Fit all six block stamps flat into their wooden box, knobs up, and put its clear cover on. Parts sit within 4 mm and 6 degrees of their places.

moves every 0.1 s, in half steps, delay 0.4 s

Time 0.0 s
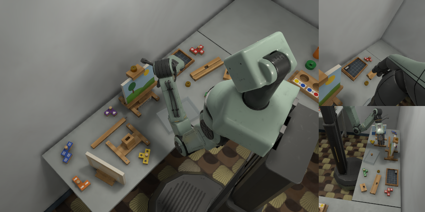C560 R520806470489599508556500583115t519487648i527625649m505626650r484626645e542813387

hold
Rm500498500
Ri497500500m500477498r500488501
Ri495500500m501448482r500451492
Ri493500499m502436455r502430465
Rm502455450r503442438
Rm502481466r503474446
Rm501496487
Rm500499493r500500491
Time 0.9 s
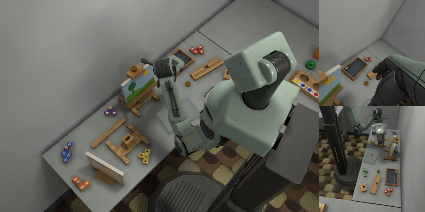C560 R520806470489599508556500583105t519487648i524625649m505597646r484606646e542813387

Ri500501500m500500494r500500498
R497502492t500503501i500497500
R489504481501500502500t500507501i500493500
R480506465502498503500t500510501i500491500
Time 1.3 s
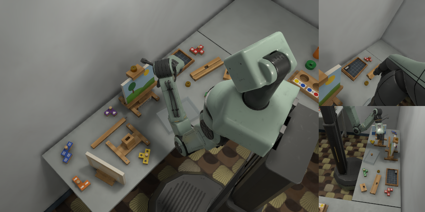C560 R520806470489599508556500583081t520487647i520621650m508553596r486548582e542813387

R474510450502498503500t500511500i500491500
R464514432505498507500t500510500i500490500
R455514416506496508500t500510500i500490500
R452514409505496511500t500510500i500489500
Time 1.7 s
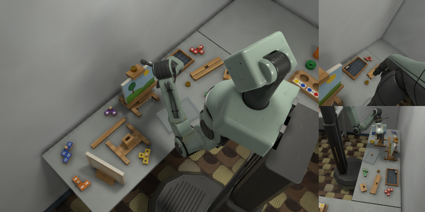C560 R519806468489599508556500583075t520490648i520617650m508553590r486548580e542813385

R453516406504496512500t500511500i500490500
R454516408504494512500t500511500i500489500
R455516412505492514500t500510500i500489500
R457516418505492514500t500510500i500489500
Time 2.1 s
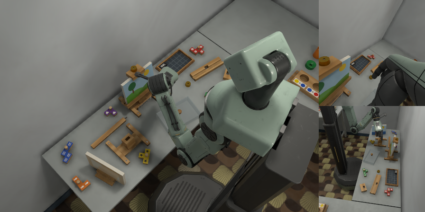C560 R511809454485598512554498584055t520504649i520604650m508553590r486548580e546816374

R458516420505490514500t500510500i500495500
R459516421505490514500t500510500i500495500
R461516425505490514500t500501499i500496499
R461516427503490515500t501510498i502484497m500500497r500500497
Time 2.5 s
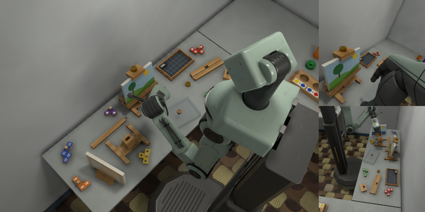C560 R500812434476596516551499586035t520517649i520590650m508553590r486548580e556817362

R460514426503488515500t500501500i500498500m500501500r501500500
R460516423503486515500t499502501m500500501
R460516423504486517500t500503500i500499500m500500501r500500501
R458516420504484517500t501514497i502487497m500500497r499500497
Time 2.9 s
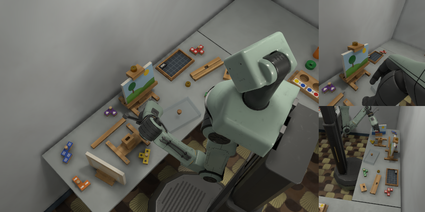C560 R491815416465592519545498589021t520528649i520583650m508552590r486548580e568816360

R455518416503482518500t500501500i499502500m500500501r499500500
R454520415503480518500t499496501m500500501r500500501
R452520412504476519500
R454518410502474520500
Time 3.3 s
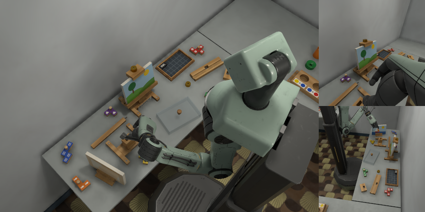C560 R482818400453586520538499593015t520531649i521578650m508553589r487548580e574815364

R455518416501476519500
R461516427500478517500
R467514440498480514500
R477510457498484511500
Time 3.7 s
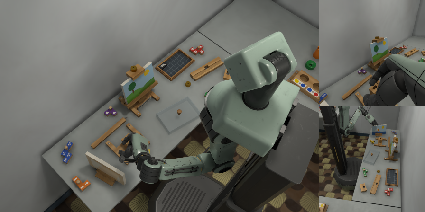C560 R471822381440578516524499597014t519533649i520579650m508553589r486548580e575815370

R483506473500488507500
R491504484
R495500493498498501500
hold
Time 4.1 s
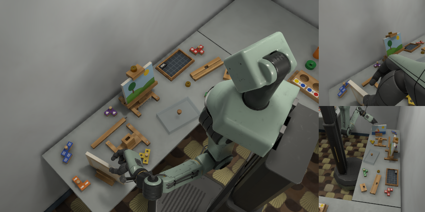C560 R462825364428570506508500600016t519532649i520580650m508553589r487548580e573815373

hold
R489500508500496500500
R476498517499492498500
R461496525500486497500
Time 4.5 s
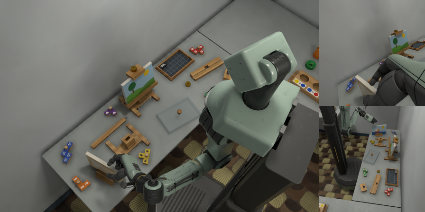C560 R460825360426567502503500600016t519532649i520580650m508553589r487548580e573815374

R447496533500482497500
R440500540500478497500
R438502544502476499500
R438504547502476499500
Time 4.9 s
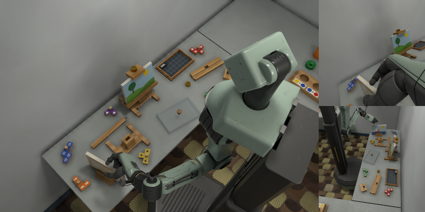C560 R457825362426568500500500600016t519532649i520580650m508553589r487548580e573815373

R438510547500476500500
R439514548500474500500
R434516552501474502500
R431518554501472502500
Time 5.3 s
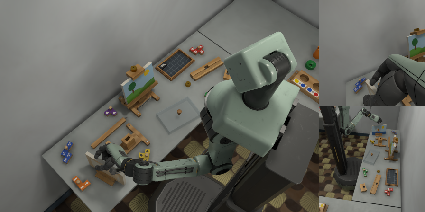C560 R445825370429569488483500599016t519532649i520580650m508553589r487548580e573815367

R427522557501470502500
R425524560501470502500
R424526562500470500500
R425526560500470500500
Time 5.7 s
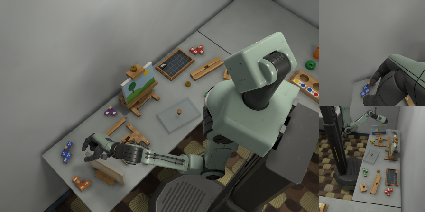C560 R431828380433570474464501593016t519532649i520580650m508553589r487548580e565816362

R433522555501472502500
R444518545503476500500
R457514533502482499500
R472512522500488500500
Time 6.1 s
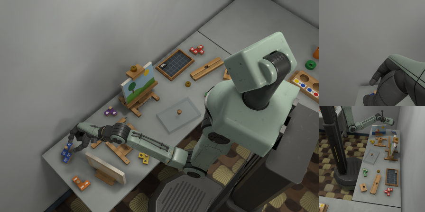C560 R415834392441569459443501582016t519532649i520580650m508553589r487548580e548816365

R485508513500494500500
R493502505
hold
hold
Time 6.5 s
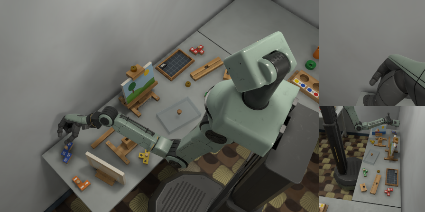C560 R402838401449569449429500570016t519532649i520580650m508553589r487548580e532813374

hold
R500506500
R500518500e500516500
R500532500e500534500
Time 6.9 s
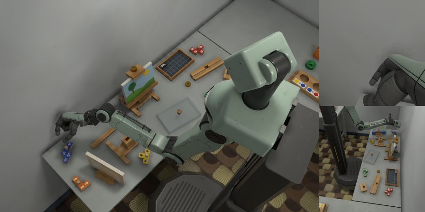C560 R400839403451569447427500568016t519532649i520580650m508553589r487548580e529812376

R500544500e500542500
R500548500e500542500
R500548500e500542500
R500542500e500542500
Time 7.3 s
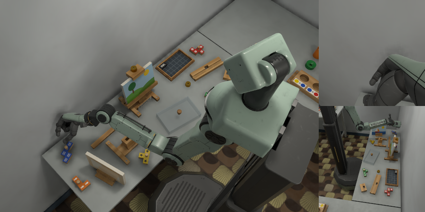C560 R400842403451570448427500568016t519532649i520580650m508553589r487548580e529813376

R500540500e500542500
R500540500e500542500
R500540500e500542500
R500534500e500540500
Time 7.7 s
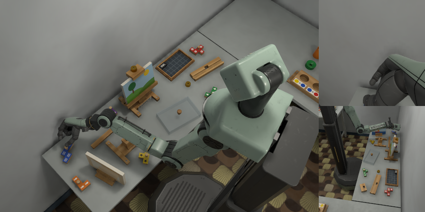C560 R400852403451570447427500568016t519532649i520580650m508553589r487548580e529823376

R500524500e498538501
hold
hold
hold
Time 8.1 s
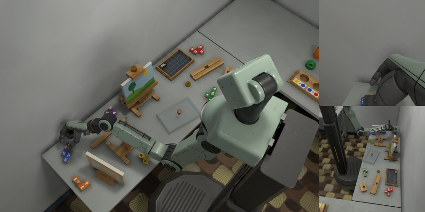C560 R400861403451569448427500568016t519532649i520580650m508553589r487548580e529832376

hold
R500506500t500501500i500501500
R498520501t500505500i500498500
R498534501t500508500i500494501
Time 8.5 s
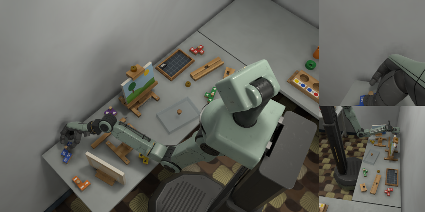C560 R400863403451569448427500568016t519532649i520580650m508553589r487548580e529837376

R498530501t500510500i501491501
R500520500t500504500
R500508500t500504500i501495500
Rt500501499i500496499
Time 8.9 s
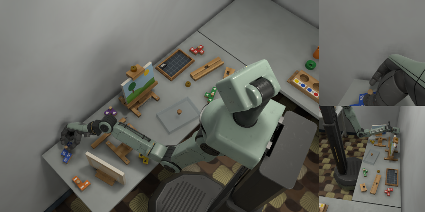C560 R400866403451570447427500568012t519535649i520579650m508553589r487548580e529837376

Rt501506498i501493497m500500498r500500498
Rt501509497i502489496m500500496r500500496
Rt501511497
R500500500m500500496r500500496
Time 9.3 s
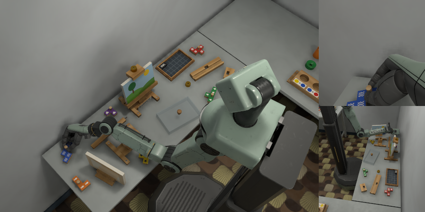C560 R400870403451569448427500568003t519540649i521572651m508553589r487548580e529837376

Rm500500496r500500497
Rm500500496r500500497
Rm500500497r500498499
Rr500498499
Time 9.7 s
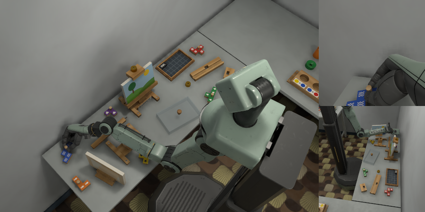C560 R400870403451569448427500569002t520541648i522571650m508553586r487548576e529837376

Rr500498499
hold
Rr500499499
Rr500499499
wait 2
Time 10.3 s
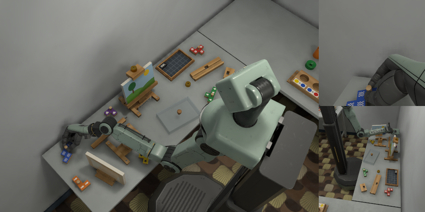C560 R400870403451569448427500569002t520541648i522571650m508553581r487546572e529837376

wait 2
R500486500
R503470500
R511454505500506500500
R524444510500512500500
R546448516502522499500
R565458522502532499500
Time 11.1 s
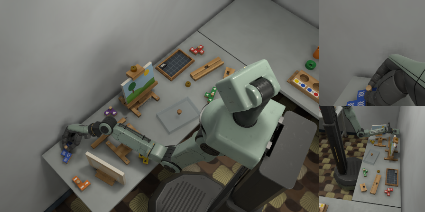C560 R400869403451569447427500569002t519541648i522571650m508553581r487545571e529837376

R573468527500536500500
R573476527499538498500
R573480527500538497500
R573482527502536499500
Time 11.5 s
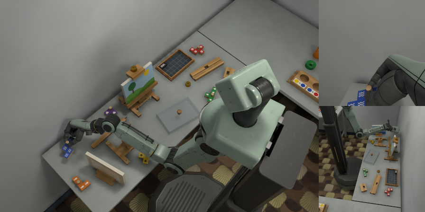C560 R405858406446570453434500575002t519541648i522571650m508553581r487545571e534838374

R573484527500536497500
R572486529500538497500
R572486529500538497500
R572486529500536497500
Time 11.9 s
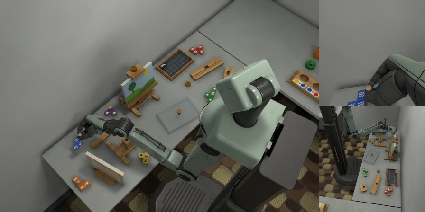C560 R421852412436571470458500591002t519541648i522571650m508553581r487545571e547841367

R572486529500536497500
R574486531500538497500
R575486533499538496500
R575486533499538496500
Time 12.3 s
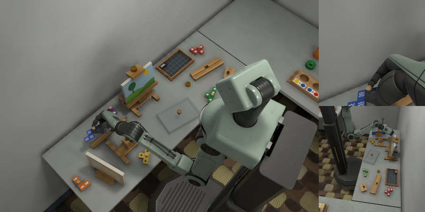C560 R437848420431572490485500599002t519541648i522571650m508553581r487545571e557841362

R575486533500538497500
R576486534500536497500
R578488538498536497500
R579488539498538497500
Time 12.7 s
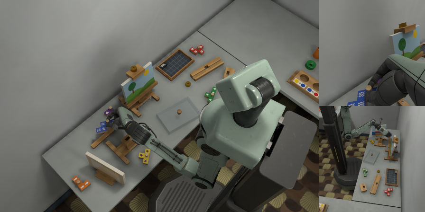C560 R454844427432573509514500599002t519541648i522571650m508553581r487545571e563841359

R582486543500538497500
R583488544500538497500
R585490547499538498500
R588492551499538498500
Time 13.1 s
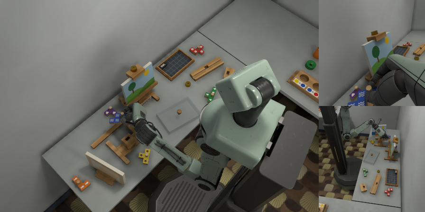C560 R471841436438574527540501592002t519541648i522571650m508553581r487545571e566841357

R589494552500536497500
R588494555500536497500
R585496557502534499500
R583500561502532499500
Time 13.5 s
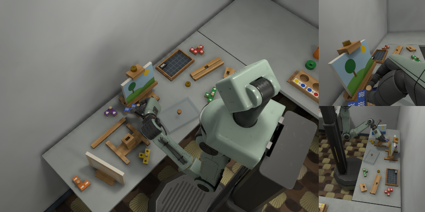C560 R490838446448574543564501577002t519541648i522571650m508553581r487545571e566841356

R581506565502532499500
R576508569503532500500
R563514578506532501500
R549522586506534501500
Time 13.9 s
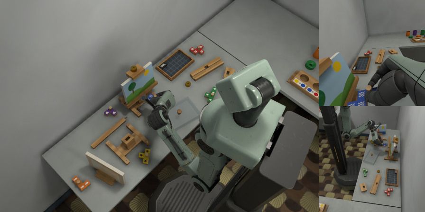C560 R510836458461574555582501557002t519541648i522571650m508553581r487545571e563841356

R520540587506532501500
R495558580507528500500
R486578556504518499500
R486590532502510499500
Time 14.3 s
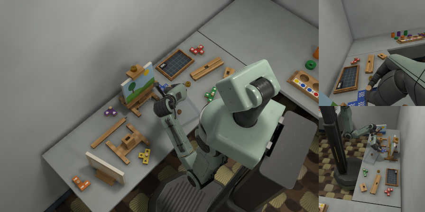C560 R527838474474572564593501537002t519541648i522571650m508553581r487545571e557841361

R492584513
R495570503
R497552500
R498534501
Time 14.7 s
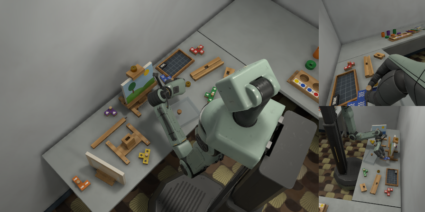C560 R530850491487570570598501518002t519541648i522571650m508553581r487545571e550841372

R500518500
hold
hold
hold
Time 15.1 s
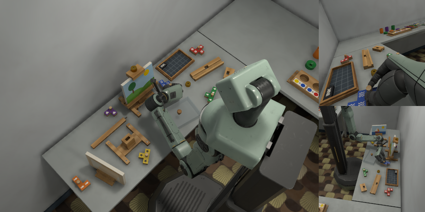C560 R528865492489569571599500516002t519541648i522571650m508553581r487545571e550841372

R500502500501500502500
R503504500501500504500
R504508499500500507500
R503508500500500507500
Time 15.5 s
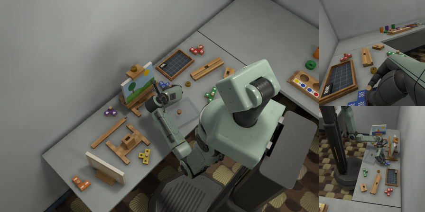C560 R528868492488570571599500516002t519541648i522571650m508553581r487545571e550841371

R502506499499500506500
hold
hold
R500500500
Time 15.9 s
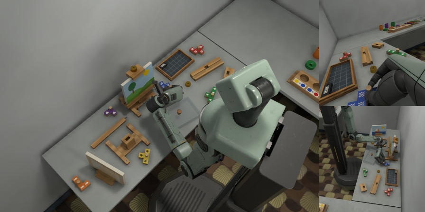C560 R529869493486569571599504516002t519541648i522571650m508553581r487545571e551841371

hold
Rt501505499i501495499
R500498500t499500500i500499500
Rt500499500i500501500
R500498500
Rt501499500i500501500
Ri500501500
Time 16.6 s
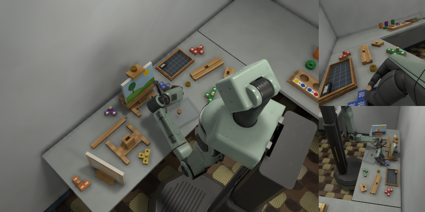C560 R529870492485569571599506516002t519541648i522571650m508553581r487545571e551841370

Rt500495500i499505500m500500501
Rt500493500i498508500m500499504r500501504
Rm500499506r500501505
Rm500500506r500502505
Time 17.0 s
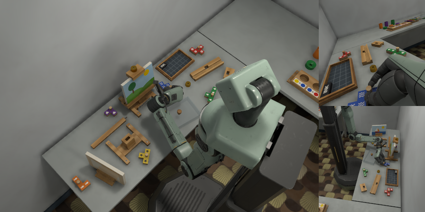C560 R529869492485569571599506516005t519539649i522573650m508553581r487545571e551841371

Rm500500503r500502505
R500498500500498500500m500500503
R500490500500496500500
R503484500502492499500
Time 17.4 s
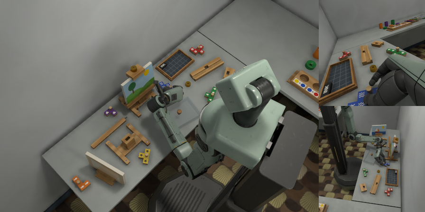C560 R529869492485569571599506516014t519533649i520580650m508552585r487546574e551841371

R503486500502484499500
R503490500502476499500
R504494502500470500500
R506496501503466500500
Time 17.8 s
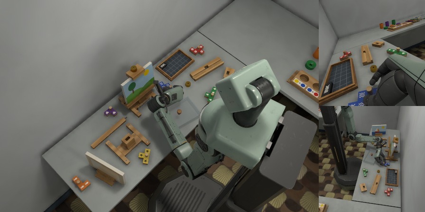C560 R529868493484569571598506517016t519532649i520581650m508552589r487548579e551841370

R506496501503466500500
R504494502503464500500
R504496502503464500500
R504498502503464500500
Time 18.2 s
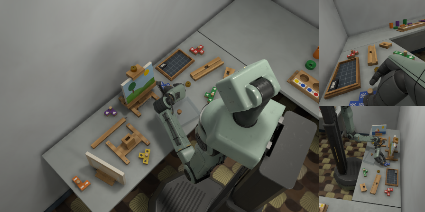C560 R529866493472569567594505534016t519532649i520581650m508552589r487548579e555841365

R504498502502466499500
R505496504502466499500
R505498504503466500500
R505498504503466500500
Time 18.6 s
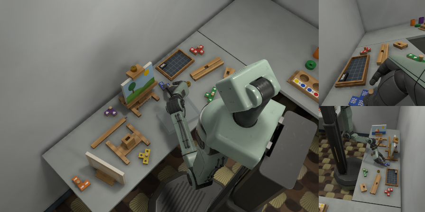C560 R529865493455568558581505558016t519532649i520581650m508552589r487548579e557841358

R502496503503464500500
R501496504503464500500
R502498506503464500500
R502498506501464502500
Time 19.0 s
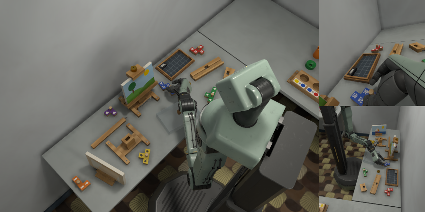C560 R530865493441567545563504577016t519532649i520581650m508552589r487548579e557841357

R502498506501464502500
R502498506502464499500
R502500506502464499500
R502500506501464502500
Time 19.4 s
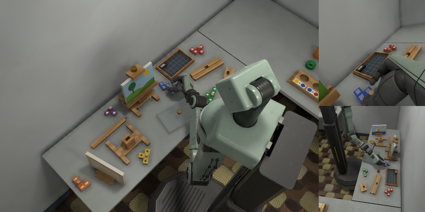C560 R530864493431566529540502592016t519532649i520581650m508552589r487548579e556841363

R503500508501466502500
R503500508501468502500
R502498506500474500500
R501498504500478500500
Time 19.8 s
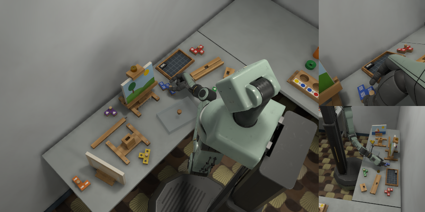C560 R530864494425565510513501599016t519532649i520581650m508552589r487548579e558841374

R500500503500484500500
R500500500500490500500
R500500500
R500500500
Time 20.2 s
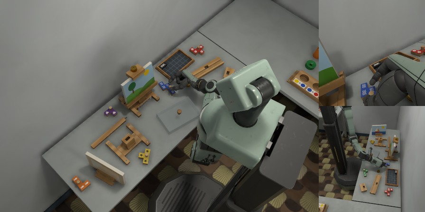C560 R530864495424564492490500599016t519532649i520581650m508552589r487548579e561839386

hold
hold
R500518500t501503500i501496500
R501532502500498500500t501506500i501492500
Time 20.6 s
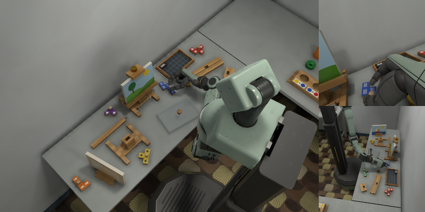C560 R530864495425564486481500598016t519532649i520581650m508552589r487548579e563837390

R500530500t500509500i501490500
R501518502t500509500
R500508500t500504500i501494500
Rt500500499i500496499
Rt500504498i501493497m500500498r500501499
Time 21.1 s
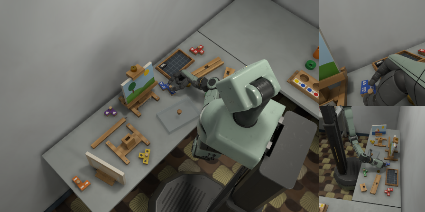C560 R530867495425564485480500598011t519535649i521577651m508552589r487548579e563837391

Rt501509497i502490496m500499496r500500496
Rt501511497
Rm500500496r500500496
R500500500m500500496r500500497
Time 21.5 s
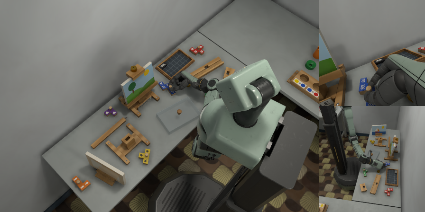C560 R530869495425564485480500598003t519539649i521571651m508552589r487548579e563837391

Ri501491497m500500496r500500497
Rm500500497r500498499
Rr500498499
Rr500498499
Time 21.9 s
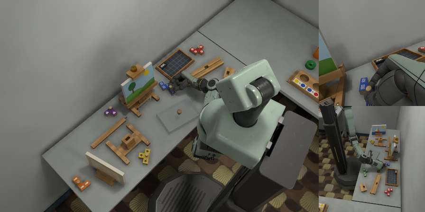C560 R530870495425564485480500598002t520540648i522570650m508551585r487548575e563837391

hold
Rr500499499
hold
hold
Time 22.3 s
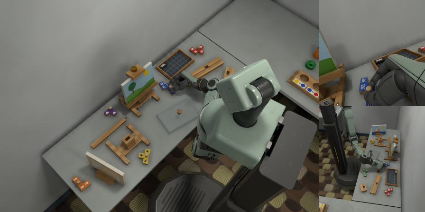C560 R530870495425564485480500598002t520540648i522570650m508552581r487547572e563837391

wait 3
R500486500
R498472501500502500500
R500466507500510500500
R500468514498518501500
R498474521498526501500
R497482527500534500500
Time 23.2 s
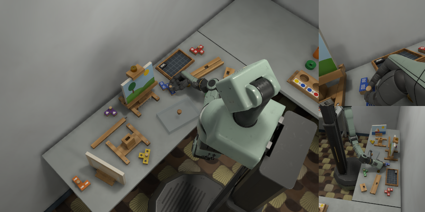C560 R530869495425564485480500598002t520540648i522570650m508552581r487545571e563837391

R495488528500536500500
R495490528500536500500
R496492530501536502500
R498496531501538502500
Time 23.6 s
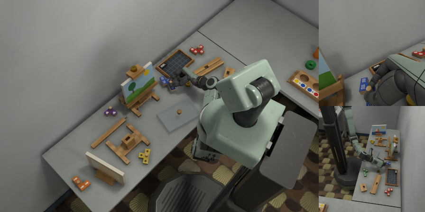C560 R530862498424564494493501600002t520540648i522570650m508552581r487545571e561838388

R496498530500538500500
R494498529500536500500
R495498531502536499500
R495496531502536499500
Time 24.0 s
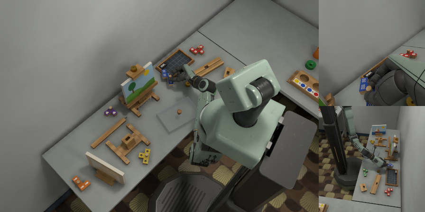C560 R529860506425564515520501598002t520540648i522570650m508552581r487545571e559839383

R493496532500536500500
R493498532500536500500
R493498532500536500500
R493498532500538500500
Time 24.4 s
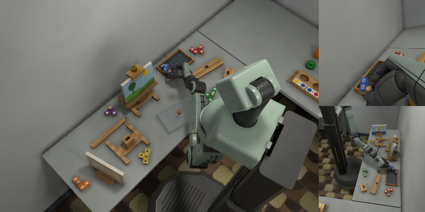C560 R529859514432564535547501588002t520540648i522570650m508552581r487545571e556840380

R493500532500536500500
R495502531500534500500
R496504525500530500500
R497508520500524500500
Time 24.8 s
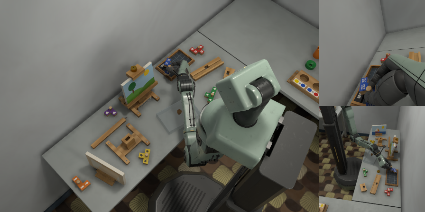C560 R528859521443564552569501573002t520540648i522570650m508552581r487545571e553839383

R499516513500514500500
R499520506500506500500
R498514501
R500504500
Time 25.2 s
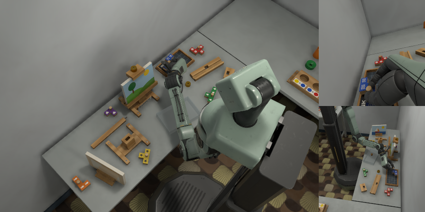C560 R527859528458564565585501553002t520540648i522570650m508552581r487545571e549837390

hold
hold
hold
R500502500
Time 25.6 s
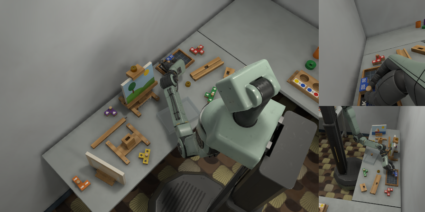C560 R527862530463564568588501547002t520540648i522570650m508552581r487545571e547836393

R500506500501500502500
R502508499
R500508497
R499508498
R500508500
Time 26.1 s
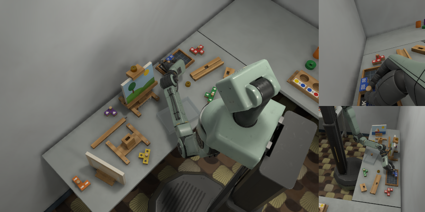C560 R527863530463563568588501547002t520540648i522570650m508552581r487545571e547836393

R498508501
R496510501
R494510499
R497510500
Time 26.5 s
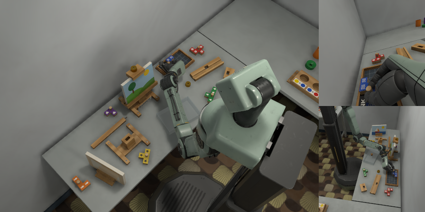C560 R527865530462563568588502547002t520540648i522570650m508552581r487545571e547837392

R499508498
hold
hold
Rt501508498i501493498
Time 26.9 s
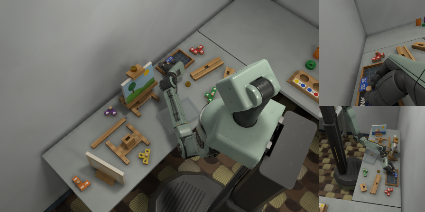C560 R527867530462563568588502547002t520540648i522570650m508552581r487545571e547837392

R500498500t500503499i500497499
Rt500499500i500501500
hold
Rt500499500i500501500
Ri500501500
Rt500497500i499503500
Rt500494500i499507500m500500502r500501502
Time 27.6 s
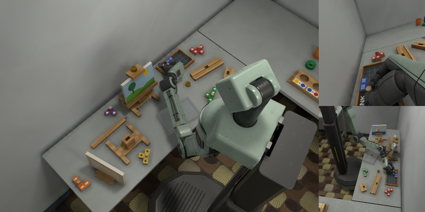C560 R527868530462563568588502547004t519539648i521571650m508552581r487545571e547837392

Rt500494500i499508500m500499504r500502505
Rm500499504r500501505
Rm500500503r500502505
R500492500m500500503r500501504
R500478500r500501503
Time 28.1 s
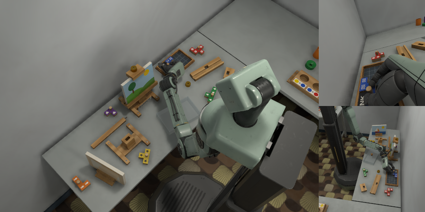C560 R527868530462563568588502547011t519534648i521576650m508552582r487546572e547837392

R500460497m499501502
R499444491m499501502
R500440468
R503442439m500501502
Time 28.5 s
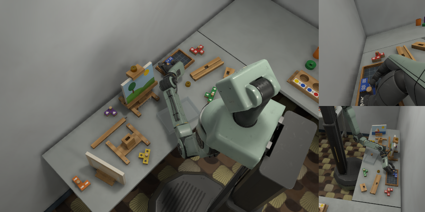C560 R527866530462563568588502547015t519532648i520581650m508551587r487548579e547837392

R501452416
R499468405500498500500
R493482400499498498500
R484488398
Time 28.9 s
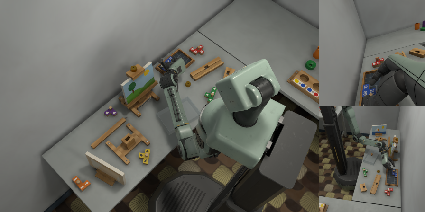C560 R527854525462563568588502547016t519532648i520581650m508552589r487548580e547837390

R474492401
R463494403500502500500
R454496408
R446496413
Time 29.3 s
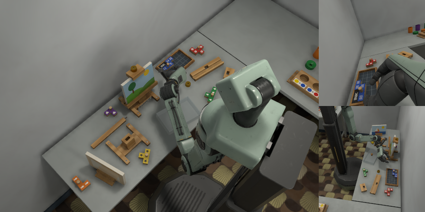C560 R526848504462564567588501548016t519532648i520581650m508552590r487548580e551841374

R438498416497502500500
R433498420
R428498423500502500500
R426500427
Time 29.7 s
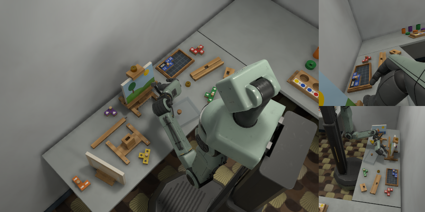C560 R517846483464564568589501546016t519532648i520581650m508552590r487548580e557841361

R423502430
R420502432498502501500
R415504435
R413506439500502500500
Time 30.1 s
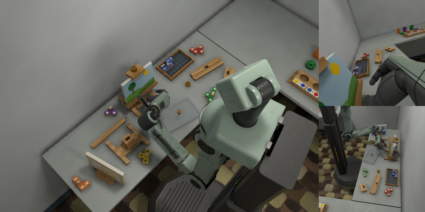C560 R503845465466564569590500544016t519531648i520581650m508552590r487548580e560841359

R410510446500504500500
R406512454500506500500
R404520472497510500500
R407528497497514500500
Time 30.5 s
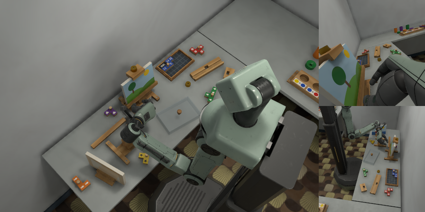C560 R485846451467564570590501543016t519531648i520581650m508552590r487548580e554841364

R417534522497516500500
R435536539494518499500
R450536550494518499500
R463534551496516501500
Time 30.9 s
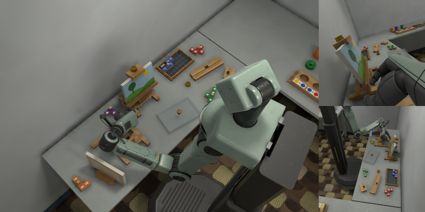C560 R465849443472564572593500536016t519531648i520581650m508552590r487548580e537839367

R472534544496514501500
R484530529497508500500
R493524515497502500500
hold
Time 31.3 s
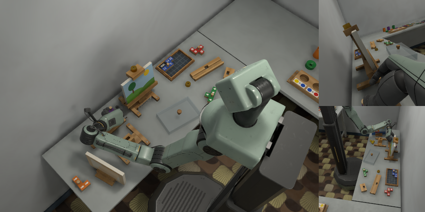C560 R452857452483565574598500522016t519531648i520581650m508552590r487548580e516832374

R500502500498500501500
hold
hold
R500518500t500501500i500498500
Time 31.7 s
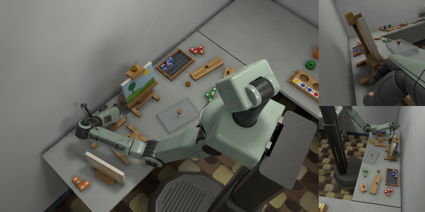C560 R449863457488567574599499516016t519531648i520581650m508552590r487548580e507828379

R500532500t500504500i500495500
R500528500t501508500i501492500
R500518500t500510500i501490500
R502510499t500509500i500495500
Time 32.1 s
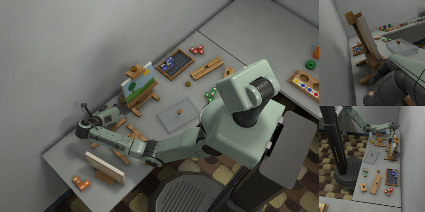C560 R449864457488567573599500516016t519532648i520581650m508552590r487548580e507827379

Rt500503500i501495500
Rt500501499i501496499
Rt500504498i501492497m500500497r500501498
Rt500509497i501490496m500499496r500500496
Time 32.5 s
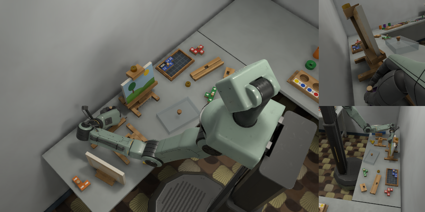C560 R449870457488567573599500516004t520540649i521572650m508552590r487548580e507827379

hold
Rt501510497m500500496r500500496
Rm500500496r500500497
Rm500500496r500500497
Rm500500496r500501497
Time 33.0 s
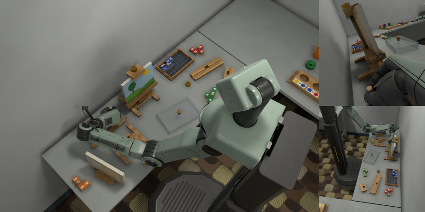C560 R449870457488567573599500516002t520540648i521570650m508552587r487549578e507827379

Rr500498499
Rr500498499
hold
Rr500498499
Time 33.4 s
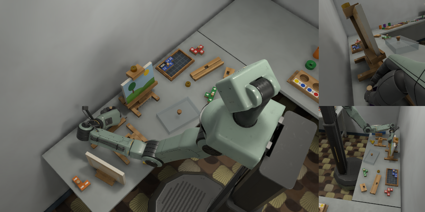C560 R449870457488567573599500516002t520540648i521570650m508552583r487548573e507827379

hold
hold
hold
hold
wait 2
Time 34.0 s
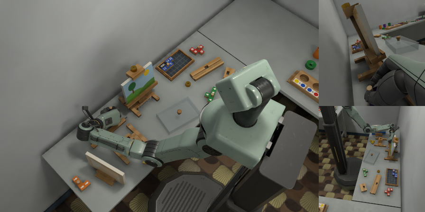C560 R449870457488567573599500516002t520540648i521570650m508552580r487545571e507827379

R500486500
R499470498
R503454493500498500500
R508444487500494500500
R518446473500486500500
R527452459500480500500
R535458453500478500500
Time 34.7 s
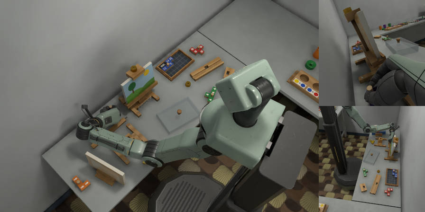C560 R449865457488567573599500517002t520540648i521570650m508552580r487545571e507827379

R544462454499474498500
R551466461500472497500
R560466474499470498500
R569464490499470498500
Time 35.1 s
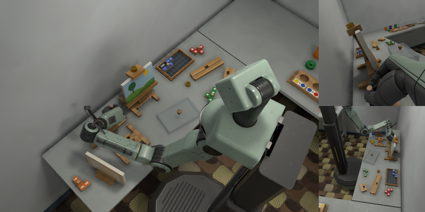C560 R453854450479568570596501529002t520540648i521570650m508552580r487545571e516832375

R580464509499470498500
R587466529499468498500
R582472540499470498500
R568482545499474498500
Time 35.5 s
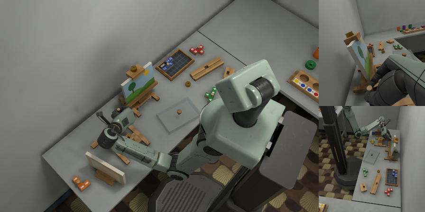C560 R465846442464569563587501549002t520540648i521570650m508552580r487545571e535839368

R560490546502478499500
R552496546502480499500
R546502544502480499500
R541506544502480499500
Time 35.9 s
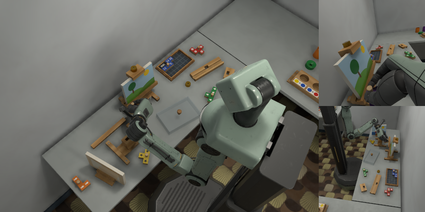C560 R482839448451571551573501568002t520540648i521570650m508552580r487545571e556841363

R540510543500480500500
R538514544500482500500
R538516544500482500500
R538518544501480502500
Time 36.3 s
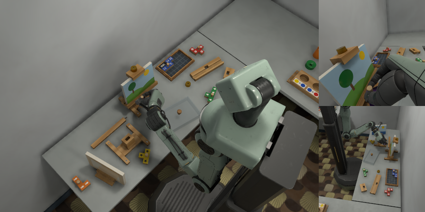C560 R493838457444571542560500580002t520540648i521570650m508552580r487545571e564841356

R540520545501480502500
R540522545501480502500
R541526547501478502500
R545528549501476502500
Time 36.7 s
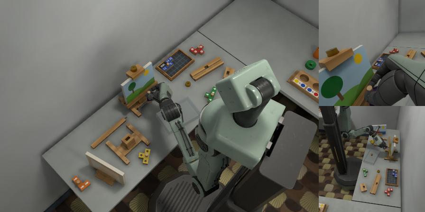C560 R501841466438571532547501588002t520540648i521570650m508552580r487545571e562841352

R550532553501474502500
R554538555501470502500
R557542555501468502500
R558548557501468504500
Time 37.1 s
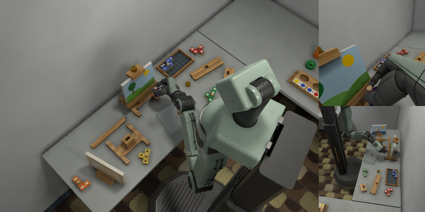C560 R510846476432570522531501595002t520540648i521570650m508552580r487545571e558841354

R550550550501472504500
R535550536501480502500
R522546521502490499500
R509536509502496499500
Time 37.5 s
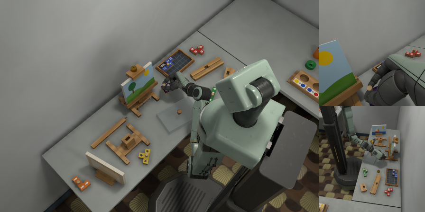C560 R522855488427568505508500600002t520540648i521570650m508552580r487545571e556841369

R503524500
hold
hold
hold
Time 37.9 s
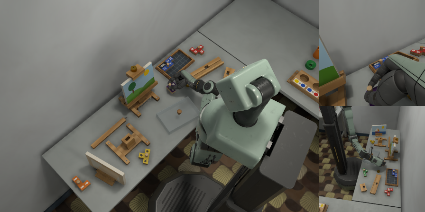C560 R529865494426567496494500600002t520540648i521570650m508552580r487545571e560839382

R497500500499500498500
R498504501
R501508502
R500512500
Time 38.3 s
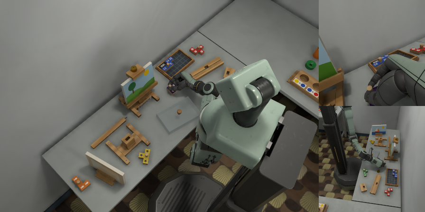C560 R529867494426567496494500600002t520540648i521570650m508552580r487545571e560839383

R500510500
R500506500499500498500
hold
hold
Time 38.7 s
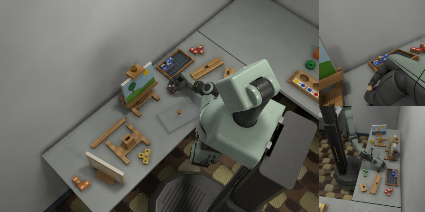C560 R529869494426567495494500600002t520540648i521570650m508552580r487545571e560839383

R500500500t501505499i501495499
R500498500t500501500i500499500
Rt500499500i500501500
hold
Rt500499500i500501500
Ri500501500
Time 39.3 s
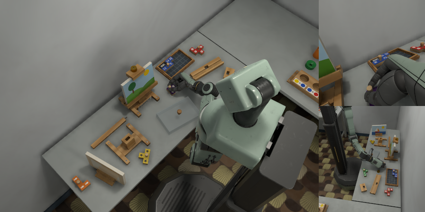C560 R529870494427568495494501600002t520540648i521570650m508552580r487545571e560839383

Rt500496500i499505500
Rt500493500i499508500m500500503r500501504
Rr500501505
Rt500497500r500502505
R500494500498502501500m500500503r500502505
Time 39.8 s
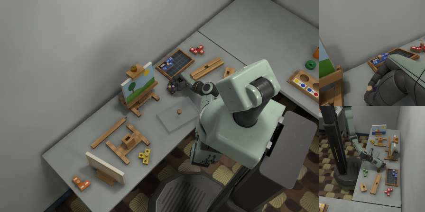C560 R529870494427568495494501600005t520538648i521572650m508552580r487545571e560839383

R500486500500506503500
R500484497501514502500m500500503
R499488496500520500500m500500503r500501501
R498494494500528500500
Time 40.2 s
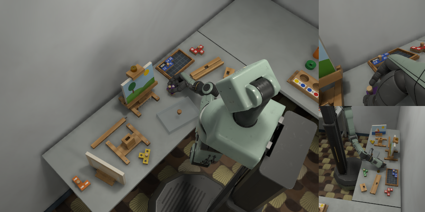C560 R529870494427568495494501600015t519532648i521580650m508552583r487546576e560839383

R498496494500534500500m500500503
R498496494501536502500
R498494494501538502500m500501502
R498496494500538500500
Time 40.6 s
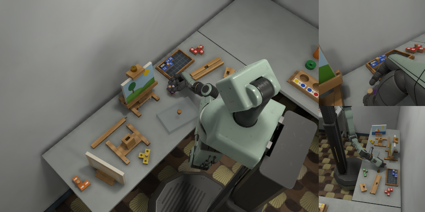C560 R529867494426567502504501600015t519532648i521580650m508552586r487548579e559840378

R498498494501538502500
R497498495501536502500
R497498495500536500500
R497498495500536500500
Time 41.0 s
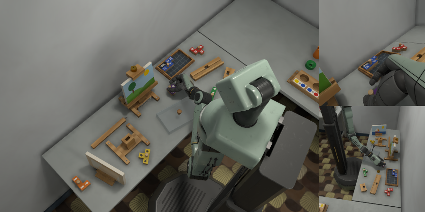C560 R529866494429567522531501595015t519532648i521580650m508552589r487548580e556841366

R497498495501534502500
R496498498501534502500
R498500497500536500500
R496500498502536499500
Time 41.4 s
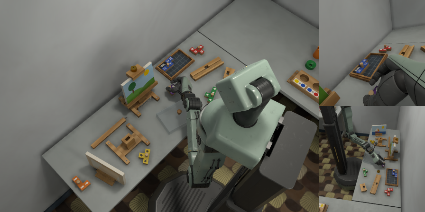C560 R529865494438567541556501583016t519532648i521580650m508553590r487548580e556841358

R496498498503538500500
R496498498501538502500
R496496498500538500500
R495498496500538500500
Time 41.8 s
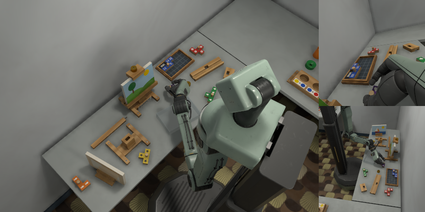C560 R529865493451566557576501565016t519532648i521580650m508553590r487548580e558841356

R495500496500538500500
R496502498500538500500
R494500499500536500500
R494500499498530501500
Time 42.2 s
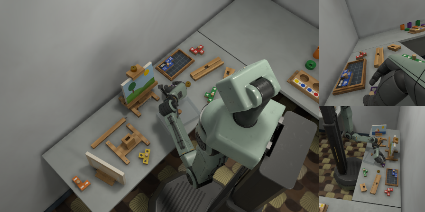C560 R529864493469565569591500541016t519532648i521580650m508553590r487549580e556841361

R496500498498526501500
R499500498500520500500
R498500501499514498500
hold
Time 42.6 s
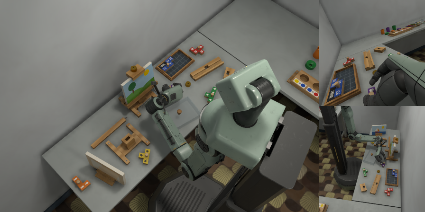C560 R528864493490564576599500514016t519532648i521580650m508553590r487549580e551841371

R500500500500502500500
hold
hold
R498516501498502501500i500499500
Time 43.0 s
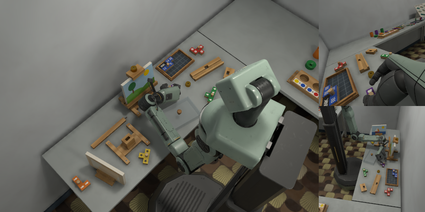C560 R528864492502564577600500498016t519532648i521580650m508553590r487549580e546840377

R496532501t500503500i500495500
R496530501t500507500i501492500
R500520500t500510500i501490500
Rt500509500i501494500
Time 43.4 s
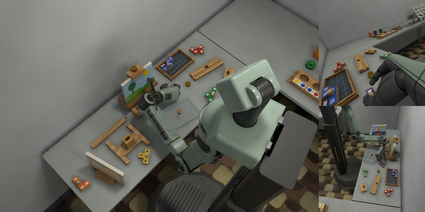C560 R528864492503564577600500497016t519532648i521580650m508553590r487549580e546840377

Rt500503500i500496500
Rt500501499i500496499
Rt500504498i501492497m500500497r500500498
Rt501509497i502489496m500499496r500500496
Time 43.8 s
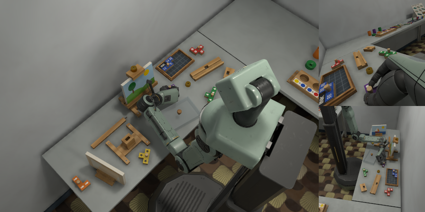C560 R528870493503564577600500496006t519538648i521573650m508553590r487549580e545840377

hold
Rt501510497m500500496r500500496
Rm500500496r500500497
Rr500498499
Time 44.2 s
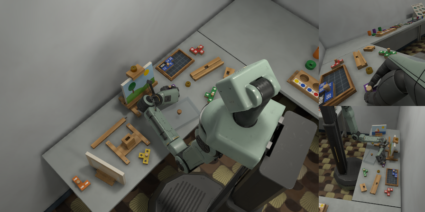C560 R528870492503564577600500496003t519539648i521570650m508553589r487549579e545840377

Rr500498499
Rr500498499
hold
Rr500499498
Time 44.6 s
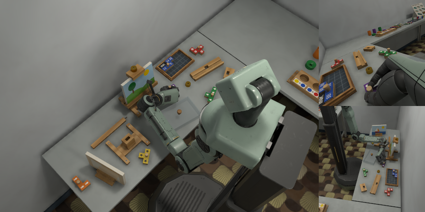C560 R528870492503564576600500496002t519540648i522569650m508552584r487549574e545840377

hold
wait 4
R500486500
R500474500500498500500
R501470504500490500500
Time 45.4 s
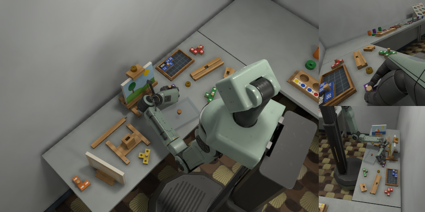C560 R528870492503564577600500496002t519540648i522569650m508552582r487546571e545840377

R504470509500480500500
R506476513500472500500
R508484514500466500500
R508488514500464500500
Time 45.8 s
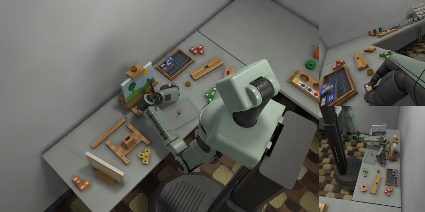C560 R528866493502564576600500498002t519540648i522569650m508552582r487546571e545840377

R508490514500464500500
R507492517500464500500
R507492520501464502500
R507494520501464502500
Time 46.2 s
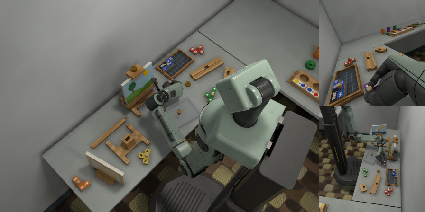C560 R528862496484565574598501520002t519540648i522569650m508552582r487546571e550841372

R508494521500464500500
R508496521500464500500
R508496521500464500500
R508496521500464500500
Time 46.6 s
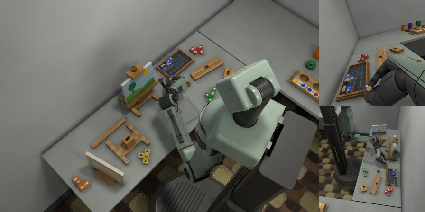C560 R529860499464565567589501546002t519540648i522569650m508552582r487546571e554841366

R506496523500464500500
R505496524500464500500
R506496523500464500500
R506496523500464500500
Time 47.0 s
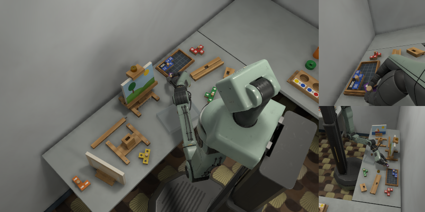C560 R530859504447565554573501569002t519540648i522569650m508552582r487546571e555841366

R505496524500464500500
R505496524500464500500
R505498524500464500500
R505498524500464500500
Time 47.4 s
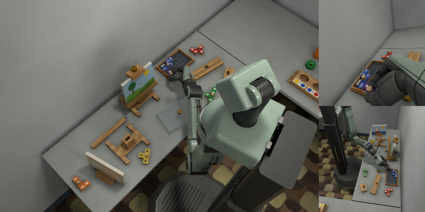C560 R530858508435565538551502586002t519540648i522569650m508552582r487546571e556841373

R503498522499464498500
R502498523499464498500
R503500522500466500500
R504502519500472500500
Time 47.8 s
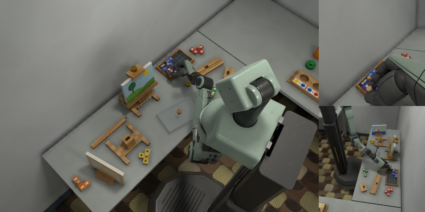C560 R531857512427565518526502597002t519540648i522569650m508552582r487546571e558839386

R503506515499478498500
R500514510499486498500
R499518506500494500500
R500512500
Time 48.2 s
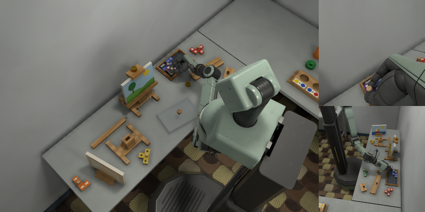C560 R531857517424565498499502600002t519540648i522569650m508552582r487546571e563833402

hold
R500500500
hold
hold
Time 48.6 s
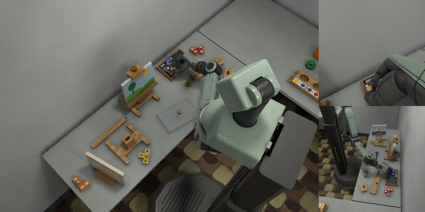C560 R531860518425566491490502599002t519540648i522569650m508552582r487546571e565830409

R501502502497500500500
R501504502494500499500
R500508500
R500510500
R500510500
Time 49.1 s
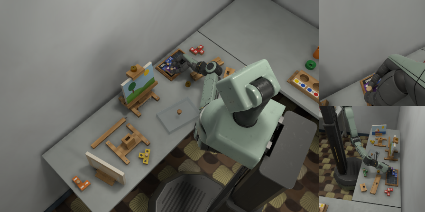C560 R532861518425566491490502599002t519540648i522569650m508552582r487546571e565830409

R500508500
R498508501
R500506503
R500506503
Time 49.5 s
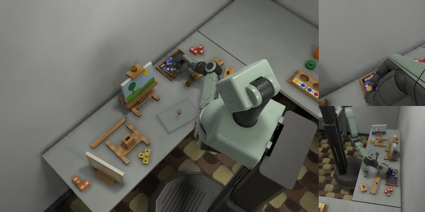C560 R532863518425566489490505599002t519540648i522569650m508552582r487546571e565829410

R500510500
R500512497
R500510497
R499510498
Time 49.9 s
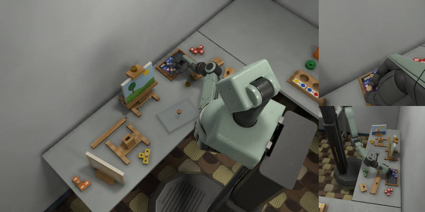C560 R532864519425566489490505599002t519540648i522569650m508552582r487546571e565829410

R499510498
R499508498
hold
hold
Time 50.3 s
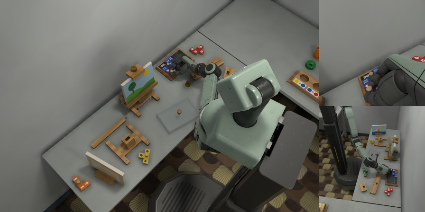C560 R532867519425566489490505599002t519540648i522569650m508552582r487546571e565829410

R500500500t501507498i501494498
R500498500t500502500i500498500
Rt500499500i500501500
hold
Rt500499500
Ri500501500
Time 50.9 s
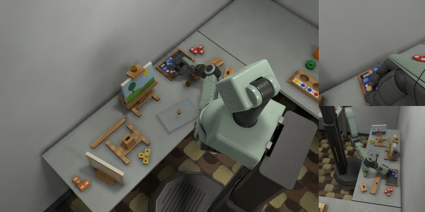C560 R531868518425566489490505599002t519540648i522570650m508552582r487546571e565829410

Rt500497500i499503500
Rt500493500i498510500m500500503r500501503
Ri499508500r500501505
Rt500497500i499506500r500501505
Rm500500503r500502505
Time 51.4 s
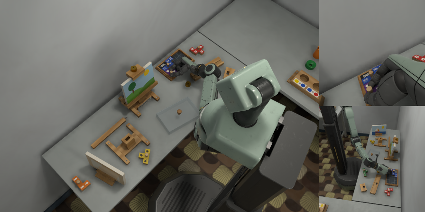C560 R531868518425566489490505599005t519537648i522572650m508552582r487546571e565829410

R500492500
R500478500m500500503
R495468486500496500500m499501502r500500501
R490466465500490500500r500500501
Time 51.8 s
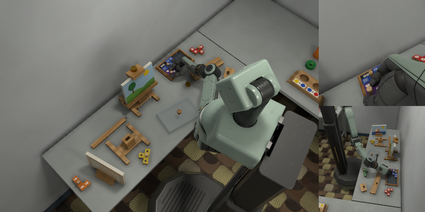C560 R531868518425566489490505599016t519531648i520580650m508552585r487547576e565829410

R484472443502484499500
R478486420502478499500m500500501
R473496406500474500500
R472500402500472500500
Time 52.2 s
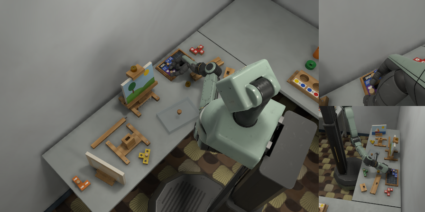C560 R531863516426566488488505599016t519532648i520581650m508552589r487548579e565830409

R472502402501470502500
R471502400501470502500
R471502400500472500500
R470502403498472501500
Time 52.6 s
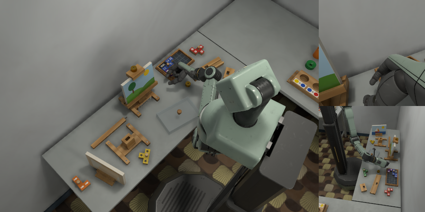C560 R526860498429567477472504596016t519532648i520581650m508552589r487548580e563834400

R470502403498470501500
R471502400500470500500
R471502400500472500500
R469502402500472500500
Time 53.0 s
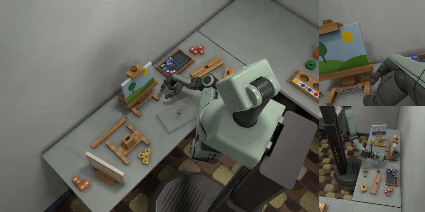C560 R520860476436568464453503588016t519532648i520581650m508552589r487548580e560838389

R469502402501472502500
R472502402500472503500
R472502402498472501500
R469502402500472500500
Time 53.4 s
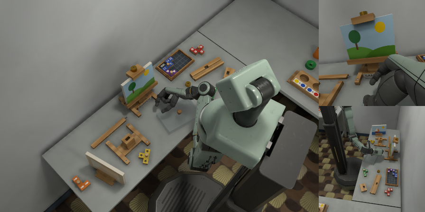C560 R514860454445568452436502577016t519532648i520581650m508552589r487548580e558840378

R469502402501472502500
R471502400501472502500
R470502403500472500500
R471502408498474501500
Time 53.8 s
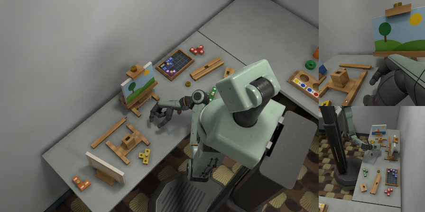C560 R508861431456569443422502562016t519532648i520581650m508552589r487548580e556841366

R475502417500476503500
R479502429500480503500
R484508450498486501500
R493516473
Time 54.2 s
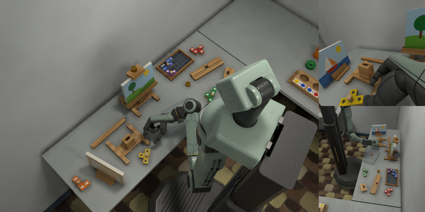C560 R502861410469570436411501545016t519532648i520581650m508552589r487548580e557841354

R496514488498496501500
R498506497
hold
hold
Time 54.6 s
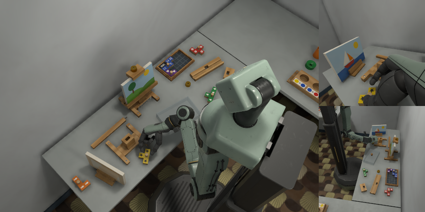C560 R498862396477570432405500533016t519532648i520581650m508552589r487548580e559840346

R500516500500502500500t500501500i500498500
R500532500t501505500i501494500
R501530502t500508500i501491500
R501518502502502499500t500510500i501489500
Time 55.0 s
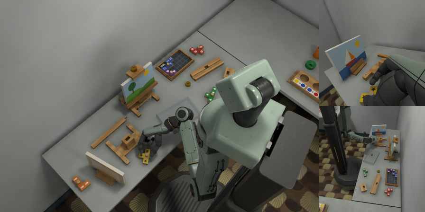C560 R498864395477569431405500531016t519532648i520581650m508552589r487548580e560840345

R498508501t500502499i500497499
Rt501505499i501494498m500500497r500501497
Rt501509497i501491497m500500496r500500496
Ri501492498
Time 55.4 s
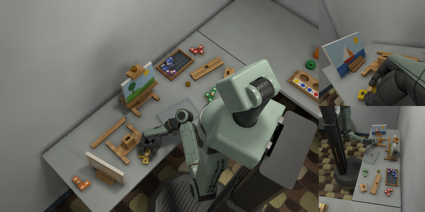C560 R498869395477569432405500532007t519538648i521574650m508552590r487548580e560840345

Ri501492498m500500496r500500497
Rm500500496r500500497
Rt501508498m500500496r500500497
Rm500500496r500501497
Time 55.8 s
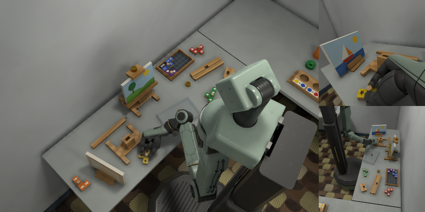C560 R498870395477570432406500533002t520540648i521570650m508553587r487549576e560840344

Rm500500496r500501497
hold
Rm500500497r500498499
hold
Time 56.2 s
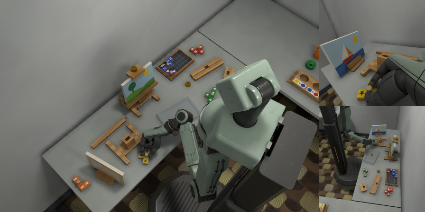C560 R498870395477570432406500533002t519540648i521570650m508553582r487549573e560840344

Rr500498499
Rr500498500
hold
hold
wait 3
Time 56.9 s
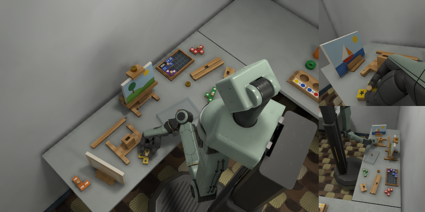C560 R498870395477570432406500533002t519540648i521570650m508553577r487546570e560840344

hold
R500486500
R501470502
R504456509501506502500
R507448520500512500500
R511456539500522500500
R515470556500532500500
R517482559498536501500
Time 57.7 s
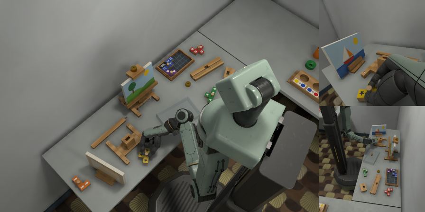C560 R498867395477570432406500533002t519540648i521570650m508553577r487546570e560840344

R517490559500538500500
R516494560500538500500
R516496560502538499500
R517498562502536499500
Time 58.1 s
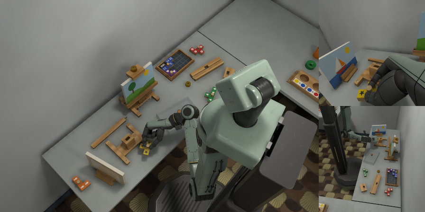C560 R500857404465570438412500548002t519540648i521570650m508553577r487546570e558840345

R517498562502536499500
R516500560502538499500
R517498559500538500500
R518498560500538500500
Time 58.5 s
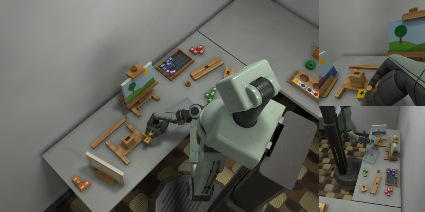C560 R503855418449570450430500571002t519540648i521570650m508553577r487546570e556840344

R517498562502538499500
R518498560502538499500
R517498559500538497500
R518498556500538497500
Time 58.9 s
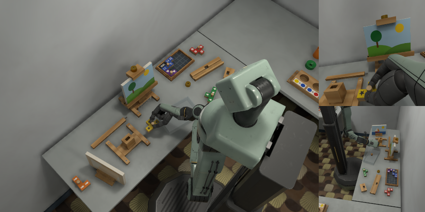C560 R506855432437570466452500588002t519540648i521570650m508553577r487546570e555840343

R519498555502538499500
R518500553502538499500
R519502551502538499500
R520502549502538499500
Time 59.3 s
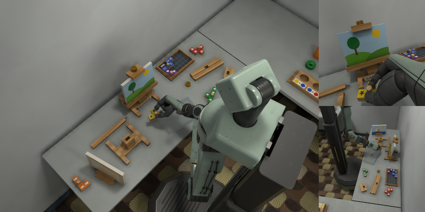C560 R510854446431570485479500598002t519540648i521570650m508553577r487546570e555840343

R521504547502538499500
R518504543502538499500
R518504539500538500500
R517506537500538500500
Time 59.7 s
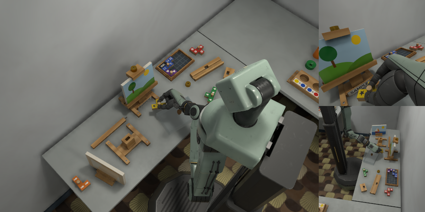C560 R515854459430571505507500600002t519540648i521570650m508553577r487546570e556839343

R515508536502540499500
R516506533502538499500
R514506530500538500500
R510506527499538498500
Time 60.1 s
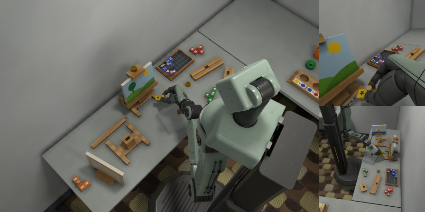C560 R519854470434571524535500594002t519540648i521570650m508553577r487546570e558840344

R509506526500538497500
R507506524500538500500
R506504523501536502500
R505506521500536500500
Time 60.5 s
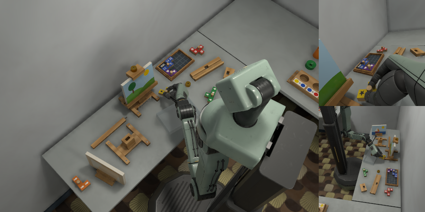C560 R523856478443571543560500580002t519540648i521570650m508553577r487546570e560840347

R502508520500538500500
R502506520502538499500
R501508519500536500500
R501512519500536500500
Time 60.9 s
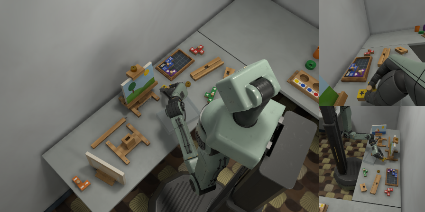C560 R526857484458570557580500560002t519540648i521570650m508553577r487546570e560841354

R500516517500534500500
R500522514500528500500
R500530510500522500500
R501532504500512500500
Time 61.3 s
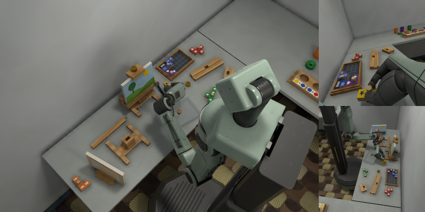C560 R527859489475570567594500534002t519540648i521570650m508553577r487546570e555841364

R501528502
R500516500
hold
R500500500
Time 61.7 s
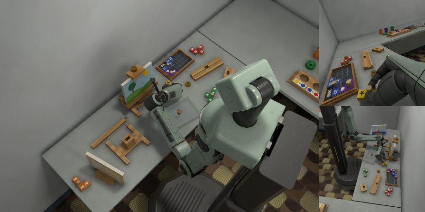C560 R528864492491569571599500513002t519540648i521570650m508553577r487546570e549841373

hold
hold
R500504500
R500508500498500501500
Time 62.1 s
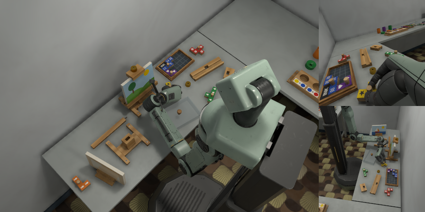C560 R528868493492569572599500511002t519540648i521570650m508553577r487546570e549841373

R500510500
R500508500
R500506500
R500502500
hold
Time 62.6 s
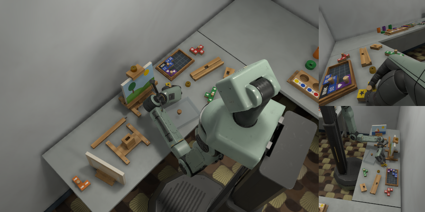C560 R528869493492570571599500511002t519540648i521570650m508553577r487546570e549841373

hold
R500498500t501504499i501496499
Rt500499500i500499500
R500498500i500501500
hold
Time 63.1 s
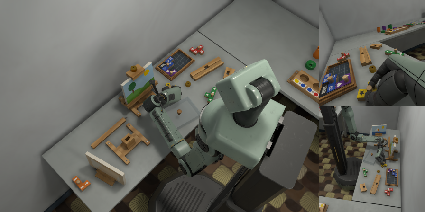C560 R528870493492570571599500511002t519540648i521570650m508553577r487546570e549841373

Rt500499500i500501500
Ri500501500
Rt500495500i499505500m500500501
Rt501493500i499508500m500501504r500501505
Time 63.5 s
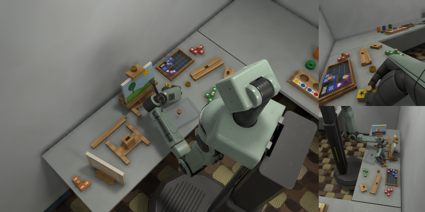C560 R528869493492570571599500511005t519539648i521572650m508553577r487546570e549841373

Rm500499505r500501506
Rm500497506r500502507
R500494500500498500500m500498505
R500486500500496500500m500499504r500501503
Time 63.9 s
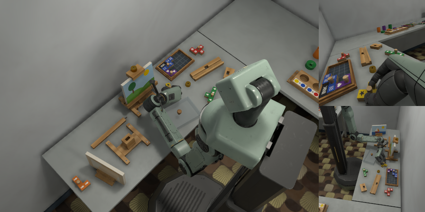C560 R528869493492570571599500511009t519536648i521575650m508553578r487546571e549841373

R502486499500490500500t500500501m500500503
R503488500500482500500m500500503
R506492501500474500500m500501502
R506494501500468500500
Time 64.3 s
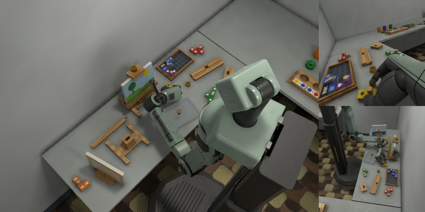C560 R528869493491570571599500513015t520531648i520580650m508551585r487548578e549841373

R506494501500464500500m500501501
R504496502500464500500m500501502
R504496502503464500500
R504496502503464500500
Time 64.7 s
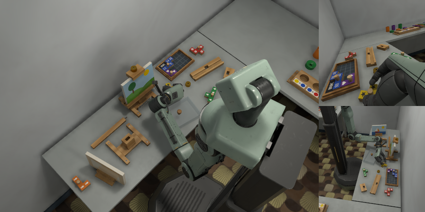C560 R528866493480570568596500528015t520531649i520581650m508551588r487548579e552841369

R506498501500464500500
R504496502500464500500
R504498502501464502500
R505498504501466502500
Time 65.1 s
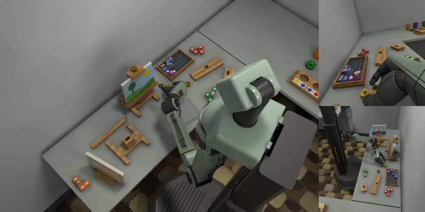C560 R528866493462570560584500554016t520531649i520581650m508552590r487548579e557841361

R505496504500466500500
R503496505502464499500
R502498506502464499500
R502500503500464500500
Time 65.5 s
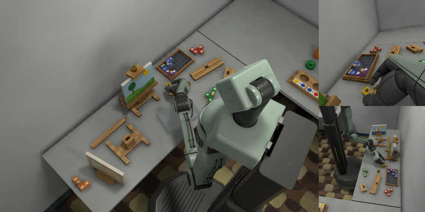C560 R529865493446570547567501575016t520531649i520581650m508552590r487548579e557841358

R502498503500464500500
R502496506500464500500
R502496506500464500500
R502500506500464500500
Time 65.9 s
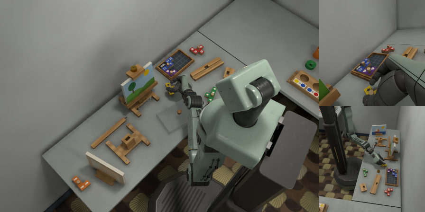C560 R529864493436570532544500590016t520531649i520581650m508552590r487548579e556841361

R502500506500464500500
R502498506500466500500
R502498506500470500500
R502500506500474500500
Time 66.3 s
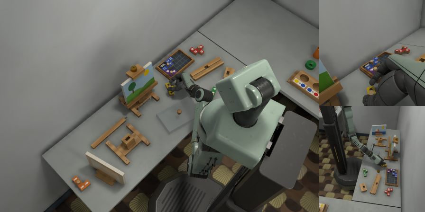C560 R529864494430570513518500598016t520532649i520581650m508552590r487548579e557841370

R500500503500480500500
R501498502498488501500
R501500502497492500500
hold
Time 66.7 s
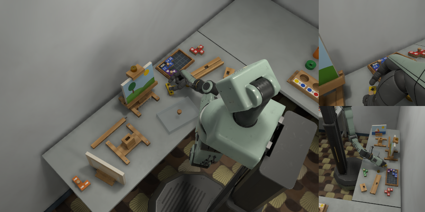C560 R529864494428570496494499600016t520532649i520581650m508552590r487548579e560839382

R499500498500500500500
hold
R500500500t500501500i500499500
R498512501t500505500i500495500
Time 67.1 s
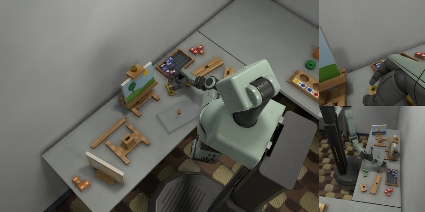C560 R530864494429569489484500599016t520532649i520581650m508552590r487548579e561838388

R500526503t500508500i501492500
R498530501t500510500i501493500
R500522500t500505500i501494500
R500512500t499505500i500495500
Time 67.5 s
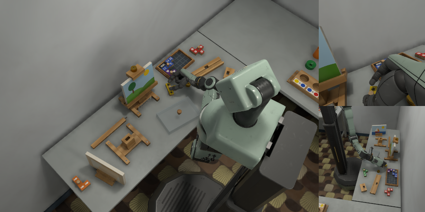C560 R529864494429569489485500599015t520532649i521580650m508552590r487548579e561838388

Rt500503499i500496499m500500499
R500502500t500507497i501493497m500500497r500501497
Rt501510496i502491496m500499496r500500496
Rm500500496
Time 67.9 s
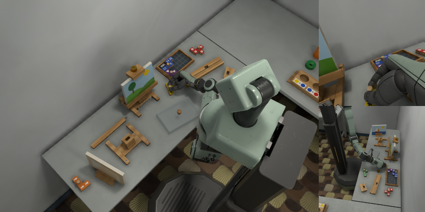C560 R529869495429569489485500599003t520540649i521573651m508552590r487548579e561838388

Rm500500496r500500497
Rm500500496r500500497
Rm500500496r500500497
Rm500500496r500498499
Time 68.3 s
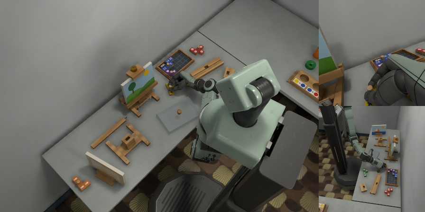C560 R529870495429569489485500599001t520541648i522571650m508552587r487548576e561838388

Rr500498499
Rm500500499r500498499
hold
Rr500499499
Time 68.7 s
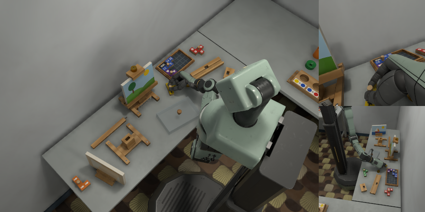C560 R529870495429569489485500599001t520542648i522571650m508552581r487548573e561838388

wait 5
R500486500
R500470500
R504454502500506500500
R507446507500512500500
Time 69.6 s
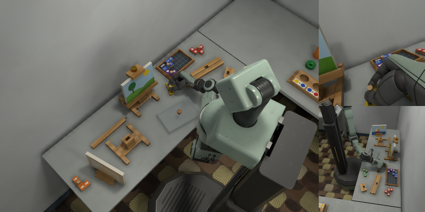C560 R529870495429569489485500599001t520542648i522571650m508552580r487546571e561838388

R512456514500522500500
R517472517500530500500
R519486521500534500500
R518494522500536500500
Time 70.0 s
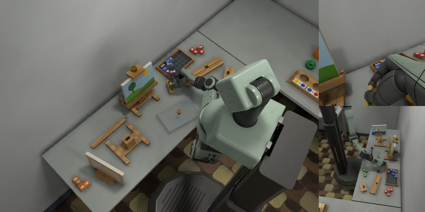C560 R530862495429569491488500599001t520542648i522571650m508552580r487546571e561838387

R516498523500538500500
R516498526502536499500
R514498530502536499500
R510498535500536500500
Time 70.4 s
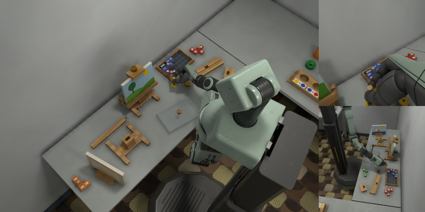C560 R534857500429570508511500599001t520542648i522571650m508552580r487546571e560839384

R506496540500536500500
R502492548502536499500
R495492552502536499500
R491494556500536500500
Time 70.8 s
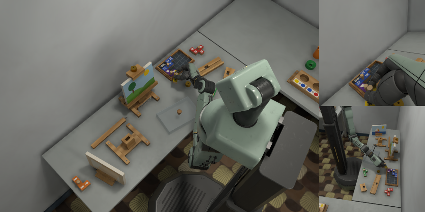C560 R537856507434570527538500593001t520542648i522571650m508552580r487546571e558840379

R488496555500536500500
R485500552502534499500
R488510543502528499500
R490522531500522500500
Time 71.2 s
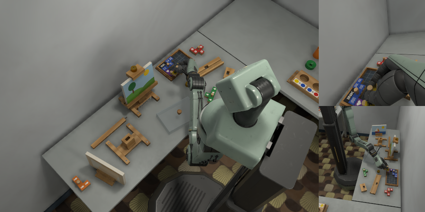C560 R538855519443570544561500579001t520542648i522571650m508552580r487546571e556839383

R496528515500512500500
R498526504
R500516500
hold
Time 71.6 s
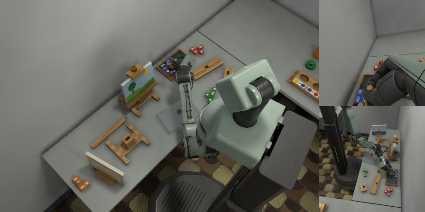C560 R536856530455569556578500563001t520542648i522571650m508552580r487546571e552837392

hold
hold
R499502498497502500500
R499504498496502498500
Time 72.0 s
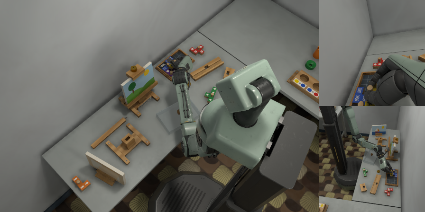C560 R535861531457569558580500560001t520542648i522571650m508552580r487546571e551837393

R500506500
R500508500
R500510500
R500510497
R499508498
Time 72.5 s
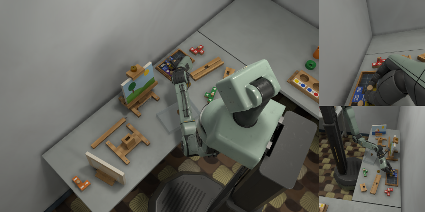C560 R535861531458571557580500559001t520542648i522571650m508552580r487546571e551836394

R498506501500498500500
R498506501
R500508500
R500510497
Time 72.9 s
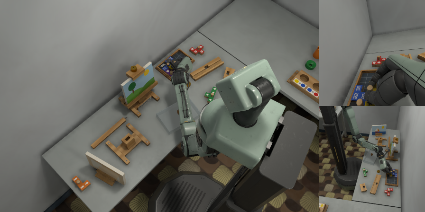C560 R535864531458571557580500559001t520542648i522571650m508552580r487546571e551836393

R500510497
R499512498
R500512500
R500508500
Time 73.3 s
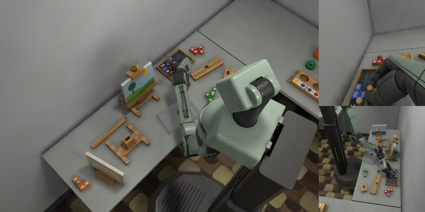C560 R535865531457571557580500560001t520542648i522571650m508552580r487546571e551836393

hold
hold
R500500500t501506498i501494498
R500498500t500502500i500498500
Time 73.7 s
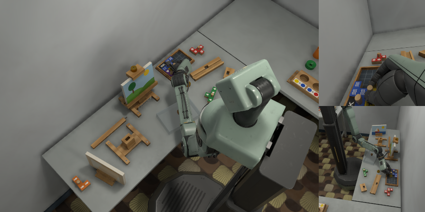C560 R535868531458571557580500560001t520542648i522571650m508552580r487546571e551837393

Rt500499500i500501500
hold
Rt500499500
Rt500499500i500501500
Rt500497500i499503500
Rt500492500i499507500m500500503r500501503
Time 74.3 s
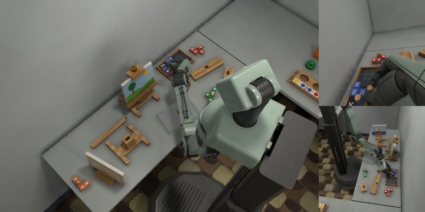C560 R535868531458571557580500560003t520540648i522573650m508552580r487546571e551837393

Rt500493500i499506500m500498504r500501505
Ri499504500m500498505r500501505
Rm500499504r500502505
R500494500
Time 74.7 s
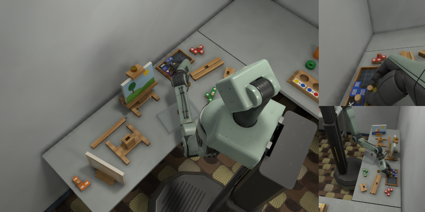C560 R535868531458571557580500560007t520538648i521575650m508552580r487546571e551837393

R500482500m500501502r500501503
R506470505500502500500m500501502
R519466516501508502500
R535472532501514502500m499501502
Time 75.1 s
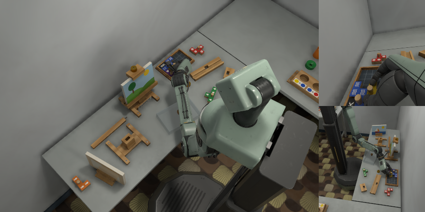C560 R535868531458571557580500560014t520532648i520580650m508550586r487547578e551837393

R551484547501522502500
R562494556504526502500m500501502
R564500560504526502500m500501501
R564502560504526502500
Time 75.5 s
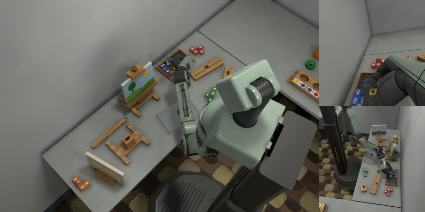C560 R538861533459570559582500557015t520532648i520580650m508551588r487548580e551836395

R564502560506528501500
R563504558504528499500
R562504556504526499500
R555504549503522500500
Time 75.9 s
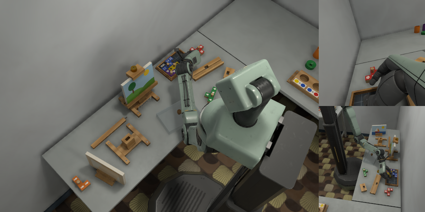C560 R552860546470568567591501541015t520532648i520581650m508552589r487548580e551832406

R545506542503520500500
R532508528503516500500
R518514514502508499500
R506514505
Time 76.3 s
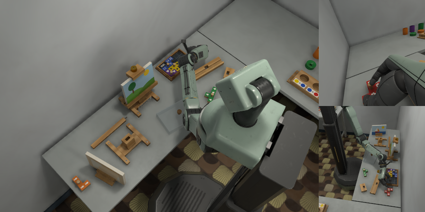C560 R566861559483565574597500522016t520532648i520581650m508552589r487548580e552823420

hold
hold
hold
R499518498t500503500i500497500
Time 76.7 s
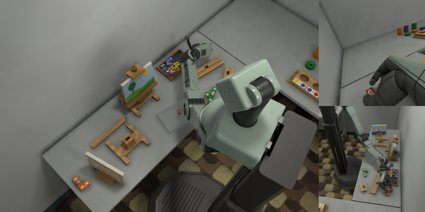C560 R573863565490564576599500514016t520532648i520581650m508552589r487548580e553816429

R499532498t500506500i501494500
R500530500t500509500i501491500
R500518500t500504500i501495500
R500508500t500503499i500496499m500500499r500500499
Rt500507498i501493498m500500496r500500496
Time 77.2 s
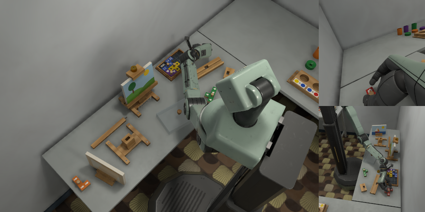C560 R573865565490564576599500513015t520533648i520580650m508552589r487548580e553816430

Rt500509497i501491497
Rt501508498m500500496r500500496
Rm500500496r500500497
Ri501493498m500500496r500500497
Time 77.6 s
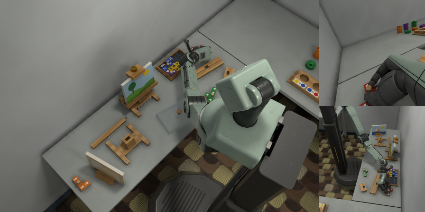C560 R573870565490564576599500514004t520539648i522573650m508552589r487548580e553814432

Rt501508498m500500496r500500497
Rm500500496r500501497
hold
Ri501492498m500500497r500501497
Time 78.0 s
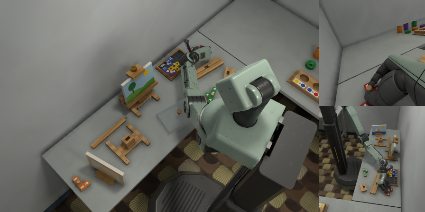C560 R573870565490564576599500514002t520541648i521571649m508553584r487548575e553814432

Rm500501497r500498499
hold
Rm500500499
Rr500499500
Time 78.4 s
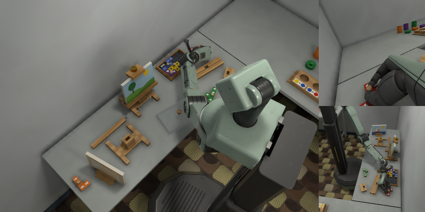C560 R573870565490564576599500514002t520541648i521571649m508553578r487549570e553814432

hold
Rr500499501
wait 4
R500486500
R499470498
R497454492500496500500
R494448482500490500500
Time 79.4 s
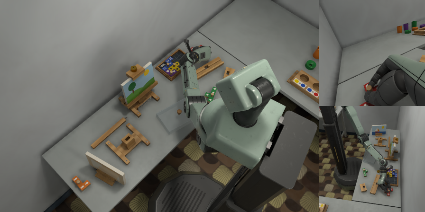C560 R573870565490564576599500514002t520541648i521571650m508553576r487546571e553814432

R488460466500480500500
R482480454500472500500
R479494443500466500500
R479500439500464500500
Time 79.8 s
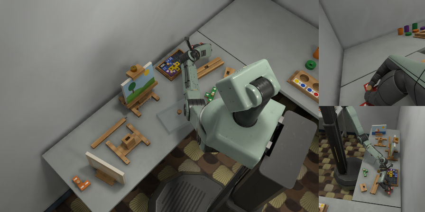C560 R572862564488564576599500516002t520541648i521571650m508553576r487546571e553817429

R478504437500462500500
R478504437501460502500
R476504436501460502500
R477502433500462500500
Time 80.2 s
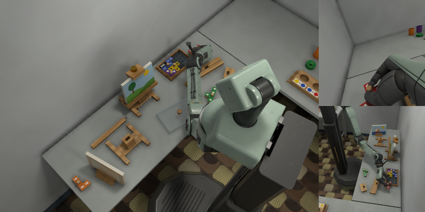C560 R567858553472565571593500537002t520541648i521571650m508553576r487546571e556827415

R479500432500462500500
R477500433501462502500
R475500437500462503500
R474500440498460501500
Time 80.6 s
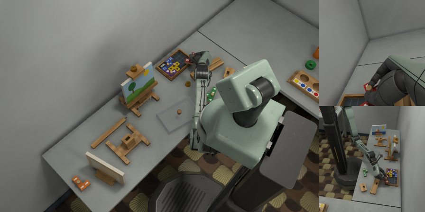C560 R561859538453565560579500562002t520541648i521571650m508553576r487546571e559834399

R472500444500460500500
R470504448500460503500
R468504454500462503500
R467504457498462501500
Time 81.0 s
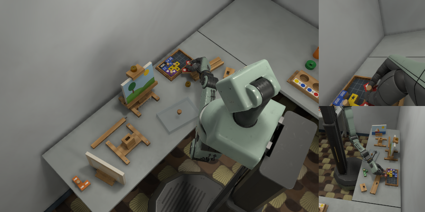C560 R555859523438565544558500581002t520541648i521571650m508553576r487546571e560838388

R465504461498460501500
R463502465498460501500
R462502468498462501500
R461504469498462501500
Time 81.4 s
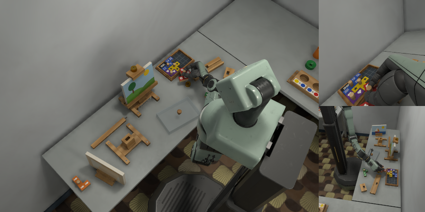C560 R548859511428565525532499595002t520541648i521571650m508553576r487546571e561839385

R459506470498462501500
R459508473498464501500
R465518478498470501500
R473530482498476501500
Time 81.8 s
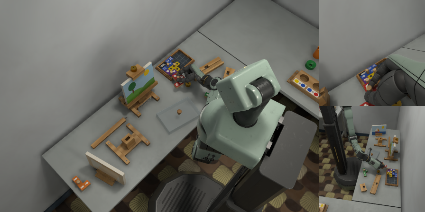C560 R539859502424565503504499600002t520541648i521571650m508553576r487546571e563838387

R485532489498484501500
R494530495
R500520500
R500508500
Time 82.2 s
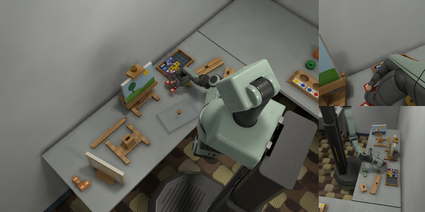C560 R531862496425564484479500598002t520541648i521571650m508553576r487546571e563837392

hold
R500500500
hold
R500504500
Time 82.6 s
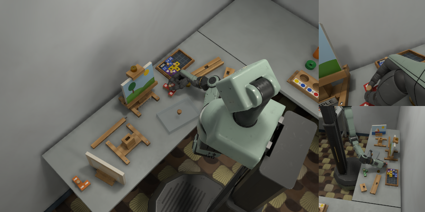C560 R529867494426564480474500597002t520541648i521571650m508553576r487546571e563836394

R500508500
R500510500499500498500
R500510500
R500506500
R500502500
hold
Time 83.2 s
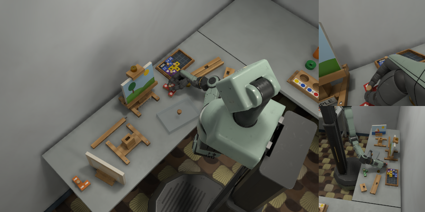C560 R529868494426564480474500597002t520541648i521571650m508553576r487546571e563836394

hold
Rt501505499i501495499
R500498500t500501500i500499500
Rt500499500i500501500
hold
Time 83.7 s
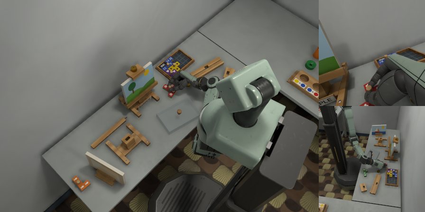C560 R529870494426564480474501597002t520541648i521571650m508553576r487546571e563836394

Rt500499500i500501500
Ri500501500
Rt500496500i499504500
Rt500494500i499507500m500501504r500501503
Rm500499505r500501505
Rt500496500m500497506r500501506
R499492498500504500500m500499507r500501505
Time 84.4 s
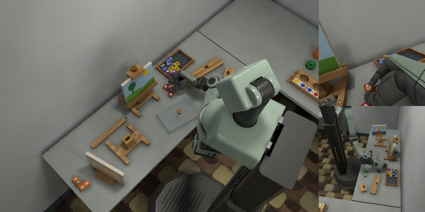C560 R529870494426564480474501597006t519539648i521573650m508553576r487546571e563836394

R499486498500508500500i500501500r500501504
R500486497500512500500m500502504r500501502
R500488497502520499500m500500503
R499492496502528499500m500500503
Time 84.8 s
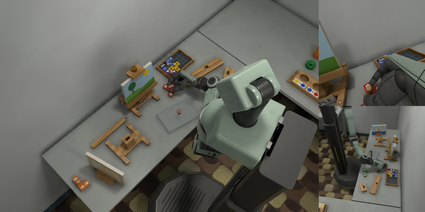C560 R529869494426564480475501597014t519533648i520580650m508551582r487547577e563836394

R498496494499532498500
R498496494499534498500
R498496494502536499500
R498496494502536499500
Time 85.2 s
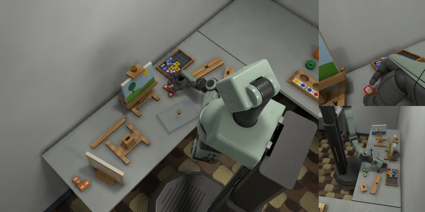C560 R529867494425565490487500599016t519532648i521581650m508552588r487548579e562838388

R498496494500534500500
R499498496500534500500
R499498496499536498500
R497498495500536497500
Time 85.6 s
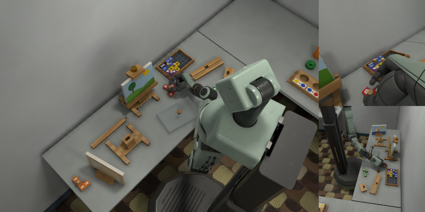C560 R529866494425566510514501599016t519532648i521581650m508552589r487548579e558841375

R497498495500534497500
R497498495500534500500
R497498495500534500500
R497500495499532498500
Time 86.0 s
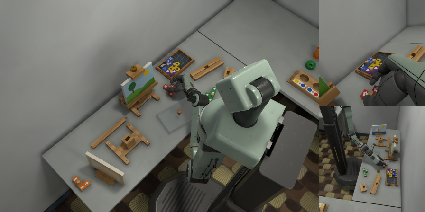C560 R529865494431567529540501592016t519532648i521581650m508552589r487548579e556841364

R496498498499532498500
R496498498499534498500
R498498497499536498500
R495498496500536500500
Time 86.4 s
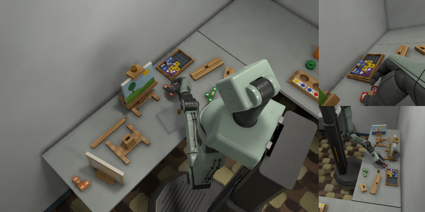C560 R529865493442567545562500579016t519532648i521581650m508552589r487548579e556841357

R495498496500536500500
R496498498497534500500
R496500498497534500500
R496500498499534498500
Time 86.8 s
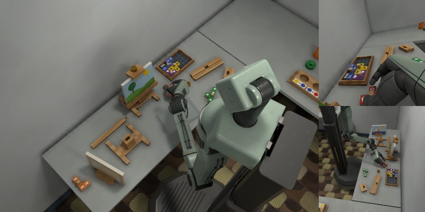C560 R529864493456568558580500560016t519532648i521581650m508552589r487548579e557841358

R495500496497534500500
R496498498497528500500
R497500500497522500500
R497502500497518500500
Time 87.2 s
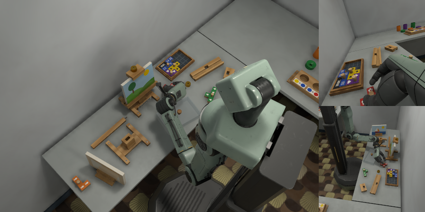C560 R529864493473569568593500537016t519532648i521581650m508552589r487548579e556841363

R497500500500512500500
R500500500500506500500
R500500500
hold
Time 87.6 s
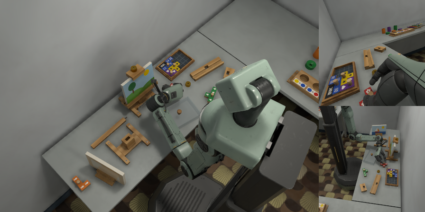C560 R528864492488569571599500517016t519532648i521581650m508552589r487548579e551841371

hold
R500518500t500502501i500497500
R498532501t500505500i500493500
R500530500t500509500i501490500
R500518500t500510500i500494500
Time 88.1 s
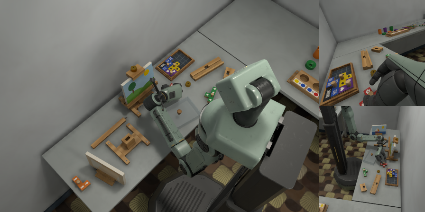C560 R528864492491569571599500513016t519532648i521581650m508552589r487548579e549841373

R500508500t500504500i501495500
Rt500499500i500498500
Rt500502498i501494498m500500499r500501499
Rt501507498i502491497m500499496r500500496
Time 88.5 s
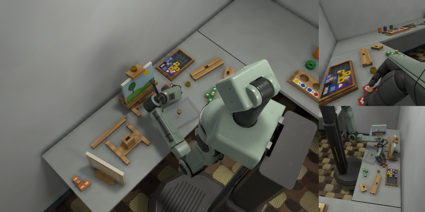C560 R528869492491569571599500513008t519537649i521574650m508552589r487548579e549841373

Rt501510497i502491497
Rm500500496r500500496
Ri501491497m500500496r500500497
Rm500500496r500500497
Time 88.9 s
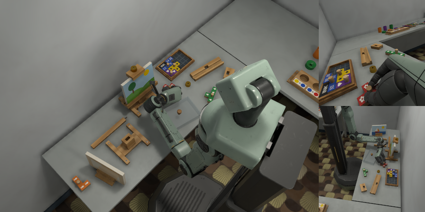C560 R528870492491569571599500513004t519539649i521571650m508552589r487548579e550841372

Rm500500496r500501497
hold
Rm500500497r500498499
Rr500498499
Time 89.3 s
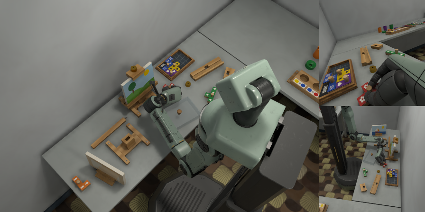C560 R528870492491569571599500513002t520540648i522570650m508552584r487548574e550841372

Rr500498499
Rr500498500
hold
hold
hold
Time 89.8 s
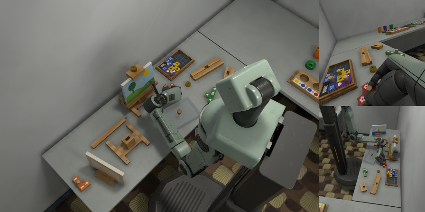C560 R528870493491569571599500513002t519540648i522570650m508552579r487547571e550841373

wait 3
R500486500
R500470500500498500500
R503452505500496500500
R506442513500490500500
R511448526500480500500
R518462539500470500500
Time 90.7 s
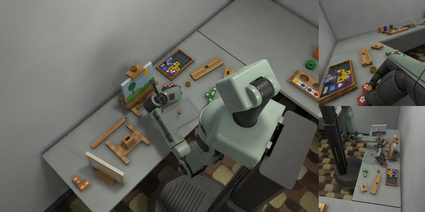C560 R528868493490569571599500513002t519540648i522570650m508552578r487545571e549841373

R521474547500464500500
R520482549500464500500
R518488553500464500500
R517490554501464502500
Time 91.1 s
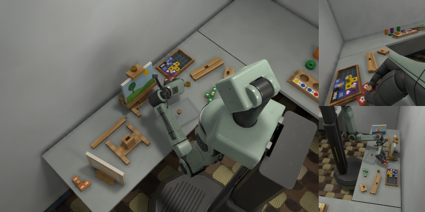C560 R530857497482570569597500525002t519540648i522570650m508552578r487545571e550841373

R517492554501464502500
R516492557502464499500
R514496561502464499500
R512500562501464502500
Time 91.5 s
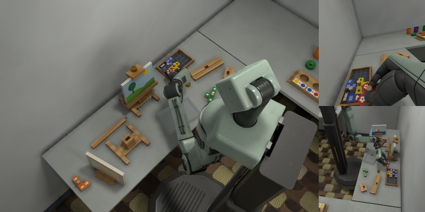C560 R533853508464570561586501551002t519540648i522570650m508552578r487545571e552840375

R512504562501464502500
R511506561500464500500
R512508558500464500500
R512508555500464500500
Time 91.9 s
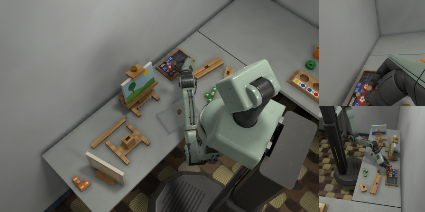C560 R535852520448570549569500572002t519540648i522570650m508552578r487545571e554839384

R511506551498464501500
R512506548498464501500
R511506544500466500500
R511508539500468500500
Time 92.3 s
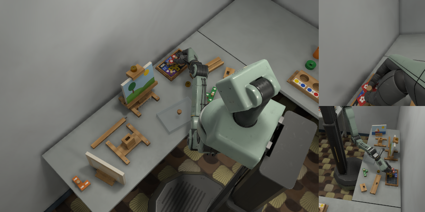C560 R538853533437570533546500589002t519540648i522570650m508552578r487545571e557834399

R509514533500472500500
R506520525500480500500
R504524512500490500500
R500524503500496500500
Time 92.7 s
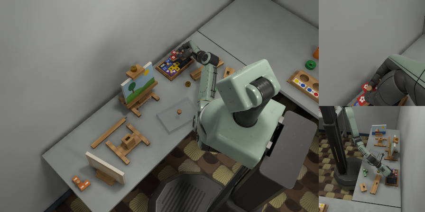C560 R540855542430570514521501598002t519540648i522570650m508552578r487545571e564825417

R500516500
hold
hold
hold
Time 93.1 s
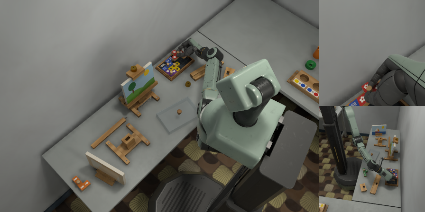C560 R541860546428570505507501600002t519540648i522570650m508552578r487545571e568816428

R499500498
R497502500500502497500
R497506500
R499508498500500497500
R500508500
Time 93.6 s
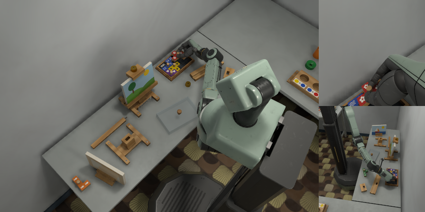C560 R541861546428570505507501600002t519540648i522570650m508552578r487545571e568816429

R500508500
R500508500
R499506498
R499506498
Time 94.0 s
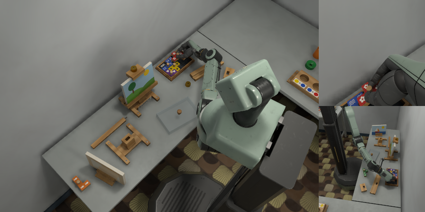C560 R541862546430571505508501600002t519540648i522570650m508552578r487545571e567816428

R500508500
R500510500
R499510498
R498510497
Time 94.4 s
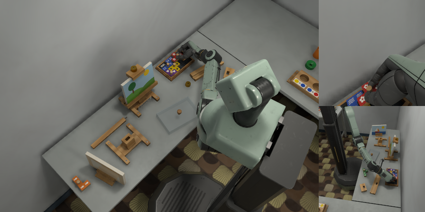C560 R541864546430571505508500600002t519540648i522570650m508552578r487545571e567816428

R499510498
R500510500
hold
hold
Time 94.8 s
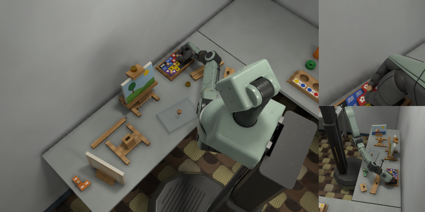C560 R540867546430571505508501600002t519540648i522570650m508552578r487545571e567816429

hold
R499500498500498500500t501504499i501495499
Rt500499500i500499500
Ri500501500
hold
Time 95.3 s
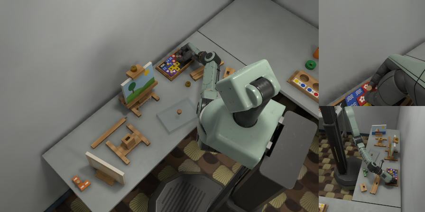C560 R540868546430571505508500600002t520540648i522570650m508552578r487545571e567816429

Rt500499500i500501500
Ri500501500
Rt500495500i499505500m500500501
Rt500491500i499508500m500500503r500501504
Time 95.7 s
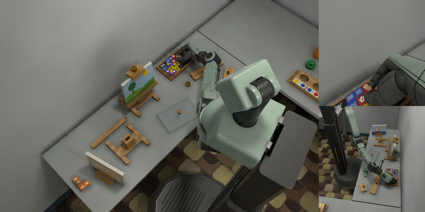C560 R540868546430571505507500600004t520538648i522571650m508552578r487545571e568816429

Rt500491500i499507500m500500508r500501505
Rt500495500r500501505
R500498500i499502500m499500505r500502505
R500490500t499501501m499500503
R499478498t500502501m500500503
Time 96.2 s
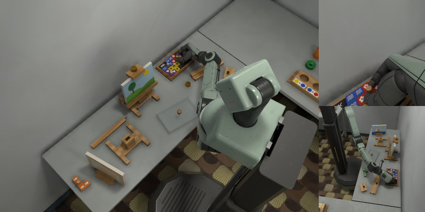C560 R540868546430571505507501600011t520534648i521576650m508552580r487546572e567816429

R496466488500498500500m500501502
R492456471500492500500t500502500
R486456446501486502500m500501501
R478466417501478502500
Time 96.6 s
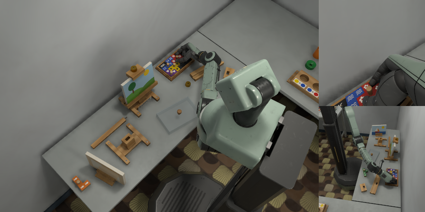C560 R540867546430571505507501600018t520529648i520581650m508551587r487548579e567816429

R474476401500472500500
R470482396498470501500
R469486397498470501500
R469488397498470501500
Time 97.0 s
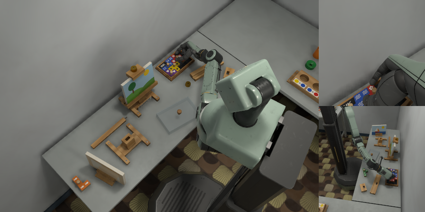C560 R539859539430571501502500600016t520531649i520581650m508552589r487548579e567821423

R466488397500470503500
R463490396500470503500
R460490396497468502500
R458490400497468502500
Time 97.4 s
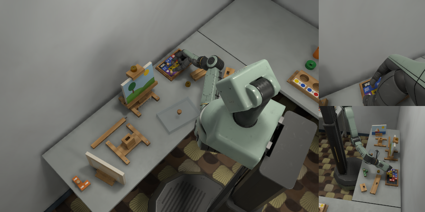C560 R532854516431572488482500598016t520532649i520581650m508553590r487548579e565829411

R455488402498468501500
R452486402498470501500
R449486401498470501500
R446486403498468501500
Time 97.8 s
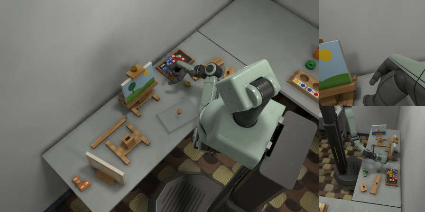C560 R525852493435571473461500592016t520532649i520581650m508553590r487548579e562834399

R441484407498468501500
R438482409498468501500
R436482410497470502500
R435480411497470502500
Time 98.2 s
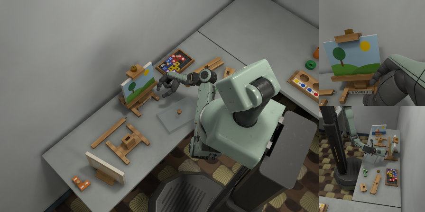C560 R515849471443571460442500582016t520532649i520581650m508553590r487548579e559838390

R431478414498470501500
R428478416500470503500
R427478417500470503500
R425476418498470501500
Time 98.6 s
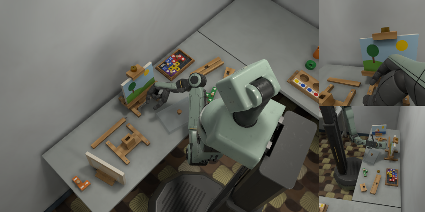C560 R502845450453571447425500567016t520532649i520581650m508553590r487548579e555839383

R425474418497470502500
R423474420497470502500
R422474421498472501500
R422474421500472503500
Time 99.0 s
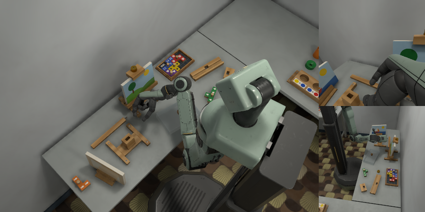C560 R487840431466571438412500548016t520532649i520581650m508553590r487548579e552840379

R422474421500470503500
R419474420498470501500
R419476420498470501500
R419480420498468501500
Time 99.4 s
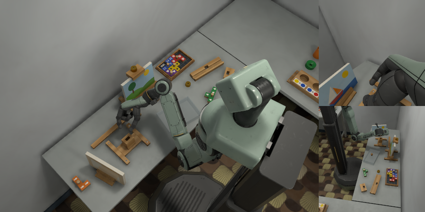C560 R471835412481570432404501527016t520532649i520581650m508553590r487548579e547839381

R417486421498466501500
R417492421498464501500
R421502426500464503500
R425512433500462503500
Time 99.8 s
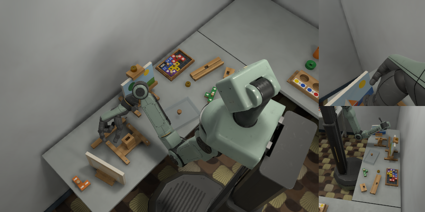C560 R454829395498570429400501504016t520532649i520581650m508553590r487548579e536837384

R433522440498462501500
R439534445498464501500
R446544452498466501500
R455550461500468503500
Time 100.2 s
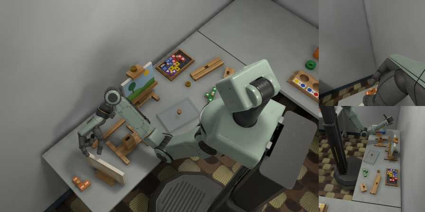C560 R438828378517570431403501476016t520532649i520581650m508553590r487548579e520832387

R462554468500470503500
R470562475501476502500
R476568480501482502500
R482570486501486502500
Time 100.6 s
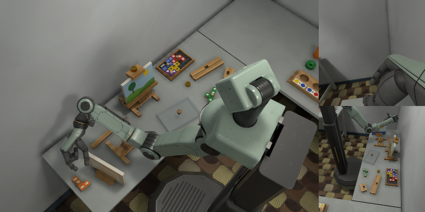C560 R425835366537569438414501450016t520532649i520581650m508553590r487548579e504824386

R490568493501492502500
R496562498
R499546498501500502500
R500528500
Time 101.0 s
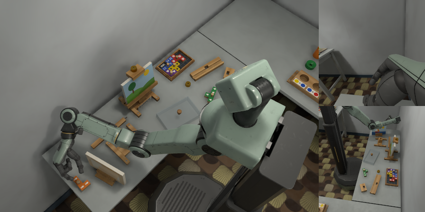C560 R419849361548569446425500433016t519532649i520581650m508553590r487548579e493816385

R498512501
hold
hold
hold
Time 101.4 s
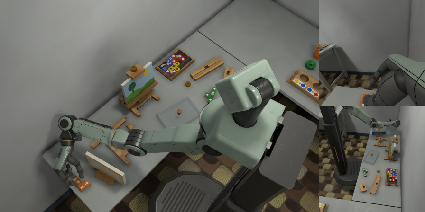C560 R418862360551569448428500430016t519532649i520581650m508553590r487548579e489812386

R500516500t500504500i500497500
R500530500t500507500i501493500
R500528500t500510500i501490500
R500518500t500506500i501494500
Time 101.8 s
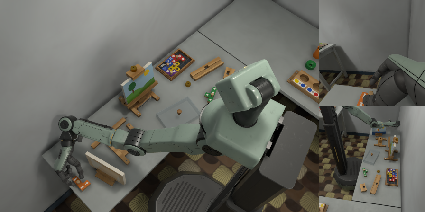C560 R418864360550569448428500431016t519532649i520581650m508553590r487548579e488812386

R500510500t500505500i501494500
Rt500503499i500497499
Rt501507498i501494498m500500498r500500498
Rt501510496i502491496m500499496r500500496
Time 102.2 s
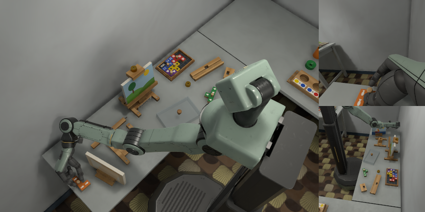C560 R418868360550569448428500431006t520538649i521575650m508553590r487548579e487811386

Ri502490497
Rt500510497m500500496r500500496
Rm500500496r500500497
Ri501490497m500500496r500500497
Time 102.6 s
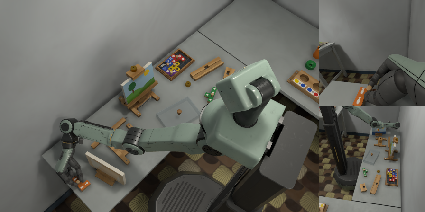C560 R418870360550569448428500431003t520541649i521572650m508553589r487548579e487811386

Rt501510497m500500497r500498499
Rr500498499
Rr500498499
hold
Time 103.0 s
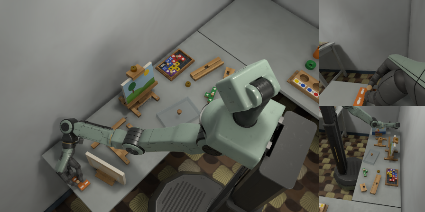C560 R418870360550570448428500431001t519541648i522571650m508552584r487548574e487811386

Rr500499499
hold
hold
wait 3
R500482500
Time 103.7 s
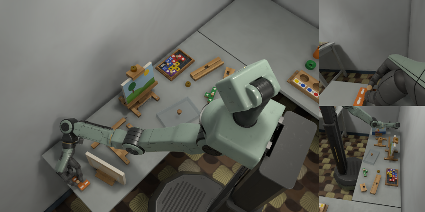C560 R418870360550570448428500431001t519541648i522571650m508552581r487545571e487811386

R500462500
R501442502
R504424502
R504412509500506500500
R509412516500512500500
R512412521497516500500
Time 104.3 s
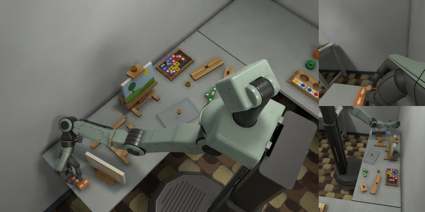C560 R418864360550570448428500431001t519541648i522571650m508552581r487545571e488812386

R518418532499524498500
R521424539499530498500
R527428545499534498500
R533430553500538500500
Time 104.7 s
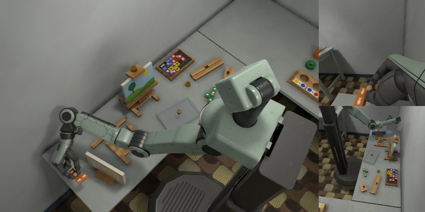C560 R419845362546571446424500435001t519541648i522571650m508552581r487545571e493816386

R537436559500542500500
R538442561500544500500
R541448561499544498500
R545456564499544498500
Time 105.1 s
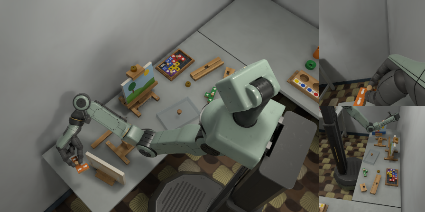C560 R423828371531571437410500456001t519541648i522571650m508552581r487545571e501822388

R550462567500544500500
R554464569500544500500
R562472574500544497500
R569480576500544497500
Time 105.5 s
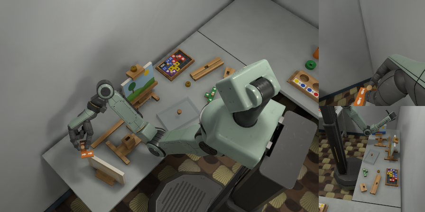C560 R431816384508571430401500488001t519541648i522571650m508552581r487545571e513827391

R575486582500544500500
R584494587500544500500
R591502590499542498500
R594510590499540498500
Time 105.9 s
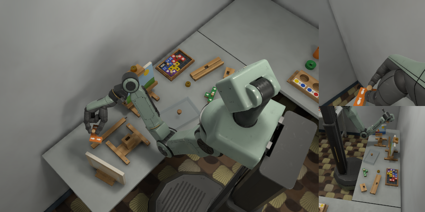C560 R443808399484572432403500522001t519541648i522571650m508552581r487545571e524831393

R594516590499540498500
R593522589500538497500
R593526589500536497500
R593528589500536500500
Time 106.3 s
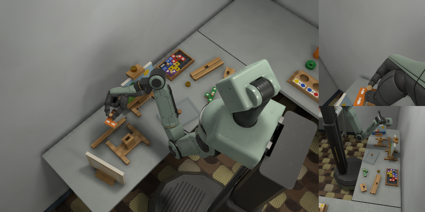C560 R461807419462571441415500553001t519541648i522571650m508552581r487545571e537835392

R591532590500536500500
R588536590500536500500
R588538590499536498500
R586538591500538497500
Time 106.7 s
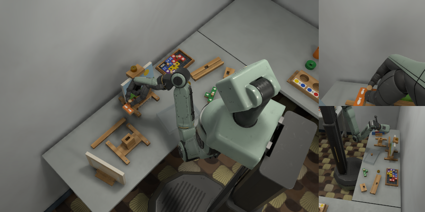C560 R481812438447571454434500575001t519542648i522571650m508552581r487545571e548837389

R583540593502540499500
R582542594500540500500
R578542596500540500500
R574542597502540499500
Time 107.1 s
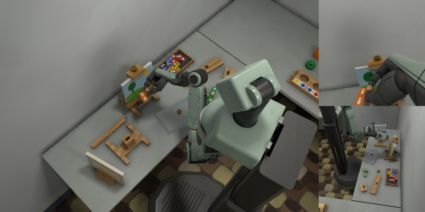C560 R500819458436570469457501590001t519542648i522571650m508552581r487545571e555839386

R571542599500542497500
R566540603500544497500
R562540608502544499500
R558540609502544499500
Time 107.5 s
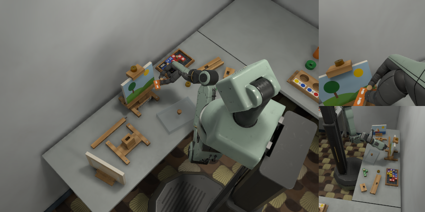C560 R519828482429570492489501599001t519542648i522571650m508552581r487545571e559839386

R552536611502544499500
R546534612502544499500
R541534616502546499500
R536536617502546499500
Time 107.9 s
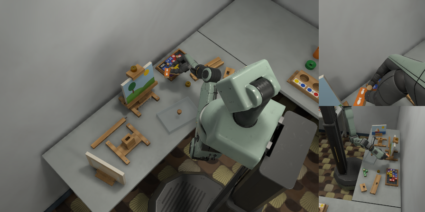C560 R532836503429570511516501599001t519542648i522571650m508552581r487545571e560838389

R532538614502544499500
R530542611500542497500
R522546593500534497500
R512554565502524499500
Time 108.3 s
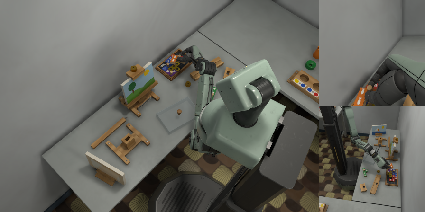C560 R542843529436569533547502588001t519542648i522571650m508552581r487545571e560835399

R507554537502516499500
R504546517
R501532504
R500514500500502497500
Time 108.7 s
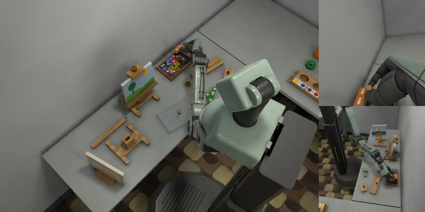C560 R548852551446569548568502573001t519542648i522571650m508552581r487545571e558828413

hold
hold
hold
R499502498
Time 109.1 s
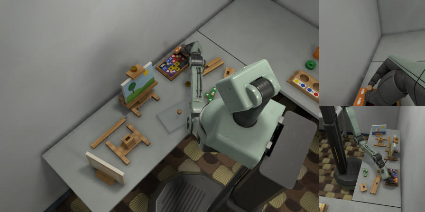C560 R549861555449569551572501570001t519542648i522571650m508552581r487545571e557826416

R499504498498502501500
R499506498
R499506498
R502508499
R502510499
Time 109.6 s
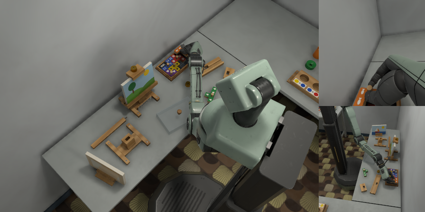C560 R549861554450570552572501569001t519542648i522571650m508552581r487545571e557826416

R502508499
R500506497
R500506497
R499508498
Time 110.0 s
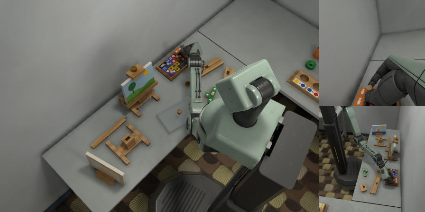C560 R549862554450570551573502569001t519542648i522571650m508552581r487545571e556826416

R500510500
R500510500501500502500
R500510500
R500512500
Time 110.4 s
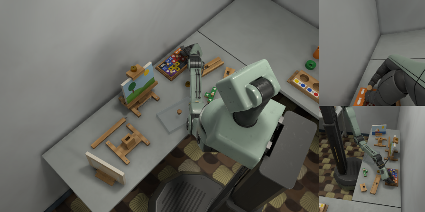C560 R549864554450570552573502569001t519542648i522571650m508552581r487545571e557827415

R498510501
hold
R500500500
hold
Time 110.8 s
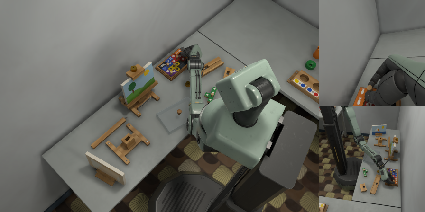C560 R549866554449569552573502569001t519542648i522571650m508552581r487545571e557827415

hold
Rt501507498i501493498
R500498500t500502499i500498499
Rt500499500i500501500
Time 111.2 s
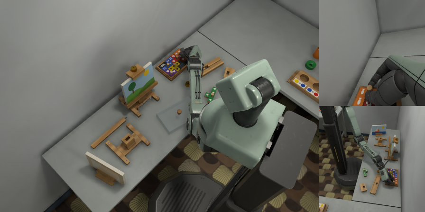C560 R549868554449569552573502569001t519542648i522571650m508552581r487545571e557827415

hold
Ri500501500
Rt500499500i500501500
Rt500497500i499503500
Rt501492500i499507500m500500503r500501503
Rm500499504r500501505
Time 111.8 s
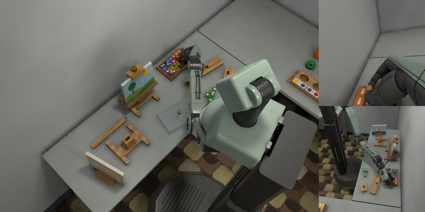C560 R549868554449569552573502569004t519540648i521573650m508552581r487545571e557827415

Rm500498504r500501505
Rt500498500m500499504r500502505
R500490500m500501504r500502504
R499478498m500501502
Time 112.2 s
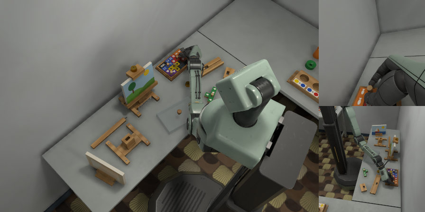C560 R549868554449569552573502569009t519536648i521576650m508552582r487546572e557827415

R506468488500498500500m500501502
R517466468500494500500
R531474446501490502500
R543486425501488502500
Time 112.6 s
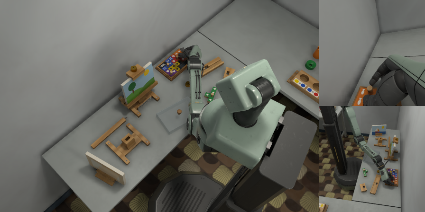C560 R549867554449569552573502569015t520532648i520580650m508551587r487548578e557827415

R549496414501486502500
R552502411503484500500
R551504412504482502500
R551504412502482503500
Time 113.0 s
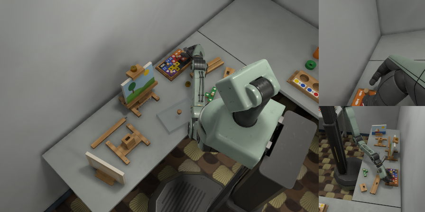C560 R552860547447569550570502571016t520532648i520581650m508552589r487548579e559830409

R552504411501484502500
R551504410501484502500
R551504412501484502500
R552504411501484504500
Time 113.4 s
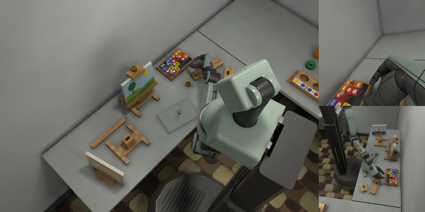C560 R563860528442568545562501579016t520532648i520580650m508552589r487548579e562836393

R551504412501484504500
R549504416501484502500
R543506425501486502500
R536506440501488502500
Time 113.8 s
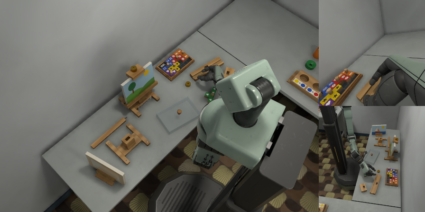C560 R574860508436566539552500585016t520532648i520580650m508552589r487548579e564839380

R526510457498490501500
R514516475498494501500
R507514490
R502508496
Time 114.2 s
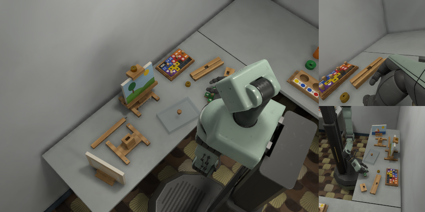C560 R584861490431565533543499590016t520532648i520581650m508552589r487548579e564840373

hold
hold
R500502500i500499500
R501516502t500503500i500496500
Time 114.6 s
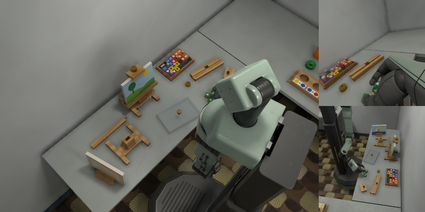C560 R588863483429564530539500592016t520532648i520581650m508552589r487548579e564841372

R501530502t500507500i501492500
R500528500t500510500i501490500
R500520500t500510500i501494500
Rt500503500i501495500
Rt500500499i501496498
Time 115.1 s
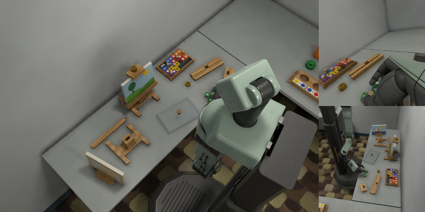C560 R588865483429564529538500592015t520532648i521579650m508552589r487548579e564841372

Rt500503498i501492497m500500497r500500497
Rt501508497i501490496m500500496r500500496
Rt501509497i501492497
Rt501509498i501492498m500500496r500500497
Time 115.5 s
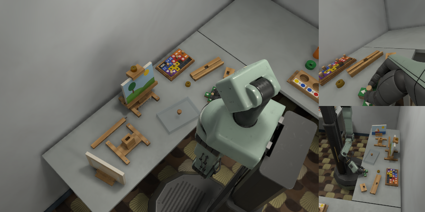C560 R588870483429564530538500592003t520540649i522572651m508552589r487548579e564841372

Rm500500496r500500497
Rm500500496r500500497
Rm500500497r500498499
Rr500498499
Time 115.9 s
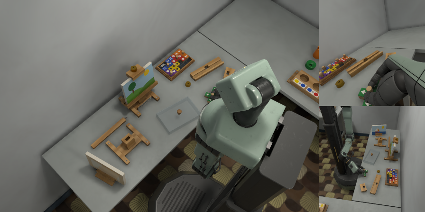C560 R588870483429564530539500592002t520539648i522569649m508552586r487548576e564841372

Rr500498499
hold
Rr500499499
hold
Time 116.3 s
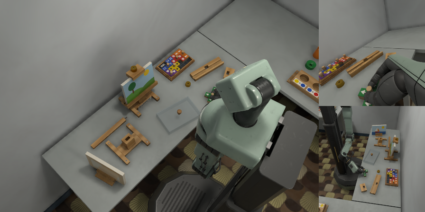C560 R588870483429564530539500592002t520540648i521570650m509552580r487547573e564841372

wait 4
R500488500
R498474501
R489462513500502500500
R478458528500506500500
R463466551500510500500
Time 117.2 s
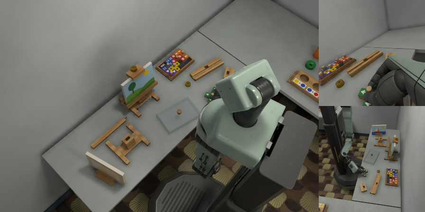C560 R588869483429564530539500592002t520540648i521570650m509552580r487545571e564841372

R448478569500512500500
R443486575500514500500
R442490578500516500500
R441492579501516502500
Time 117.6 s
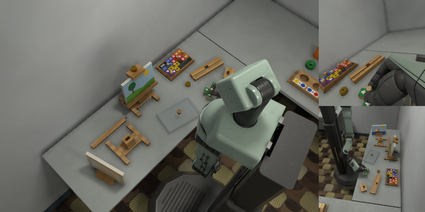C560 R585861488430564532542500591002t520540648i521570650m509552580r487545571e564841372

R441492579501516502500
R441494579500516500500
R442494578500516500500
R443494575500514500500
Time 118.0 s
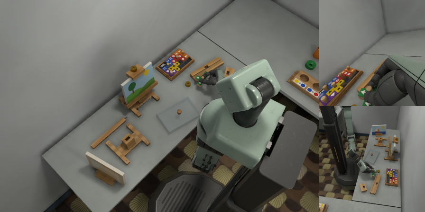C560 R572859505434565538551501586002t520540648i521570650m509552580r487545571e563840377

R446494573500514500500
R455502561500512500500
R465510547502510499500
R480518527
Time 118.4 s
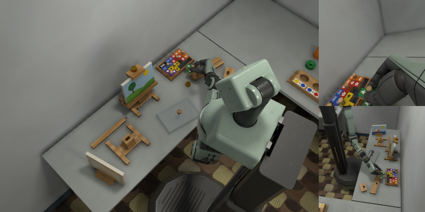C560 R559857523438564545560502580002t520540648i521570650m509552580r487545571e562838386

R493520510500504500500
R498514501
hold
R502502499
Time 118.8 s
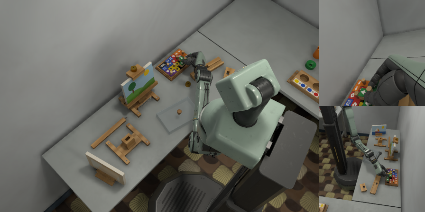C560 R550858535442564550566501575002t520540648i521570650m509552580r487545571e559836396

hold
hold
hold
R500502500
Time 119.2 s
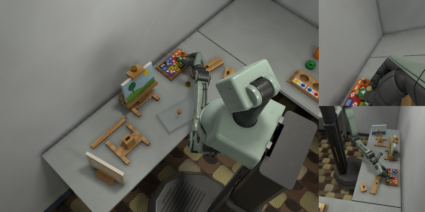C560 R550860536442564551567501574002t520540648i521570650m509552580r487545571e558835397

R500504500501500502500
R500506500
R500508500
R500508500
R499508498
R499508498
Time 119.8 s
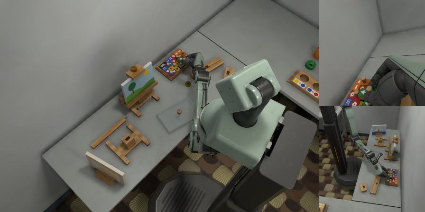C560 R550861536442564551567501574002t520540648i521570650m509552580r487545571e558835397

R498506501
R498506501
R498508501
R500510500
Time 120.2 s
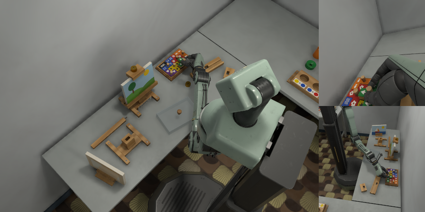C560 R550863536442564551567501574002t520540648i521570650m509552580r487545571e558835397

R500510500
R502510499
R500510500
R500510500
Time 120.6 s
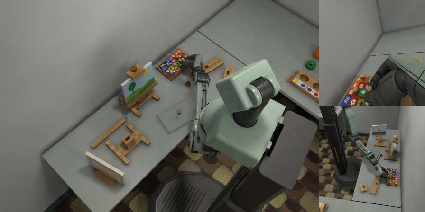C560 R549865536442564551567502574002t520540648i521570650m509552580r487545571e558835397

hold
hold
Rt501506498i501494498
R500500500t500502500i500498500
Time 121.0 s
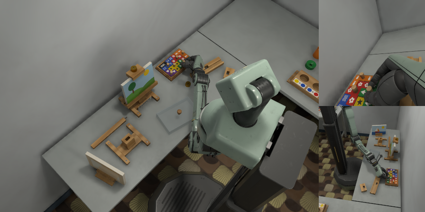C560 R550867536442564551567502574002t520540648i521570650m509552580r487545571e558835397

Rt500499500i500501500
hold
Rt500499500i500501500
Ri500501500
Rt500497500i499504500
Rt500493500i499509500m500500503r500501503
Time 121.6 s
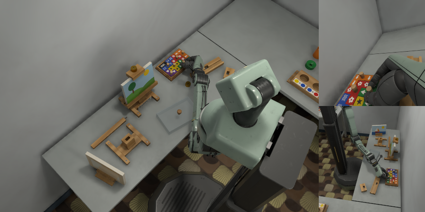C560 R550868536442564551567501574004t520538649i521570650m509552580r487545571e558835397

Rm500501504r500501505
Rt500497500m499501505r500501505
Rm499501504r500502505
R500492500t500499500i499502500
R499480498t500496500i499505500m500500503
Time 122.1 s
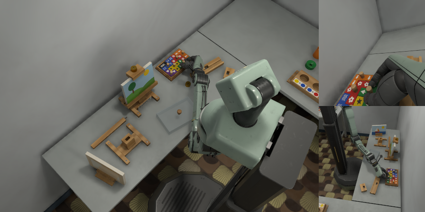C560 R550868536442564551567502574010t520535649i521575650m509552581r487546572e558835397

R499468488t500495500r500501501
R497464468499498498500r500500501
R494466443499494498500m500499501
R493476417499492498500
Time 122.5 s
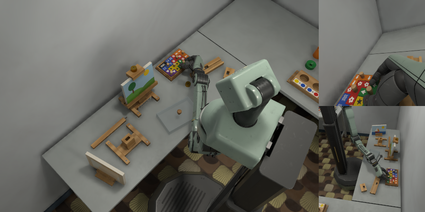C560 R550867536442564551567502574017t519531649i520581650m508553586r487548578e558835397

R490486399499490498500
R489492395499488498500
R489494395499490498500
R489496395499490498500
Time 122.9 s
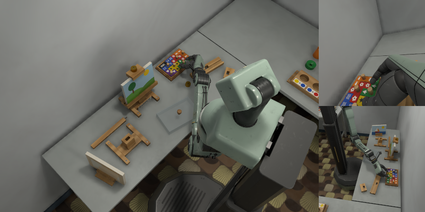C560 R549860529442565549566501575023t519527649i520585650m508553589r487548580e558837391

R486496394499488498500
R488494393499488498500
R489494395499490498500
R489496395499490498500
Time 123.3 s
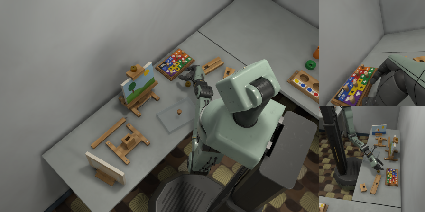C560 R547858506440566545561501580023t519527649i520585650m508552589r487548580e557841371

R487496396499490498500
R489496398499490498500
R491496408499490498500
R490498424499490498500
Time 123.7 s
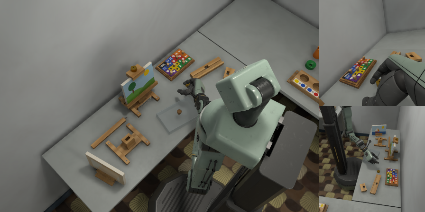C560 R544856483438567540555500584023t519527649i520585650m508552589r487548580e554840350

R492504444
R496512466498496501500
R498514484
hold
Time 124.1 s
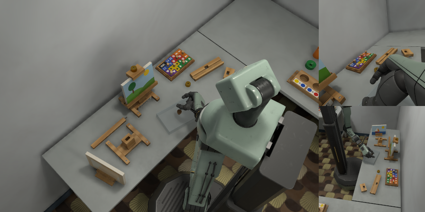C560 R542855460437569536549499587023t519527649i520585650m508552589r487548580e549836329

R500502500
hold
hold
R500516500t500504500i500496500
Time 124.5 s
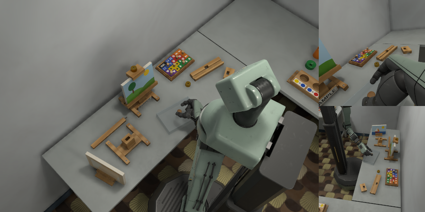C560 R541857452436569533546500589023t519527649i520585650m508552589r487548580e546832322

R500532500t500507500i501492500
R500530500t500510500i501489500
R500520500t500511500i501493500
R500510500499500498500t500504500i501494500
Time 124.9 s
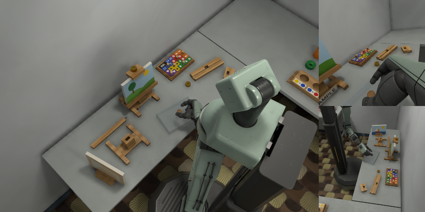C560 R541857452436569533546500589023t519527649i520585650m508552589r487548580e546832322

Rt500500499i500497499
R500500500t500504498i501491497m500500498r500501498
Rt501511496i502486495m500500496r500500496
Rt501514496i502487496
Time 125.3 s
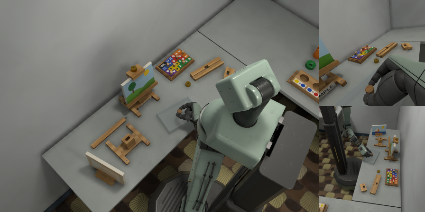C560 R541863452436569533546500589008t520536649i521576651m508552589r487548580e546832321

Rt501515496i502487496m500500496r500500496
Rm500500496r500500497
Ri502486496m500500496r500500497
Rm500500497r500498499
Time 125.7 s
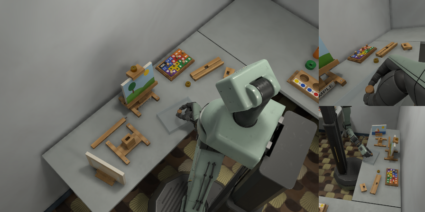C560 R541863452436570533546500589008t520536648i521573650m508552586r487548577e546832321

Rr500497499
Rr500498499
Rr500499498
hold
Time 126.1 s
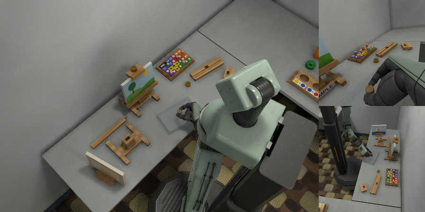C560 R541863452436570533546500589007t520536648i521573650m508552582r487548573e546832321

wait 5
R500486500
R501472502
R503458515500498500500
R506450533501494502500
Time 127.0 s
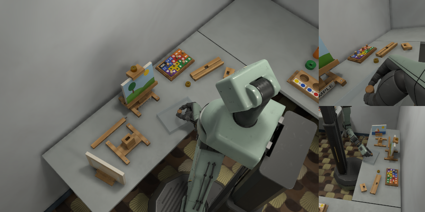C560 R541863452436570533546500589007t520536648i521573650m508552581r487546571e546832321

R513456560500492500500
R519468582500490500500
R520480597500488500500
R519486602500488500500
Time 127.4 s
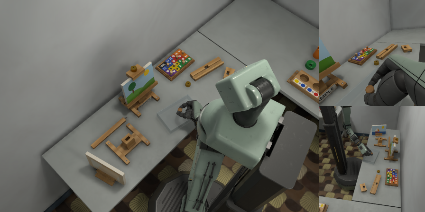C560 R541858453436570533546500589007t519536648i521573650m508552581r487546571e546833323

R514488603500490500500
R511488602500492500500
R505488604500492500500
R498490604502492499500
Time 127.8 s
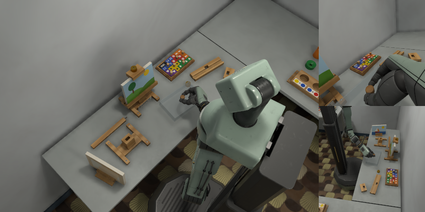C560 R544851469434570528539500592007t519536648i521573650m508552581r487546571e551840345

R493490603502494499500
R488488604502496499500
R483488603502496499500
R480490600
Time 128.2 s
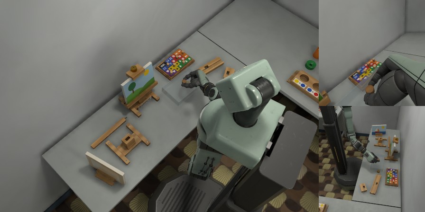C560 R547848492431569522531501595007t519536648i521573650m508552581r487546571e559841372

R476494598500500500500
R476500593500500500500
R477514575502500499500
R485530552
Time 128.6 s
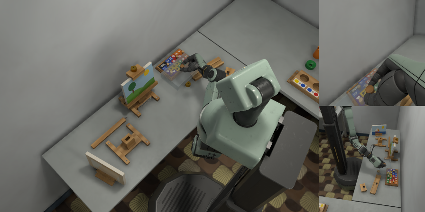C560 R544846515430569518526500597007t519536648i521573650m508552581r487546571e563836395

R491536526
R497532507
R500520497
R500508497
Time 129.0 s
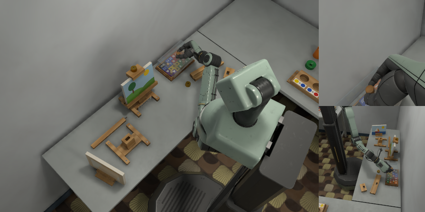C560 R539846535430569517524501597007t519536648i521573650m508552580r487546571e563828412

hold
hold
hold
R500502500498502501500
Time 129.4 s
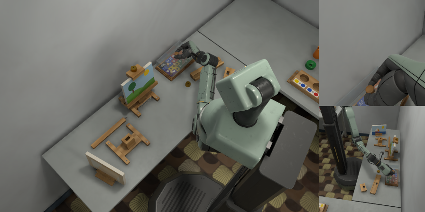C560 R538852539430570517524500597007t519536648i521573650m508552580r487546571e563827414

R500508500497506500500
R500510500497506500500
R499510498
R500510497
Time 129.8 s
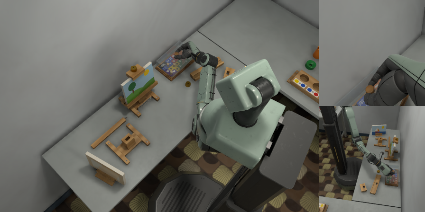C560 R538853539430570518525500597007t519536648i521573650m508552580r487546571e563827414

R502510499
R500508500
R500508500
R500510500
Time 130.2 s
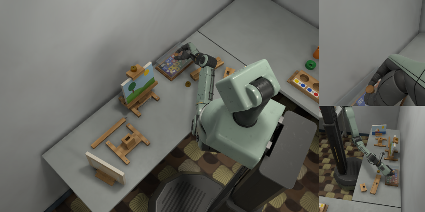C560 R538855539431570519528502596007t519536648i521573650m508552580r487546571e562828413

R500508500
R500508500
R500506500
hold
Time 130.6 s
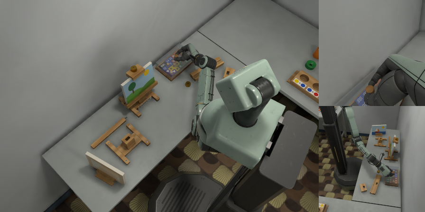C560 R538858539431570519528502596007t519536648i521573650m508552580r487546571e562828413

hold
Rt501510497i501490497
Rt500503499i500497499
Rt500499500i500501500
hold
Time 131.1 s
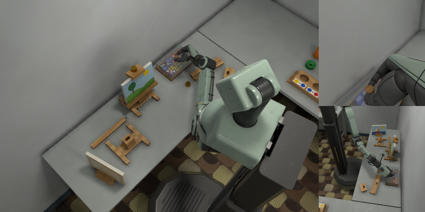C560 R538859539431570519528502596009t519535648i521573650m508552581r487546571e562828413

Rt500499500i500501500
Ri500501500
Rt500497500i499503500
Rt500492500i498510499m500500503r500501503
R500498500t500491500i498511499m500501504r500501505
R500496500t500495500i499507500m500501505r500501506
R500486500m500501504r500502505
R500474500t501501500r500502504
R503458498m500500502
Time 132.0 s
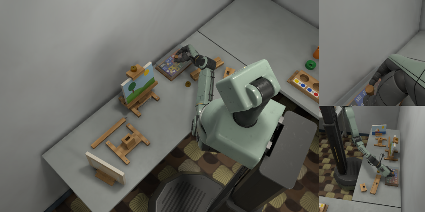C560 R538860539431570519528502596019t519529648i520581650m508552582r487546573e562828413

R511444495m500500502
R533438491
R554440486498500501500m500500502
R560454484m500499502
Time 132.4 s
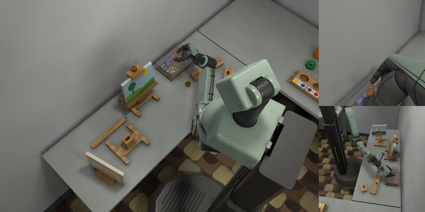C560 R538855539431570519528502596024t519526648i519586650m508553587r487548579e562828413

R556468485
R541480488
R527484493
R514492495
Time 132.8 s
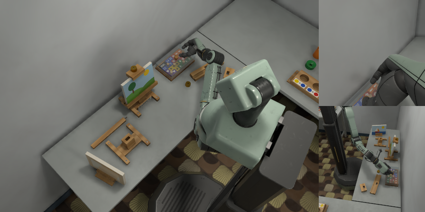C560 R547842537431570519529502596024t520527648i519586650m508553589r487548580e565827414

hold
R500500500
hold
hold
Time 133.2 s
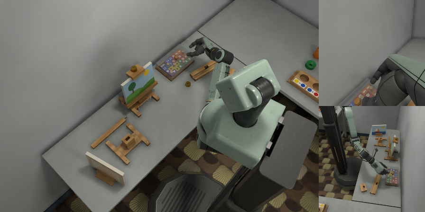C560 R555838534431570519528502596023t520527648i519586650m508552590r487548580e569826414

hold
hold
hold
hold
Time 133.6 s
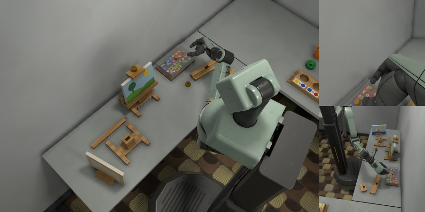C560 R555838534431570519528503596023t520527648i519586650m508552590r487548580e569826414

hold
R500500500
hold
hold
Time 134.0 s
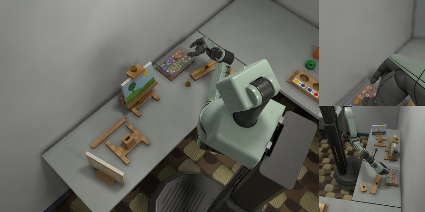C560 R555838534431570519528503596023t520527648i519586650m508552590r487548580e569826414

done
